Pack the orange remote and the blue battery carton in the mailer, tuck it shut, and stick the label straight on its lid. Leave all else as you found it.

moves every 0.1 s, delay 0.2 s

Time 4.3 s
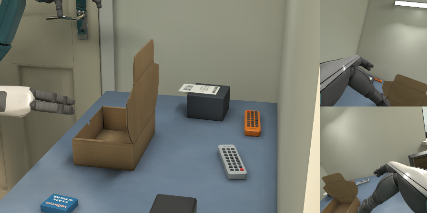C521 R442585484537542583593490464096t515488623i521606624m504606625e351617471 L441565628549545425413522457096t515512623i521394624m504394625e360613654

hold
B501503497
B505510488
B511519476
B517529464
B522537454
B526544445
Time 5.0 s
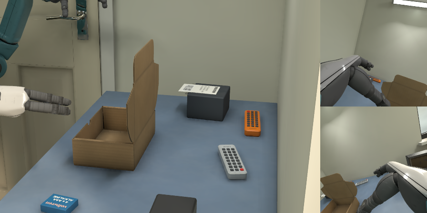C521 R440585484542542580590490458096t515488623i521606624m504606625e348617477 L449565628544545422410523463096t515512623i521394624m504394625e370613659

B530549438
B532552434
B533554431
B534554431
B533553432
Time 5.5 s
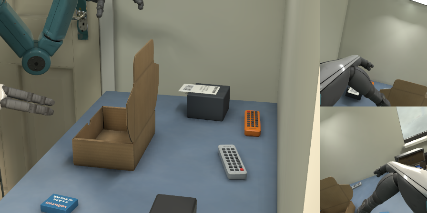C521 R433585488560542568577490437096t515488623i521606624m504606625e342617503 L476565624523545414404522485096t515512623i521394624m504394625e407612674

B531550436
B528546442
B524540450
B519532459
B514524470
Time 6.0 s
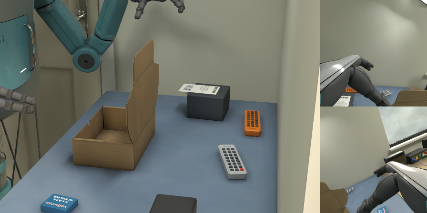C521 R427585492575542552560490421096t515488623i521606624m504606625e342617528 L501565615502545411403522509096t515512623i521394624m504394625e445612680

B508515481
B503506492
hold
hold
hold
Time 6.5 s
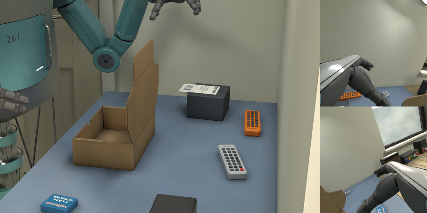C521 R426585493578542547555490417096t515488623i521606624m504606625e343617535 L507565611497545411404522515096t515512623i521394624m504394625e456612679

hold
hold
hold
R500503500e494500498 L500503500e501501505
R501510500e483502495 L501511500e503506515
R501518500e477506493 L501519499e506512521
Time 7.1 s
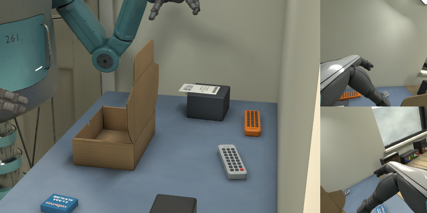C521 R426585493578542547555490417096t515488623i521606624m504606625e342616535 L507565611497545411404523515096t515512623i521394624m504394625e456613680

R501522500e478510493 L501522500e507515522
R500520499e482509494 L500519500e508513520
R499512500e484504495 L499512500e506507518
Re488497496 L498503501e504499515
R499500501 Le501496509
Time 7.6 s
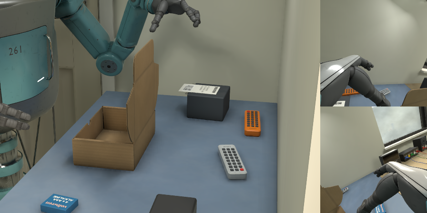C521 R426594493578542547555490417096t515488623i521606624m504606625e332620531 L508575611497545411404522515096t515512623i521394624m504394625e459619691

hold
hold
hold
R501501500498499502500 L506505499502500501500
R502502500496499504500 L512511498505500501500
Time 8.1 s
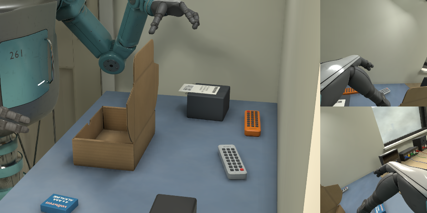C521 R426595493578542547555490417096t515488623i521606624m504606625e330619531 L507575611497545411404522515096t515512623i521394624m504394625e459618693

R505503500493498507500 L521518498509500501500
R506504501490497509500 L528523497512499502500t500498501i500502501m500503500
R507505501488496511500 L534528496514499503500t500492501i500508501m500508500
R508506501487496512500 L537531496514499502500t500489501i500511501m500512500
R508506501486496512500 L538532496514498502500t500488500i500513500m500512500
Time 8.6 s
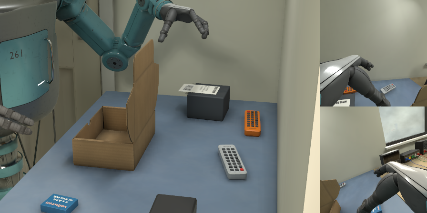C521 R427597494570556544559487421096t515488623i521606624m504606625e329615524 L517584610496557418403517517096t515511623i521396625m504395625e465613693

R508506501486496512500t500502501i500498501m500497500 L538532496515497501500t500488500i500511500m500512500
R509507501487496512500t500508501i500492501m500492500 L538532495515497501500t500495500i500502500m500503500
R510508502487496512500t500511501i500489501m500488500 L539532495514497501500t500494500i500503500m500503500
R510508502487496512500t500507500m500489500 L538532496513497501500t500497500i500502500m500502500
R510508502487495512500t500505500i500496500m500495500 L538532496511497501500t500495500i500504500m500505500
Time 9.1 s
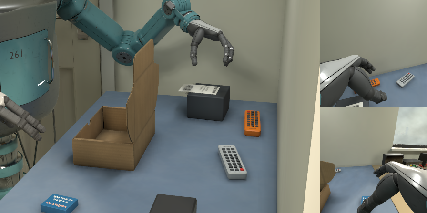C521 R431601494552579531569483429093t515493624i521600626m504601625e331606512 L538602608496577436402509518070t515495624i521410626m504410625e474607687

R511510502487495512500i500499500 L537533495510498501500i500504500m500505500
R511511502487496512500t500507501i500496500m500498500 L536534495509499501500t500497500i500502500m500501500
R511511502487496511500t500502500i500499500m500499500 L532533495509499501500t500492500i500505500m500502500
R511512503487496511500t500506500i500497500m500498500 L527531495508499501500t500499500i500501500m500501500
R511513502487496512500t500499500i500499500 L518524496507499501500t500501500
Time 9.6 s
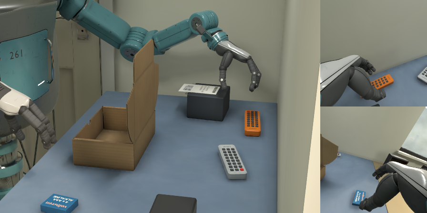C521 R436607494530594513578484439076t515502625i521592625m504593625e336594501 L557620607495588453401503516060t515490624i521415625m504415625e482602675

R511513501487496511500i500499500 L509517497505499501500i500499500m500501500
R507508501492497507500i500501500 L503509498503500500500
hold
hold
hold
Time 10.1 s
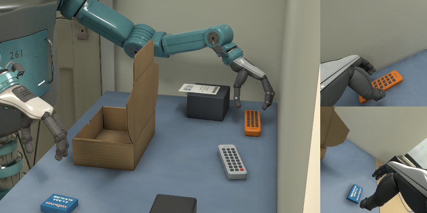C521 R440613494513599495584486447075t515502625i521592625m504592625e344590495 L564630606494592462401500516058t515490624i521416625m504416625e484599669

R505508501495498504500 L500508499
R509515502489497509500 L500515498
R512519503486496512500 L500520498
R512520502486495512500 L500519498t500497500i500503500m500503500
R510521502486495512500 L499518498t500495500i500505500m500505500
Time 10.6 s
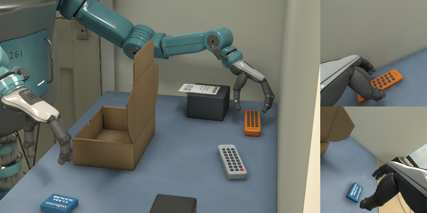C521 R442617494505599486587489451075t515502625i521592625m504592625e353594495 L564634605494592461401500516058t515490624i521416625m504416625e483600668

R509521502487496511500 L499514498t500495500m500505500
R507520501487496511500 L500508499t500495500i500505500m500505500
R504517500488496510500 L500503499t500496500i500505500m500505500
R501513500492497507500 Lt500496500i500505500m500505500
R500509500495498504500 Lt500496500i500505500m500505500
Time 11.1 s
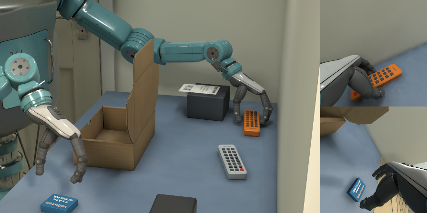C521 R446627494486591462592497460075t515502625i521592625m504592625e364600498 L564641604494592461401500516047t515484624i521422626m504422625e482602666

R500504500497499502500 Lt500496500i500506500m500505500
R500501500499500501500 Lt499500500i500501500m500501500
Lt500492499i500505499m500502499
Lt501484497i500509498m500504498
L500499501t502479495i500512497m500506498
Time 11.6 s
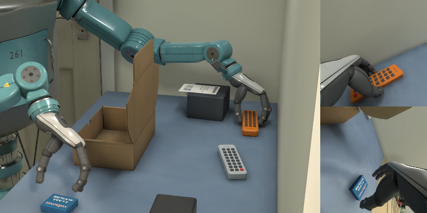C521 R446630493482587455593500463075t515502625i521592625m504592625e366601499 L564641604494592461401500516041t515483625i521426626m504426626e482602666

L500492501
L498483501t501480496i499514497m500508499
L492472503499504499500m500508498
L486464506498508498500
R500500500 L480457509496511498500
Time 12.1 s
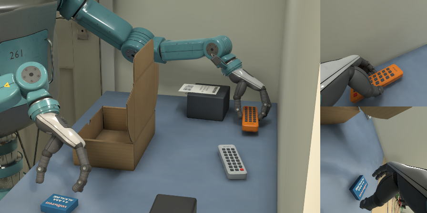C521 R446630493482588455593500463075t515502625i521592625m504592625e366601499 L562634605494592461402501518038t515481624i521427625m504427625e482602669

L474455511495513498500
L470455511495514498500
L468457511496514500500
L465459509496513502500
L461462507496512504500
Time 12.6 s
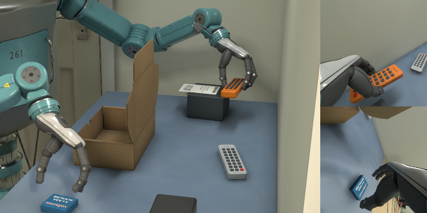C521 R446630493482588455593500463075t515502625i521592625m504592625e366601499 L548611610488589456408506539038t515481624i521428625m504427625e481601682

L458467505497510506500
L456470503498509508500
L453473502499507510500
L451476500499506511500
L450480499500505512500
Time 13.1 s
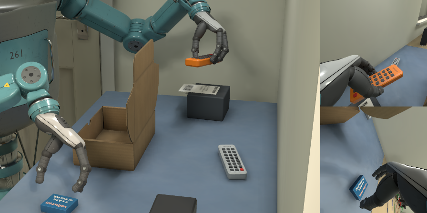C521 R446630493482588455593500463075t515502625i521592625m504592625e366601499 L525594613471585456416499554038t515481624i521428625m504427625e481598689

L449483497500504513500
L449485495501503514500
L448489493501502514500e503494503
L448493488502501513500e503492505
L449498484502499511500e503496497
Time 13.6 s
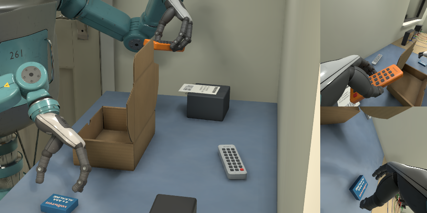C521 R446630493482588455593500463075t515502625i521592625m504592625e366601499 L497585611451577459421481559038t515481624i521428625m504427625e481597691

L454504478503497506500t502479495i500513497e503503486
L461511473504495502500e504507477
L471519468504493497500e505502477
L479526464504491493500e506500476
L486530461504490489500e504503469
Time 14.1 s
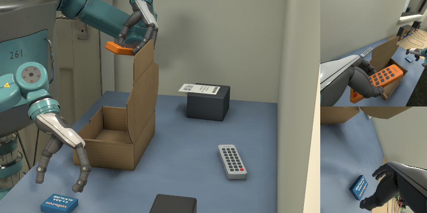C521 R446630493482588455593500462075t515502625i521592625m504592625e366601499 L475589599448575460419471551038t515481624i521428625m504427625e483597683

L492533459505489487500
L495535459505489486500
L496536459505489486500
L496534461504490487500
L497531465504491488500
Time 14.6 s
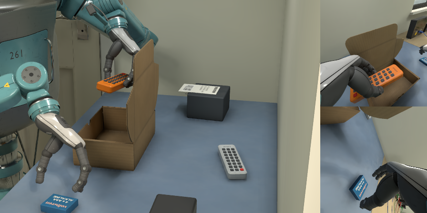C521 R446630493482588455593500462075t515502625i521592625m504592625e366601499 L471607578474588460406487532038t515481624i521428625m504427625e482601663

L498524474503493491500
L499516482502495494500
L500508491
hold
hold
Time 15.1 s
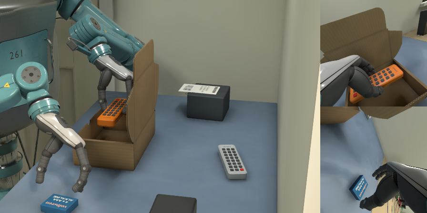C521 R446630493482588455593500463075t515502625i521592625m504592625e366601499 L470618565491592462402500521038t515481624i521428625m504427625e478604650

hold
R501495501
R502491502
R502493502
R500498500
R499504499
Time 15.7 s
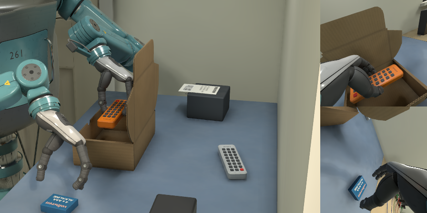C521 R447628494482588455593500463075t515502625i521592625m504592625e367601499 L470618565491592462402500521038t515481624i521428625m504427625e478604650

R499508498
R499507498
hold
hold
Lt503479495m500506498
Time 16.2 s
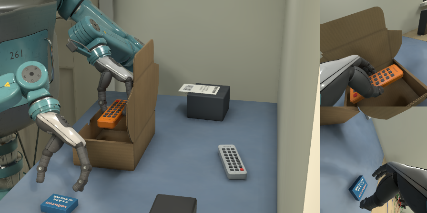C521 R447630493482588455593500462075t515502625i521592625m504592625e366601499 L470618565491592462402500521038t515481624i521428625m504427625e478604650

R500501500 L500501500t503481496i499512498m500506499
R500507499 L501503500500500502500t503483497i499511498m500505499
R499514498 L502507501501500505500t502485497i500510498
R499518497 L504512501502499508500t501486498i500509498m500504499
R499519496t500501500i500498500m500497500 L505518501502499510500t500487498e499504509
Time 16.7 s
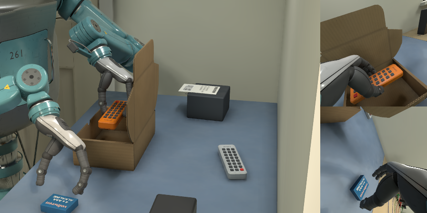C521 R446633493482588455593500462075t515502625i521592625m504592625e365602499 L470620565488592462402496521039t517481624i521427626m504427625e477604651

R499518497t500504500i500496500m500495500 L505527501501500509500e497507512
R499514498i500495500m500495500 L503532501501500505500t500487498i500508498e495510512
R499508499i500495500m500495500 L501529500500500502500t501488498
Rt500503500i500495500m500495500 L500522500
Rt500504500i500495500m500495500 L499517500
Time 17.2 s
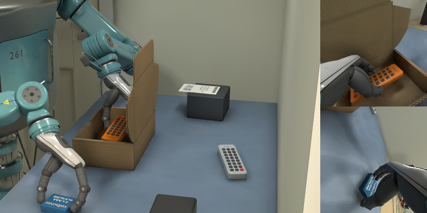C521 R446641492482588455593500463067t515505625i521588625m504586625e363604500 L472633566477591464403484520039t516481624i521427625m504427625e475609656

Rm500495500 L500512500t500491498i500505499m500503499
Rt500503500i500495500m500495500 L500506500t500497500i500502500m500501500
Rt500504500i501495500m500495500 Lt500501500i500499500m500499500
Rt500499500i501495500m500501500 Lt500501500i500499500m500499500
Ri501495500m500501500 L500500500t500501500i500498500m500498500
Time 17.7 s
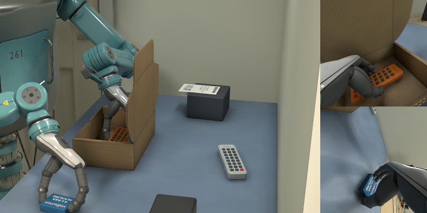C521 R446641491482588455593499463059t515508625i520584625m504580626e362603500 L472639566477591464403484521041t516483625i521427625m504426626e474611657

Ri500495500 Lt500502500i500498500m500497500
Ri500495500 Lt500505500i500494500m500493500
R499502500i500495500 Li500494500m500493500
Lm500493500
Ri501495500 Lt500501500m500495500
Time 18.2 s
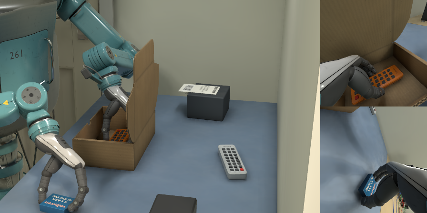C521 R446641491482588455593499463059t515507625i520581625m504582626e362603500 L472639566477591464403484521051t516487625i521421625m504421625e474611658

Lm500495500
Ri501500500
Rt500504500i500498500m500498500
Rt500509500i500495500m500497499
Rt500511499i500493499m500496499 Lm500498501
R499501500i500492499 L501499500m500499501
R499496500500499501500t500510499i500491499m500495499 L500492500
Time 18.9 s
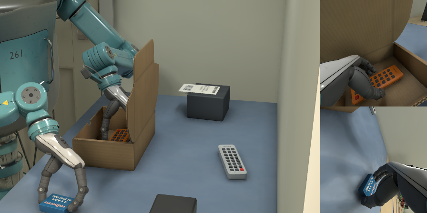C521 R446641491483588455593499463056t515509625i520581625m504581625e362603500 L472639566478591464403484521055t516488625i521419625m504417625e474611657

R500489501500497501500i500490499m500494499 L500484500
R501483504500492500500i500491500 L500476499500501500500m500501500
R503481509500488500500m500496500 L499472501501503500500m500502500
R506477519500484500500e501488492 L497469507501508498500e513485501
R510473530500482500500e508490494 L495468514501513497500e515483510
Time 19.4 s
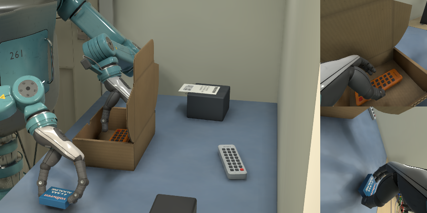C521 R447635493487587453596500473056t515509624i521579626m504579625e361600498 L472629566477591465404484522055t516488625i521419625m504417626e476608655

R512473539500481500500 L493466521500516497500e515483516
R514476544500481500500 L492465525500517497500t499497500i500503500m500503500
R514480546500482501500 L494470525501518496500t499495500i500505500m500506500
R515484547501482501500 L497476523501518496500i500504500
R514488548501481500500 L500480520500518495500t500497500m500501500
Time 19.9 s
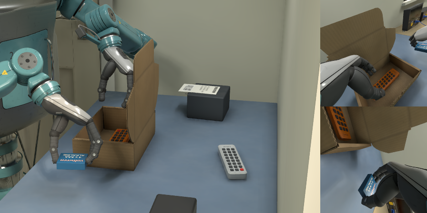C521 R454622513503587451600500506056t515509624i521579626m504579626e370599498 L468612577474593472413490548050t515486625i521421625m504421626e483599663

R514490549501481500500 L502483518499518495500t501493499i500505499m500502499
R514494550501481500500 L503486517499518495500t500499500i500501500m500500499
R514496550501481500500 L504489517499518494500m500501500
R514499549501482500500 L505490516499518494500
R514501548500482500500t501512500i500493499m500496499 L505491515499518494500i500499500
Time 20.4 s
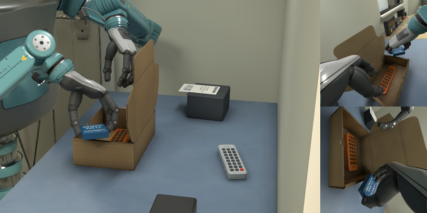C521 R462618540519588456591500541056t515509624i521579626m504579626e385603504 L469603587476595480433499574042t515482624i521425625m504424625e487593676

R512503545500482499500 L506492514498517494500i500499500
R510503539500484499500 L506494514498517494500
R508502529500488500500 L507495514499517494500
R506501519500492500500 L508495514499518494500
R503501509 L508495514498518494500
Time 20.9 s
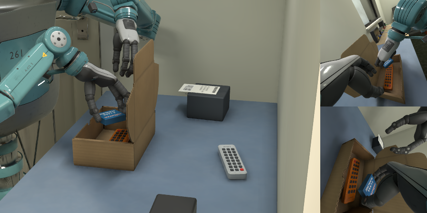C521 R469619562531587463576500565056t515509625i521579626m504579625e397606512 L473600595481597484461507592043t515482625i521424625m504424626e486588689

R500500503501499500500 L508495513498518494500
L509495513499517494500
R500500499 L510496514499517494500
L512497515499518494500
L513498515499518494500
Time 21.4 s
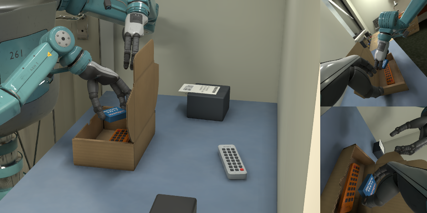C521 R469619565533588465573500568056t515509625i521579626m504579625e398606513 L478597603487598486493513599043t515482625i521424625m504424626e484584698

L515497515498518493500
L517498516498517493500
L520499516499517493500
L523500516499518493500
L528500517498518493500
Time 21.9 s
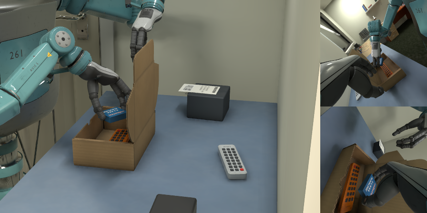C521 R469619565533588465573500568056t515509625i521579626m504579625e398606513 L487596611495599486527514595043t515482625i521424625m504424626e483583702

L533502518498517493500
L536503517499517493500
L537504516499517493500
L535504514498517493500
L530504512498517493500
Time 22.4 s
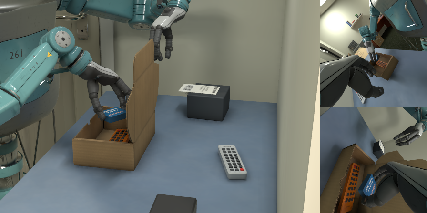C521 R469619564533588465574500568056t515509625i521579626m504579625e398606513 L504597620502599483557513581043t515482625i521424625m504424626e485582698

L526503511499517493500
L523503510499517493500
L521503509498518493500e508490487
L520503508498517493500e507487489
L517502507499516493500e507485490
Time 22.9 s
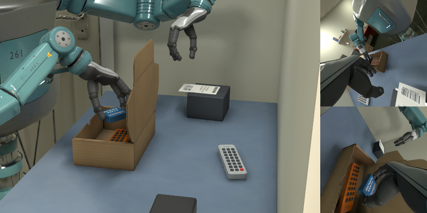C521 R469619564533588465574500568056t515509625i521579626m504579625e398606513 L518599625507597478581508558043t515483625i521424625m504424626e489579690

L514502506499515494500e506485492
L511502505499511495500e504488495
L508501503499507496500e502492497
L504500502
hold
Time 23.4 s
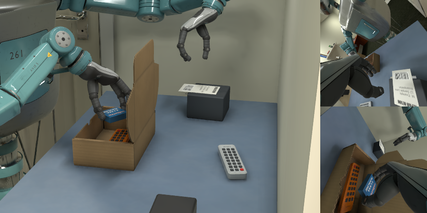C521 R470619564533588465573500568056t515509625i521579626m504579625e398606513 L526599628510596473593501537043t515483625i521424625m504424626e492572687

hold
hold
R502506502
R504513503
R505522504500499500500
R504528503
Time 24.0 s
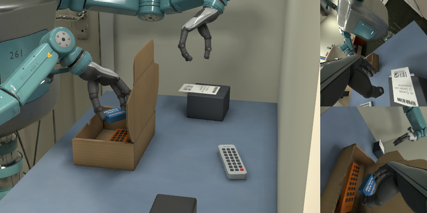C521 R470621565533588465574500568056t515509625i521579626m504579625e397607513 L526599628511596473593500537043t515483625i521424625m504424626e492572686

R502526502
R500521500
R500515500
R500511500t501509499i500494499m500497499
R500506500t500503500i500498500m500499500
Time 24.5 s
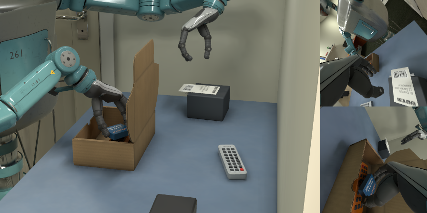C521 R471633566533588465573500568056t515509625i521579626m504579625e393611515 L526600628511596473593500537043t515483625i521424625m504424626e492572687

Rt500499500i500501500m500501500
Rt500499500i500502500m500502500
Rt500498500i500502500m500502500
Rt500498500i500502500m500503500
Rt500495500i500507500m500507500 L500500500500501500500
Rt500496500i500508500m500508500
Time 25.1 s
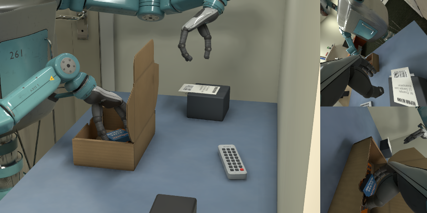C521 R471635566533588465573500568061t515506624i521581626m504582625e392612515 L526600628511596473593500537043t515483625i521424625m504424626e492572687

Rt500499500
hold
hold
hold
R500492500
R500483500500499500500
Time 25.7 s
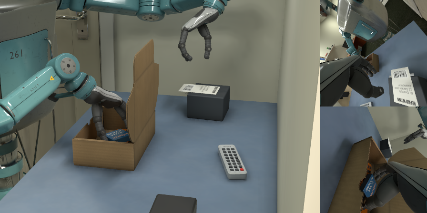C521 R471635566533588465573500568071t515503624i521589626m504589625e392612515 L526600628511596473593500536043t515483625i521424625m504424626e492572686

R500473496499496501500e513484491
R500467490498493504500t500503500i500498500m500497500
R501466477497489506500t500509500i500492500m500492500
R500467464497486507500t500512500i500489500m500488500
R498470455499484506500t500506500i500494500m500493500
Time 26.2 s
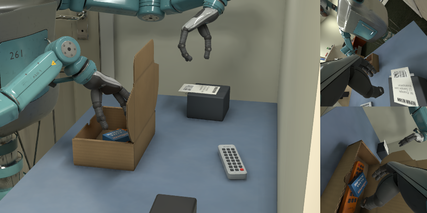C521 R472621561532588466565505575065t516506624i521587626m504587625e397602509 L526600628510596473593500536043t515483625i521424625m504424626e492572686

R497473452501483506500t500504500m500499500
R495476451503483505500t499500500i500498500m500498500
R494478450504483505500t500503500i500496500m500497500
R494480449504482504500t499500500i500499500m500499500
R493482449504482502500t500505499i500497499m500498499
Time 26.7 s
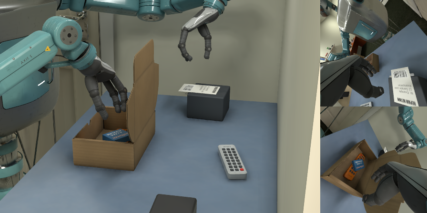C521 R469607536532592478539509592050t515514624i521579626m504578626e388587496 L526600628511596473593500536043t515483625i521424625m504424626e492572686

R493486451504483501500t500502500i500499500m500499500
R493489456503485501500i500498500
R495492467502488500500t500505500i500496500m500497500
R497495479501492500500t500501500i501500500m500499500
R498497490i500501500
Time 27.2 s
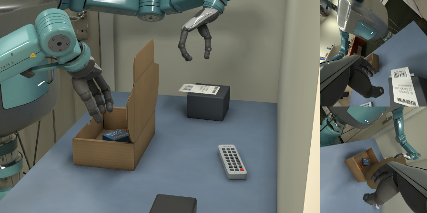C521 R466600513535594494511502599044t515517624i521575625m504576625e386581492 L526600628511596473593500536043t515483625i521424625m504424626e492572686

R499499497t500498500m500501500
R500500500500500500500
R500501500
hold
B499499501
B496492506
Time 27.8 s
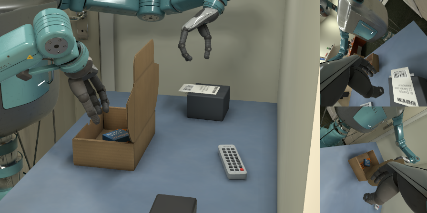C521 R465599510535594496507502600044t515517624i521576625m504576625e386580492 L526600628511596473593500536043t515483625i521424625m504424626e492572686

B491481517
B486468528
B481458537
B478451543
B477448546
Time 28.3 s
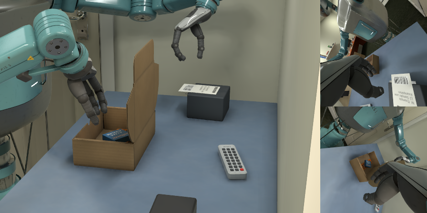C521 R464599509535594498501502600044t515517624i521576625m504576625e386580485 L517600631512596473591500542043t515483625i521424625m504424626e475572687

B478449545
L500500499 B480453541
B483461534
B488473524
B494486512
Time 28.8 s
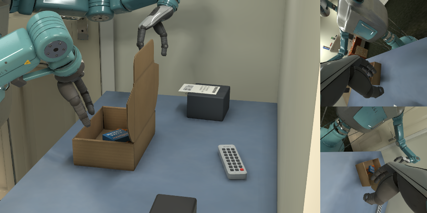C521 R459599506535594504484502599044t515517624i521576625m504576625e386580469 L491599635517596476582500557043t515483625i521424625m504424626e442572683

hold
hold
hold
hold
hold
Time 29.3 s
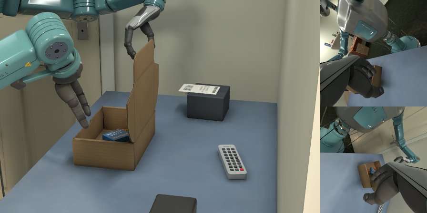C521 R458599505535594505481502598044t515517624i521576625m504576625e387580467 L486600635517596477580500559043t515483625i521424625m504424626e438572682

hold
hold
R507500504500497501500 L501500494e501497499
R515500508500494502500 L504501486500499499500e503495496
R526500515500490503500 L507502475499498498500e505497491
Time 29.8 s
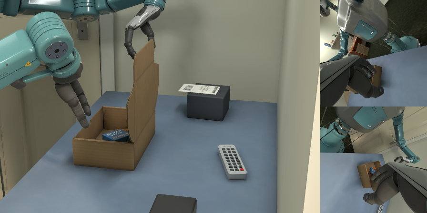C521 R459599506534594505480502598044t515517624i521576625m504576625e388580468 L486599634517596477581500559043t515483625i521424625m504424626e438572682

R532500522500487504500 L509502467499498497500
R533500526500485503500 L512500460
R529499525499486502500 L514499456500500501500
R521500519499489501500 L514498458500501502500
R513500512499493500500 L512498464500501501500
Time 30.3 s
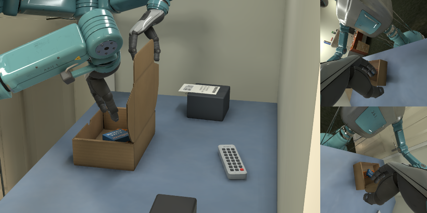C521 R474599517526596513458500591044t515517624i521576625m504576625e409572486 L491600616520595476579499561043t515483625i521424625m504424626e444570670

R506500505500497499500 L509498473500501501500
R502499502500499499500 L506499482
R500500500500500500500 L503499491
hold
hold
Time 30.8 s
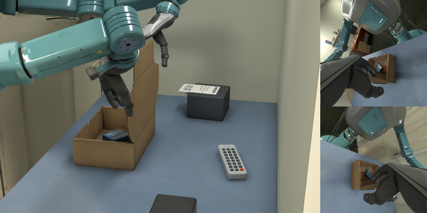C521 R477599520526596514451500587044t515517624i521576625m504576625e413569492 L495599603517596476580500560043t515483625i521424625m504424626e448566655

hold
hold
R503500505 L500500494
R506500511 L500500488
R508500518500502500500 L500500481500498500500
R508500522500504499500 L499500477500496500500
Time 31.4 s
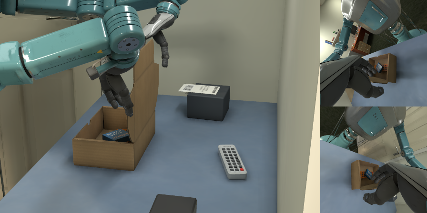C521 R478599522525596514451500587044t515517624i521576625m504576625e414568494 L495599601517596476580500560043t515483625i521424625m504424626e448566653

R505500521501505499500 L497499479499495499500
R502500515501506499500 L496500485499494499500
R500500508501511498500 L496501493498489498500e498508519
R497500504501516496500 L496500498497484498500
R494500503501519496500 L493500500497481498500
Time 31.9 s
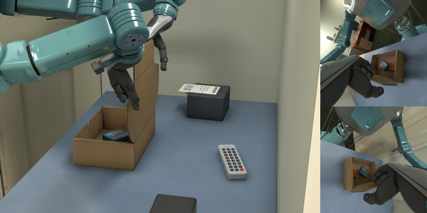C521 R481599531528595512459500591044t515517624i521576625m504576625e414572495 L494599592521595477575500567043t515482625i521424625m504424626e447569654

R494500503501519497500t500503500i500497500m500497500e482515477 L493500499498481498500t500497500i500503500m500503500
R495501503501519498500t500501500i500495500m500495500 L494500499498481498500t500495500i500505500m500505500
R495501503501519498500 L494500500499481498500t501499500m500506500
R495500504501519498500t501500500i500495500m500495500 L493500499499481499500i500505500m500506499
R495500504500520499500i500495500m500494499 L493500498499480499500i500505500m499507499
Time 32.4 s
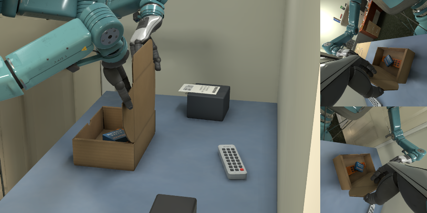C521 R479599532536593502493501600042t514517624i521573625m504575626e405580484 L492599592532593483547500588040t514482625i521427625m505425626e443574668

R495500504500520500500i500495500 L494500498499480500500i500505500m499506499
R496500505500520500500i500495500m499494499 L494500497500480500500i500505500m499506500
R496500506501518500500i500495500m499495500 L494500496500482500500i500505500m500506500
R496500507501515500500i500495500m499495500 L494500495500485501500i500505500m500506500
R496500508500507500500i500495500m500495500 L493500494500493501500i500505500m500506500
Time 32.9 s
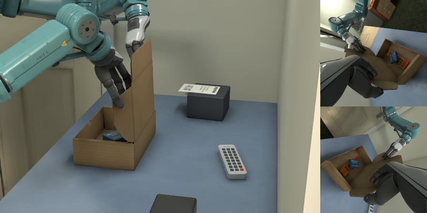C521 R476599535536593489528500596036t513517624i521566625m505570625e401582480 L488599591537593495514500599034t513483625i521434625m504432626e441575674

R496500509500499500500i500495500m500495500 L492500494500501500500i500505500m500506500
R496500509500495500500i500495500m500495500 L493500494500505500500i500505500m500506500
R497500508500495500500i500495500m500495500 L495500494500505500500i500505500m500506500
R499500505500496500500i500494500m500495500 L497500495500504500500i500505500m500506500
R500500504500497500500i500494500m500495500 L498500496500504500500i500505500m500506500
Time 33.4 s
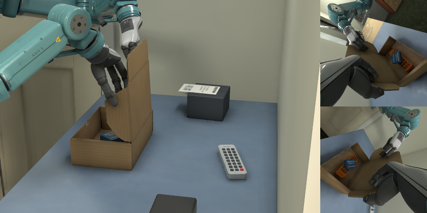C521 R474599538535593488533500594031t514514624i521558626m504562625e401583481 L485599588537593497509500600028t514485625i521442625m504442626e441576673

R500500503500497500500i500494500m500495500 L498500497499503500500i500506500m500505500
R500500503500497500500m500495500 L499500497499503500500t502485498i500505497m500502498
R501500504m500495500 L499500496500502500500t503475495i499511494m500504496
R501500505t501506500i500497499m500500499 L499500495t503467492i499514492m500506496
R501499505t502517498i499492497m500498498 L499500495i499509495
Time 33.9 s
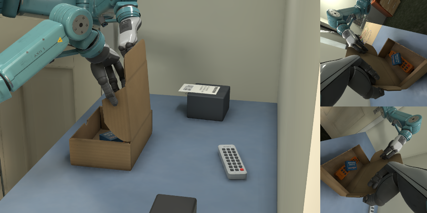C521 R474599540536593489528500596025t514513624i521551626m504554625e402583482 L485599587537593495514500599017t514482624i521451624m504449625e442576673

R500500504t503527495i499486494m500496497 L499500495t502478493i498507497m500506498
R498501504500499497500t503533492i498484492m500493497 L497500497499500497500t502479493i497508497m501507498
R494503504499499494500i498489494 L494502499499500494500t502479493i497511497e496500509
R489505504498499490500t502524493i498491495m500493498 L488505501498501490500t502477492i496511496m501507499
R486507505497499487500 L485509502497501487500t502476492i498513494
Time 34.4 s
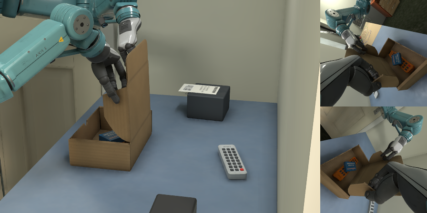C521 R474600541539592489528500596002t516527623i521539621m504548622e401584481 L484599586540592494514500599000t516469623i522458622m505455623e441576674

R483510506496500484500t502524493i498489494m501495499 L483512503497500484500t502475491i498513493
R483513506496500482500i498488493m501497500 L483514504497500483500
R483515505497499482500i498487493 L483516504496501482500
R484517505497499483500 L484518503496501482500
R485519505496499482500t502524492m500498499 L486519503496500482500
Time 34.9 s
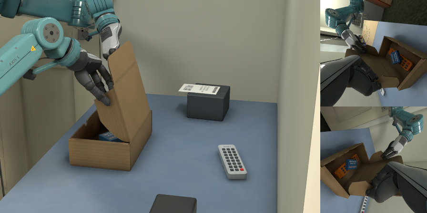C521 R467603542562577483529498596000t515528623i520541622m505542621e389592475 L476603587563577490514502599000t515471624i520460622m506457624e434582684

R486519504496499482500 L487520503496500482500
R487519503496499482500 L487520503497501482500t504473490i499511494m499505497
R488520503496499482500 L488520503497501482500
R489520503496499482500 L489521503496500482500
R490521502496500482500 L491521503496500482500
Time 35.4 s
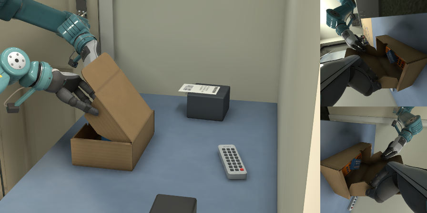C521 R460610544583551479527495596000t515528624i520540622m505542622e373604474 L470610589585551484516504599000t515471624i520459622m506457624e422595691

R491521501496500483500 L493521502497500483500
R493519501496500484500 L494520502497500484500
R495515501497500488500 L496516502498500488500
R497511501498500493500 L497512501499500492500
R499507500499500496500t504523492i498488493m499496497 Lt505475491i499513493m498506496
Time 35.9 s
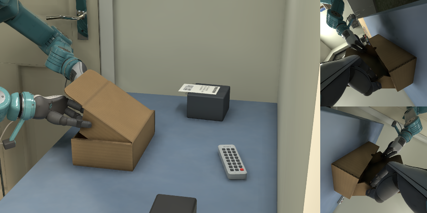C521 R456619544595522477525494597000t515529623i520540622m506543622e356616479 L465619590596522482517506598000t515470624i520459622m507457624e405609692

hold
hold
R500501500t504520493i498490494m501498499 Lt503481494i499508496m498504497
Rt503514497i499492496 Lt503482494
Rt501505499i500497499m500499500 Lt503482495i499507496m499504498
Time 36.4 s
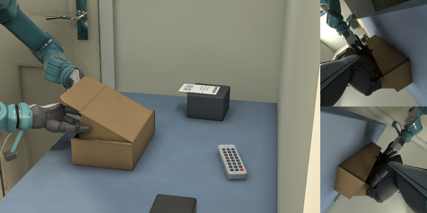C521 R455621544596517477525494597000t515529623i520541622m504543622e353618481 L465620590597518481518506598000t516470624i520459622m507457623e403611692

Rt500499500i499500500m499500500 Lm500501500
Rt500499500i500501501m500501500
Rt500499500i500502501m500502500 Li499506497m500502499
Rt500498500i500502501m500503500
Rt500496500i500508501m498508501
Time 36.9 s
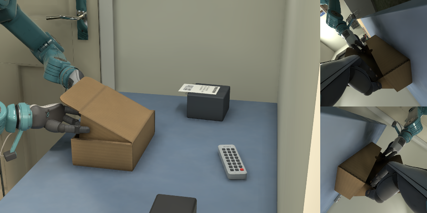C521 R455621545596517477525494597002t514527624i520542623m504544622e353618481 L465620590597518481518506598000t515471624i521459622m504456624e403611692

Rt501492500i500515501m498519502 Lt504482494i501509495
Rt501495500i501518502m499518502
Rt501499500i501514501m500513502
Rt500503500i500510501m502506501 Lt504481494m500503498
Rt500505501 L500501500t504479493i499512494m500504497
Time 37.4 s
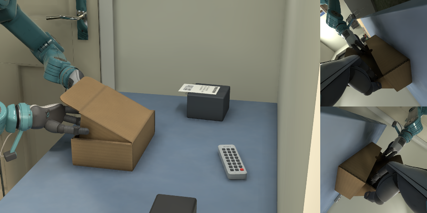C521 R455621544596517477525494597025t515520624i521558625m502562624e353618481 L465620590597518482518506598000t515470624i520458622m504456624e403611692

R499500500t500505501i500504501 Lt504477492i499513493m500505497
R492498502t500504500 Lt504476491i498514492
R485497504 Lt504473490i498514492
R479496505500499501500 Lm502504498
R477496505502497502500t500501500
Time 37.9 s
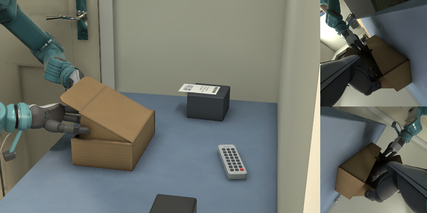C521 R453620545596517477525494597025t515526625i521566626m504566625e351618481 L465621590597518482518506598000t515470624i520458622m503456624e403611692

R480496505505494503500
R484496505509491505500 Lm501506496
R488497506511489506500
R490496508512488506500t500498500i500503500m500503501 Lm499508496
R491495511512487507500t500492500i500508500m500509501 Lm498509495
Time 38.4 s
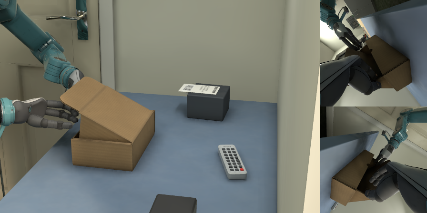C521 R443618548596525489515486598024t515527624i521566626m504566625e347612475 L465621590597517482518506598000t515469624i521458623m507455624e403611692

R492493512511487508500t500487500i500513500m500513500
R494491512511488509500
R494488513512489510500 Lt505473490m500507496
R495486514512489510500
R497483515511489510500 Lm500505497
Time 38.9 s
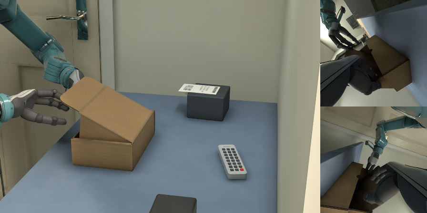C521 R438615556591537517497466594048t515516624i521579626m504579625e353603467 L465621590597518482518506598000t515469624i521458623m505456624e403611692

R502478516510492511500 Lm502503498
R506474517508496511500
R510475516506501509500
R512481512504505508500 Lt505474491m501506497
R512491506503506508500 Lm500507496
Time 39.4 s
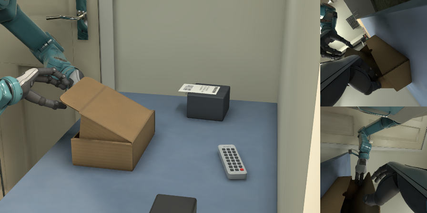C521 R438604565580549536494448585051t515514624i521580626m504580625e367597466 L465621591597518482518506598000t515469624i521457623m505455624e403611692

R511500501502505506500 Li497515491m500508495
R512507498501503503500t499501500 Lm499509494
R512511497 Lm500508495
R508508498500501500500t498501500 Lt505474490m501505497
hold
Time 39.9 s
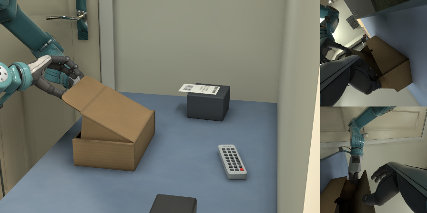C521 R444603566577556531506445583051t516514624i521580626m504580625e371599469 L465621590597518481518506598000t515469624i521457623m504455624e403611692

Rt499501500
Lm500507496
Lt503481494i498512494m500505497
Lt501493498i499504498m500502499
Lt500501500i500499500m502500500
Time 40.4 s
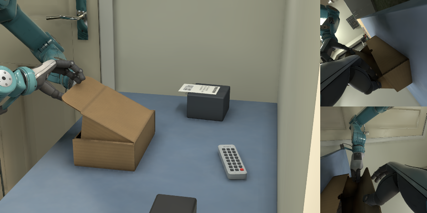C521 R446605566577556531507445583050t515514625i521580626m504580625e371600469 L465621590597518481518506598000t515469624i521457623m503455624e403611692

Lm501499500
Lt501501500i501498500m500498500
Lt501502500i501497500m500497500
Lt501505500i501490502m500493500
Lt500509500i500482502m501484501
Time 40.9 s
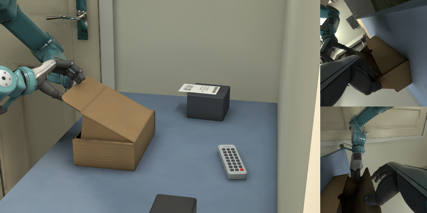C521 R446604566577556531507445583050t515515625i521580626m504580625e371600469 L465621590597518482518506598002t515471624i521455623m504453625e403611692

Rt501500500 Lt500505500i500486501m500485501
Lt500501500i499488501m500488501
Lt500497500m500494500
Lt500495500m500497500
L499499500i500498500
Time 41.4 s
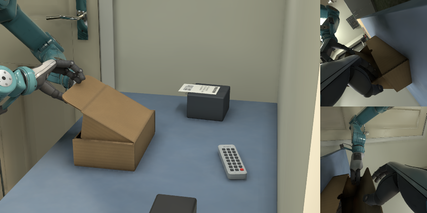C521 R446604566577556531507445583050t515515625i521580626m504580625e371600469 L465621590597518482518506598026t515477624i521437625m504436625e403611692

L492498502
L484497504
L479496507500499500500
L479496512500498501500e489493513
L487497521500497503500e491485519
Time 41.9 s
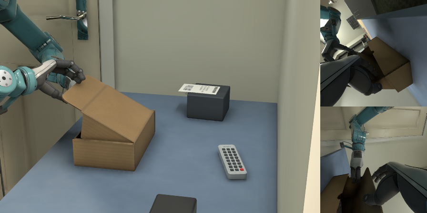C521 R446604566577556531507445583050t515515625i521580626m504580625e371600469 L460620592597518482518506598024t515473624i521434625m504434625e399610694

L500498530499496505500e491478524
L516499533495496507500e493477522
L528499530492495509500t500503500i500497500m500497500e497480516
R501500500 L537499521493493511500t500508500i500492500m500492500e510486506
L541497512496492512500t500513500i500487500m500486500
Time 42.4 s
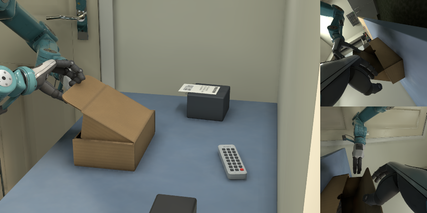C521 R445605566577556531507445583050t515515625i521580626m504580625e371600469 L460619605596526486511512599024t515473624i521434625m504434625e396600705

L539496503500490513500t500517500i500483500m500485500
L533495496503489514500t500518500i500482500m500483500
L526495491506490515500t500519500i500482500m500482500
L522495489507490515500t500517500i500483500m500481500
L519495488507490515500t500511500
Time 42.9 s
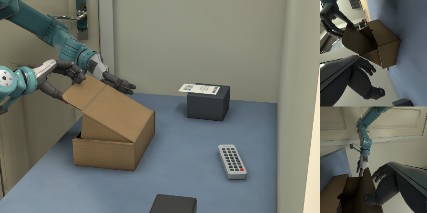C521 R446604566577556531507445583050t515515625i521580626m504580625e371600470 L480618609588547502490514599065t515493625i521412626m504414626e412596698

L518495486508490514500t500507499
L517495484508491514500i500499500
L515496481508491514500
L513497479507490514500
L511497476507490514500
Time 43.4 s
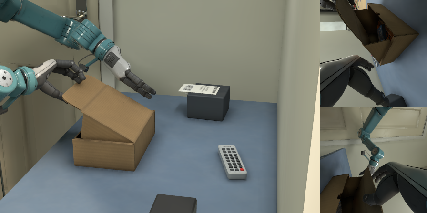C521 R446604566577556531507445583050t515515625i521580626m504580625e371600470 L489616602571566525472495596095t515508624i521398625m504398626e431595678

L509498473508490515500
R499501500t500503500i500497500m500498501 L506499469508490515500
R496507501t500505500i500495500m500495501 L503501464507490514500
R493515503i500495500m500495500 L500502461507490514500
R489526505t500505500i500494500m500494500 L496504459507491514500
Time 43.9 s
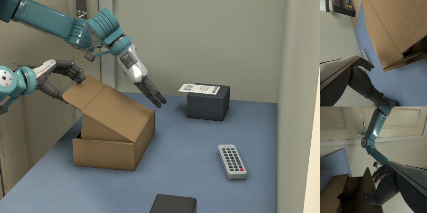C521 R446605566577556531507445583048t515516625i521579626m504579626e371601470 L493616589544577546459472587096t515509624i521398626m504398626e442589649

R486535505i500496499m500498499 L493506460507492513500
R488539505t500509499i500493499m500497499 L490509470506493510500
R492538504m500498499 L489510483504494507500e497489474
R497533503t500504499i500496500 L490511494e501494494
R501527501t499501499 L491510500500499501500
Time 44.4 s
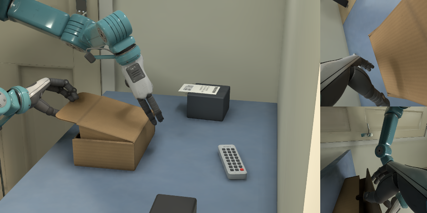C521 R440621569577556531507444583035t516523624i521574625m504572625e361610475 L488619570518577561455451575096t515509624i521398626m504398626e441581622

R505521500t499499500i501498500m500501501 L494507501
R507519498t498498500 L498503501
R509518497t498498500i501499499m500501500
R510515498t498500500i501497500
R509506499t498504499i501495499m500499499
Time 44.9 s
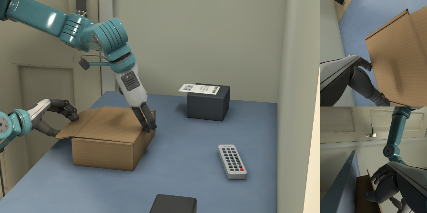C521 R441633569577555532506443582036t518523624i520575626m504572625e358614477 L485622570516577562454450574096t515509624i520397625m504398626e441582623

R508498500 Li502501500
R508490500 Li503501500
R508484499
R510480497
R512479496t496503500 Li505502501
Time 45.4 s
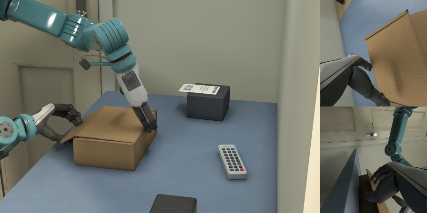C521 R443632569577555532506443582035t519523624i521575625m504572624e361613477 L485622570516577561454451574096t515509624i518397625m504398626e441582624

R514480496497503503500
R514483497496506506500 Li506503501
R514487498495510508500 Li506504501
R514490498495513511500 Li507505501
R512495497495513512500t496505499i500497500m500497501 Li507505501
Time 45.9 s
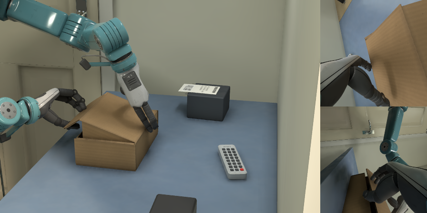C521 R446623569575559528513445583036t520522624i521573625m504573624e367610477 L486622570516577562453451573096t515509624i518396624m504398626e441582624

R511499497496512511500t496507499i500497500 Li507505501
R508501497497510509500t497508499i500497500m500496501 Li508504500
R506500497498507506500t498495501i500503501m500501502e511501507 L498503501i507501499
R504501497498504503500t499493501e507499503 L499506501i506499499
R503503498m499503502e503499502 L501511500i505498498
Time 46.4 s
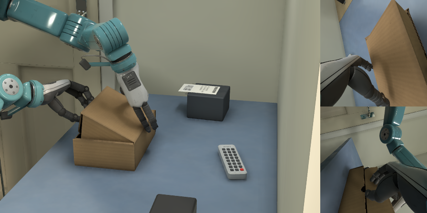C521 R450621568568573511537453580025t516529623i521568625m505571624e373613482 L485622570516577561453451574095t515509624i522400626m504398626e441582623

R502504499 L501514500i504496498
R503503499500501501500m499503502 L500513501i504493497
Li504493497
L498504501i504493496
Rm499504501
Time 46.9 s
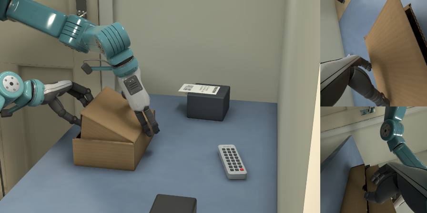C521 R450622567567574509540455580035t515522624i521572626m504571625e373614483 L487625569516578561453451574096t515509624i523398625m504398626e441583623

Li503495497
Li501499499
R500500500500500500500 L500500500500500500500i500503501
Lt501500500i499504502
Li499505503
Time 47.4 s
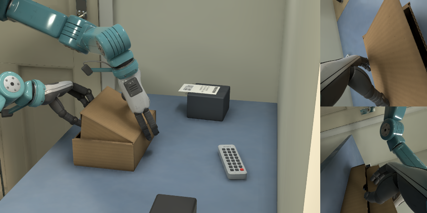C521 R450622567566574509540455580036t515521624i521572626m504572625e373614483 L486625570516577562454450574096t514509624i525392622m504398626e441583623

Li498506503
Li498505502
Rm500502501 Li499505502
R501501499 L500504501t501499500
R501502499 L501508502i500504501
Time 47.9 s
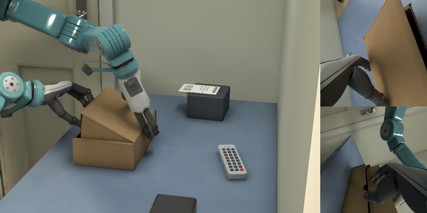C521 R450623568566574509540455580036t515521624i521572626m504573625e373614483 L486625569516577561454451574096t515509624i521396624m504398626e441583623

R501504499 L501511502501501501500i500505502
R501505499499501500500m500501501 L500514503501502501500t502498501
R499504499 L500513502t503496501
R496503500 L499511503t503494501i502502501
R497502500m499500500 L499511503t503492502i503501501
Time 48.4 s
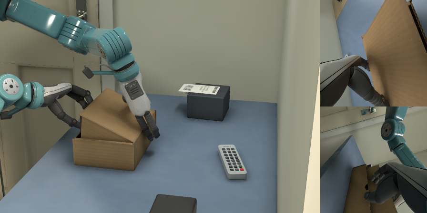C521 R449624568567574508540455580036t515521624i521572626m504574626e371615483 L487628569516577561454451574096t514513622i519399626m504398626e440584622

Lt503491502i504501501
R501499499 Lt504492502i504501501
hold
Li504501501
Rm499500500 Lt505493502
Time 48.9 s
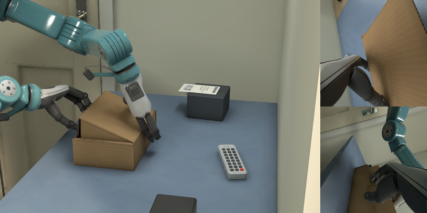C521 R448625568567574508540455580036t515521624i521572626m504573626e370615484 L487628569516578561454451574096t514511623i520398625m504398626e440584622

L500505503t505497500i504498499m500496499
L503499502t505496502i504499500m500500499
L505494502498500497500t501488503i501506500m500506500
L506489503495498491500t499483502i499513501m500513501
L507485509493496488500t498486501i498512500m500513501
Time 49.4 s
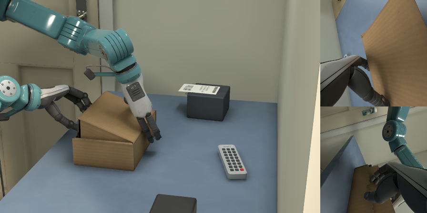C521 R448625568566574508540455580036t515521624i521572626m504572625e370615484 L488628570515577562454450574096t517510623i523397625m504396625e441583623

Rm501500500 L508483516491495486500t499492499i499510499m500512500
L508484524490495485500t500493499i499510499m500512499
Rt500501500i500499500m501499500 L506486530490495486500t500491500i499511500m500512500
R501496500500500501500t500502500i500498500 L504490532490495487500t500489500i500513500m500512500
R503488501501499503500t501507499i500495499m500497499 L503494532489495487500t500490500i500512500m500512500
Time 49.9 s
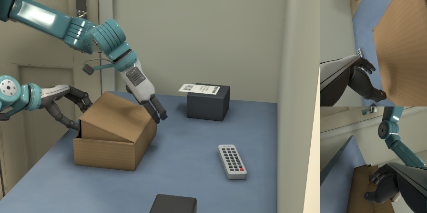C521 R448625568567574508540455580036t515521624i521572626m504572626e371615483 L492620577530581551439475575060t515491625i521416625m504416625e442588641

R507476501502497505500t500502500i500498500m500499500 L502498533489496487500t500491500i500512500m500512500
R510465501502496507500t500506499i500496499m500497499 L501501533488496487500t500490500i500511500m500512500e486512547
R511461501502496507500t500509498i500494499m500497499 L500503533488496487500t500490500i500505500m500505500e483511546
R511463501502496507500t500499500i500501500m500500501 L500505533488497487500t500497500i500502500e479511545
R514476499502496508500m500501501 L500506532488497487500t501490497i500508498m500505498
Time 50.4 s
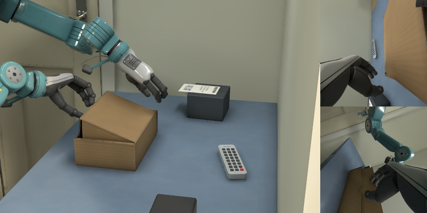C521 R451613568560579513540457581027t515527624i521567625m504569625e383606481 L494618594546581536431507572027t515477625i521434625m504434626e436595665

R520491496503496508500 L500506532488497487500t500497500i500502500m500502500
R523504495503496507500 L500507533487497488500t500494499i500502500m500501500
R521511495503496507500 L501507533487497488500t501489497i500505498m500502499
R513518497502496507500 L503507533486497488500t499500500i499500500m499500500
R502523499502497506500 L505507533486498489500t499503501i500498501m500500501
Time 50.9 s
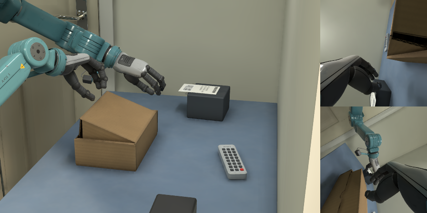C521 R460607567548586520540458582029t515525624i521569625m504569625e391597480 L495620611563575521432539562016t516468624i521438625m504437625e422600687

R495525500502497506500 L509507533485499490500e473498525
R493526501502497506500 L513507533484499491500e476498520
R494522501501498504500t501498501 L515507530483500493500
R496517501 L513505524483501494500t500501500
R498513500t501497501 L511504519483501494500
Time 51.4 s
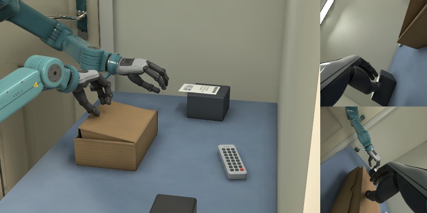C521 R460619567536589526539460582028t514526624i521569625m504569625e389599479 L500624628575566503440566546017t515469624i521437626m504437626e408600699

R500511500t502497501 L510504516482501494500
R500508500t502496501 L508503513483501495500
R500507500500500501500 L507503511485501495500e486521488
L506503509488500496500e489517489
Rt503494501 L504503506491500497500e493513491
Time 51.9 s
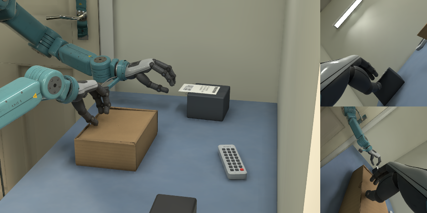C521 R459623567536589526539460583027t514527624i521569625m504569625e388600480 L505625636581556482449582524017t515470624i521437626m504437626e399609696

Rt503493501 L502501503495500498500
Rt504492501
hold
Rt504491502
hold
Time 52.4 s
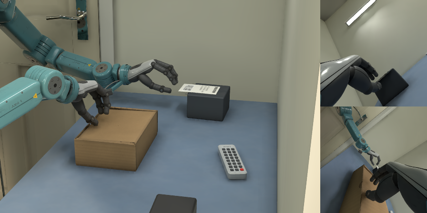C521 R459623567536590526539460583028t514527624i521569625m504569625e388600479 L507626638583550476452586515017t515470624i521437626m504437626e397612694

R500508501t505491502
R500510501t505490502
R500512500
hold
Rt506489502
Rt506488502
Rt506487502
R500507501t506486502 L505501500
R501500501 L511500498
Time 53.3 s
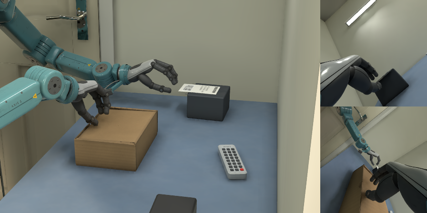C521 R459623567536589526539460583027t514527624i521569625m504569625e388600479 L507626638583550476452586515017t515470624i521437626m504437626e397612694

R503492497501500501500t507485502 L516500497
R505486490501499501500 L517499496i500501500m500501500
R511485480501498502500 L515499495t500495500i500506500m500506500
R518489471502498504500t496506499 L514500496
R523493463502498505500t495510499 L509501497i500506499m500506499
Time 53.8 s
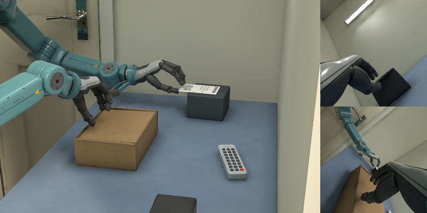C521 R461618563533590527539460583041t521513626i521569625m504569625e389596477 L514625636583550476452586515015t515469624i521438626m504438626e402614689

R525494458502497506500t495510499 L504500499t500496500i500506499m500506499
R524494459502497506500 Lt500496500i500505500m500506500
R522494463502497505500 Lt500496500
R517496471501497503500 Lt500495500i500504500m500501500
R512497480501498502500 Lt500498499i500501499m500501499
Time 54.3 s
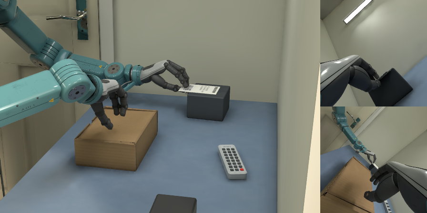C521 R473615542523592532539461584031t515523625i521569625m504569625e392590476 L516625636583550476452586515002t515464625i521446626m504447626e403614688

R507499489 Lt501488496i499508497m500505498
R503500496500500501500 Lt503479491i499514494m500509496
Lt503473488i498518492m500511495
Lm501511494
hold
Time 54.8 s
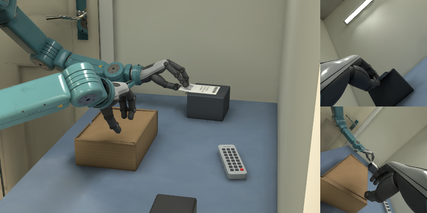C521 R476614537520592534538461584031t515523625i521569625m504569625e394589477 L516625636583550476452587514000t515460624i523448625m504447626e404614688

hold
L499498500t502477489
L498493500i496517491
L497488500
L495484501
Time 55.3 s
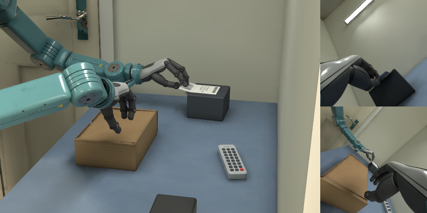C521 R476614537520592534538461584031t515523625i521569625m504569625e394589477 L517623636583550476452587514000t516459623i523449625m505448625e404613688

L493477502
L491471502
L489467503
L488467502
L487474496e502479515
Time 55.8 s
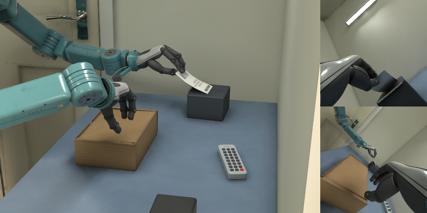C521 R476614537520592534538461584031t515523625i521569625m504569625e394589477 L512610637583550476452586515000t515458623i520449625m505449625e404605697

L486483487e503488507
L481491475e504499498
L477494465500499500500e505508491
L474496459e506515484
L472498456e507519479
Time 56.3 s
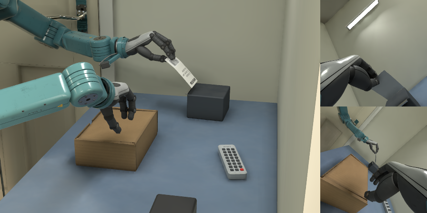C521 R476614537520592534538461584031t515523625i521569625m504569625e394589477 L503601628583550476452586514000t515458623i520449625m505449625e406600700

L472499455e507522474
L473499455499499500500e507524469
L473500455t504479491m499510495e506525465
L474501454e504525462
L474502454500500499500e502524458
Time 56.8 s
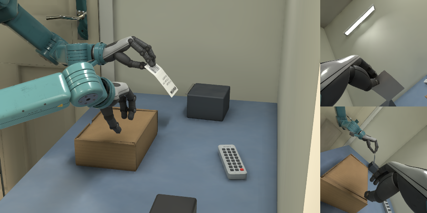C521 R476614537520592534538461584031t515523625i521569625m504569625e394589477 L488601604583550477451586513000t515458623i520449625m505449625e409612685

L474502454500499499500e500522456
L474503455e498520454
L475503455500499500500e496517453
L477504457500499501500e495514455
L479503462500499500500e494510459
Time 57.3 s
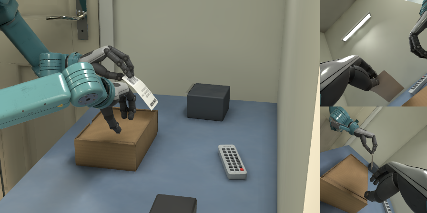C521 R476614537520592533538461584031t515523625i521569625m504569625e394589477 L474602580584550479452587512000t514459623i520449625m503449625e409624662

L484502472501499500500e494506470
L490501482e496503480
L495501491e498501491
Le500500498
hold
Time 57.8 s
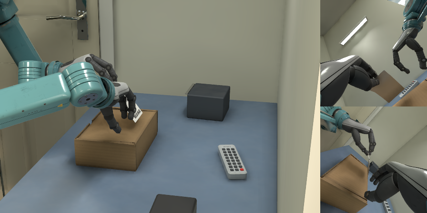C521 R476614537520592534538461584031t515523625i521569625m504569625e394589477 L467603567584550481451587512000t514459623i520449625m503449625e406627647

hold
L501507500
L501514500502501500500
L498518500503501502500
R500500501 L494517501502501504500
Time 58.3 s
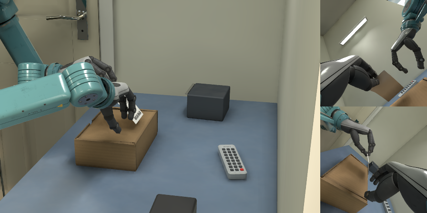C521 R476614537520592534538461584031t515523625i521569625m504569625e394589477 L467606566584550481451586513000t514459623i520449625m503449625e405627648

R501500507 L492516501502500508500
R502501517 L492514502503500512500t503479491
R503503530 L494512501503500513500
R503504541 L497512501503500513500e501500496
R503505547 L499513501503500511500
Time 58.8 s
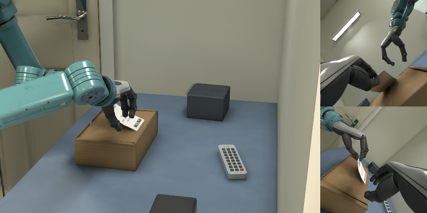C521 R477615544520592534538461584031t515523625i521569625m504569625e396590479 L463614567575564483439577517000t514459623i520449625m503449625e402629648

R502505547e516501519 L500513500502500509500
R498508540 L500513500501500507500
R493511530 L500511500501500505500
R491513518 L500506500501500503500
R494512509 Lt502484494i500513494m502508496
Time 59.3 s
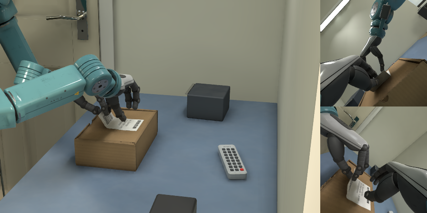C521 R477619565520592533538461584031t515523625i521569625m504569625e402592488 L463621567564575485428566520000t514459623i520449625m503449625e402629647

R497512502 L500502500t501494498i500505498m501503499
R499511500 L499502500t500501500i499500500m500499500
R500511500 Lt500501500i498499500m499498500
Lt500501500i499498500m499498500
L501501500501500504500t500502500i500497500m499497500
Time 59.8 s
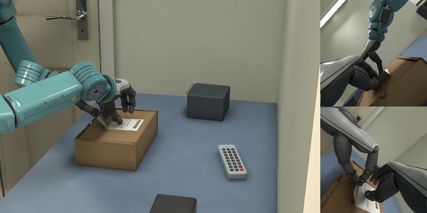C521 R475622567520592534538461584027t515527624i521569625m504569625e401594489 L462622568564576486427565520000t514461624i520448625m503448625e402629647

Rt500495501 L500500500501500508500t501506500i500492500m500493500
R500508500t500493501 L499500500502500510500t501508500i501493500m501492500
Rt499492502 L498499500502500511500t501508500
Rt499490502 L496498501503500511500t501507500
Rt498489502 L494498501503500511500t501506501m501499500
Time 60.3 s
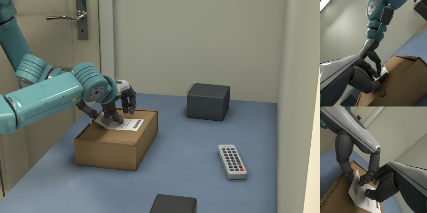C521 R475623568520592534538461584025t517529623i521569625m504569625e401594489 L461623568553584488419554522012t514467624i520440625m503440625e403628643

Rt496488502 L494498501502500512500t501505501e505496489
Rt494487502 L493498500502500512500t501505501e506496489
Rt493487502 L491498501502500511500t501504501
Rt493486502 L491499502502500509500t500497500
Rt493485502 L490499502502500506500t499495500
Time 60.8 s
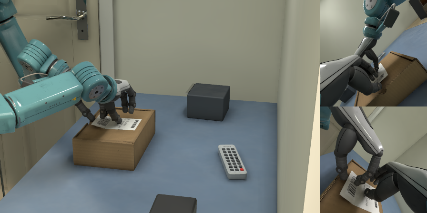C521 R475622568520592534538461584026t518529624i521569625m504569625e401594489 L457623569535594492410535524018t516473624i521440625m504439625e405627638

Rt492484502 L489498503
L492499502
Rt491483501
Rt491483501 Lt500499500
Rt491482501
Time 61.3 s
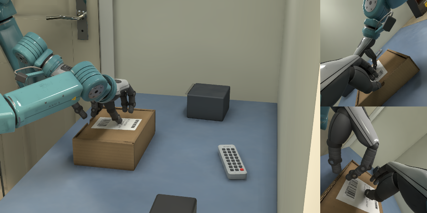C521 R475622569520592534538461584027t517528624i521569625m504569625e401594489 L452622570530595494408530524013t515468624i521440625m504439625e403627636

Rt491482501
Rt490481501
L502500499
Rt490480501
L502501499
Rt490480500
Rt490479500
hold
L502500502499499500500
Rt492480500 L503500507497498499500
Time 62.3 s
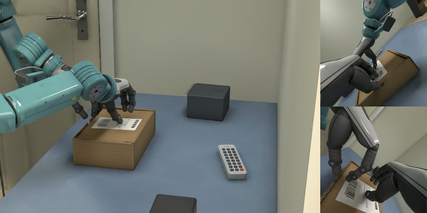C521 R475622569520592534538460584029t514525624i521569625m504569625e401594489 L453622570530595494408530524013t515467624i521440625m504439625e404627636

Rt492480500 L504500514495495498500
Rt493480500 L506500522493492498500
L507499527491490497500
L509499531489489496500
Rt494481501 L512500532489489496500e488504528
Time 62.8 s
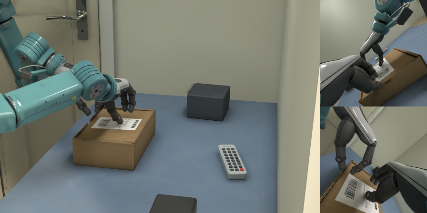C521 R475622569520592534538460584030t514524624i521569625m504569625e401594489 L455621578534593487407536511013t515467624i521440625m504439625e399630643

L517502532491490497500e492501528
Rt495482501 L519505526494492498500
L517507517496495498500
Rt496482501 L511510509498497499500
Rt496483501 L506512503
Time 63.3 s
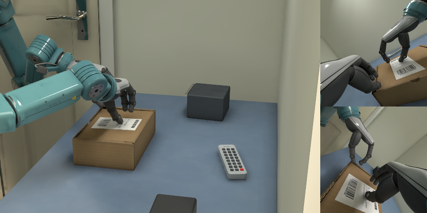C521 R475622569520592534538460584030t514524624i521569625m504569625e401594489 L463623593542589479409540491013t515467624i521440625m504439625e395630656

R508509497 L502510500500500500500
R521506499 L501509500
R529505507499499500500 Lt499505501
R526507518t493488500
R510509521t493493499 Lt499508502
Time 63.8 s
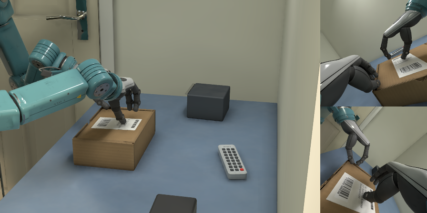C521 R481621570519592534538461584038t516516625i521569625m504569625e406593494 L463624593543588478410541489008t516462623i521440625m504439625e393631658

R488511515t494499499
R472512509t498505500e486509483 Lt498509502
R465511508t505507501 Lt498510502
R464509509t509506501
R465508511t512507501 Lt498511503
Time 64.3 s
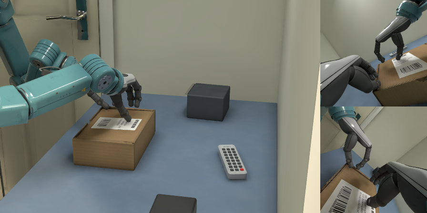C521 R475621576521592532537462585039t501515623i521569625m504569625e405593493 L464624593543588478409541489009t516464623i521440625m504439625e393631658

R472508503t514509501
R483507487t516511501 Lt498512503
R491506472t515506501 Lt497512503
R491504466t511501501 Lt496513503
R500502471
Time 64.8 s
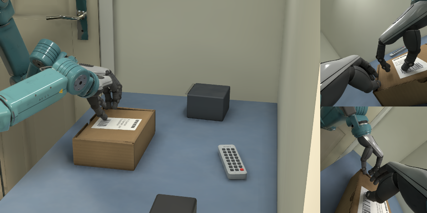C521 R463623573520592533537462584026t516529624i521569625m504569625e397595484 L464624594543588478410541489010t516465624i521440625m504439625e393631658

R517501484t502496501 Lt496514502
R531501492t499495501
R536501494t497494501 Lt497515502
R535501493t496493501 Lt496515502
R533502493t495493501
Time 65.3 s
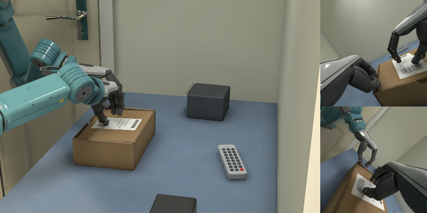C521 R471622564520592534537461584026t524528624i521569625m504569625e398594485 L464624594543588478410541489011t516465624i521440625m504439625e393631658

R525502494t493493501 Lt496515502
R513503496t492493501 Lt496516502
Rt491493500
Rt491493500
Rt491493500 Lt496517502
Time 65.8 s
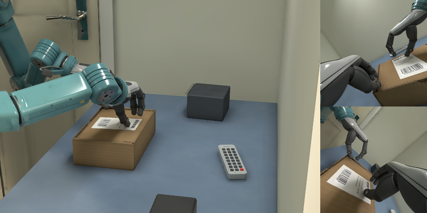C521 R481622562519592534537461584028t519526624i521569625m504569625e403593491 L464624594543588478410541489011t516466624i521440625m504439625e393631658

R501500499 L501505500
R501492498e501493496 L501497500t495517503
R500484495t497487500i500506500m500506500e500490492 L502489504t495524502i500493500m500493500
R496478488t502488500i500512500m500512500e497489487 L503483511t497528499i500487500m500488500
R491478477t504490500i500514500m500514500 L509481523t500520497i500483500m500486500
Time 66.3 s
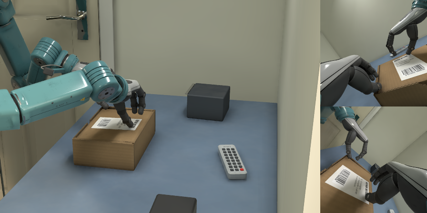C521 R481618561520592533538462584037t510519624i521570625m504570625e404590489 L465622594542588479409541489026t512479626i521439625m504438625e395630657

R488480465t504495500 L514483534t503507498i500482500m500485500
R485483457 L517486541t503498500m500487500e507488533
R483483454 L517488542t503494500e505487536
R483483455t501500500 L515490535e503488530
R485484458 L510493525
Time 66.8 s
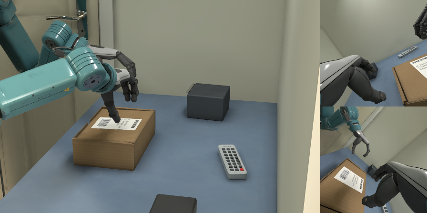C521 R474608543520592533537461584060t514509624i521584625m504584625e395586476 L472613612542588479409541490061t515493624i521417625m504417625e399625670

R488487465 L506496515t500499500
R491491475
R495495486
hold
hold
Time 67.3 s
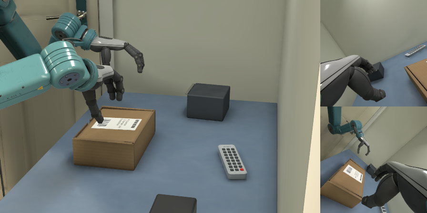C521 R468601527520592533537461584060t515509624i521584625m504584625e387583468 L475611619542588479409541490059t515491624i521416625m504416625e400623676

hold
L500500500
hold
L499500501
hold
R500500499
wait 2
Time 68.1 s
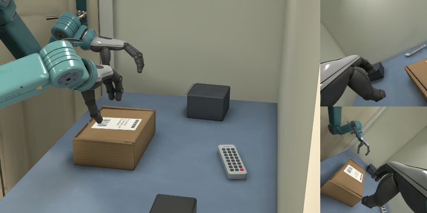C521 R468601527520592533537461584060t515509624i521584625m504584625e387583468 L475611619542588479409541490059t515491624i521416625m504416625e399623676

hold
hold
hold
hold
hold
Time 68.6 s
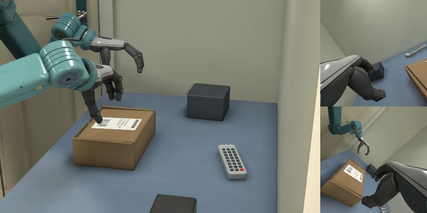C521 R468601526520592533537461584060t515509624i521584625m504584625e387583468 L475611619542588479409541490059t515491624i521416625m504416625e399623676

hold
hold
hold
hold
hold
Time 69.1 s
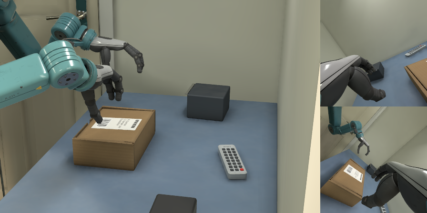C521 R468601526520592533537461584060t515509624i521584625m504584625e387583468 L475611619542588479409541490059t515491624i521416625m504416625e399623676

done
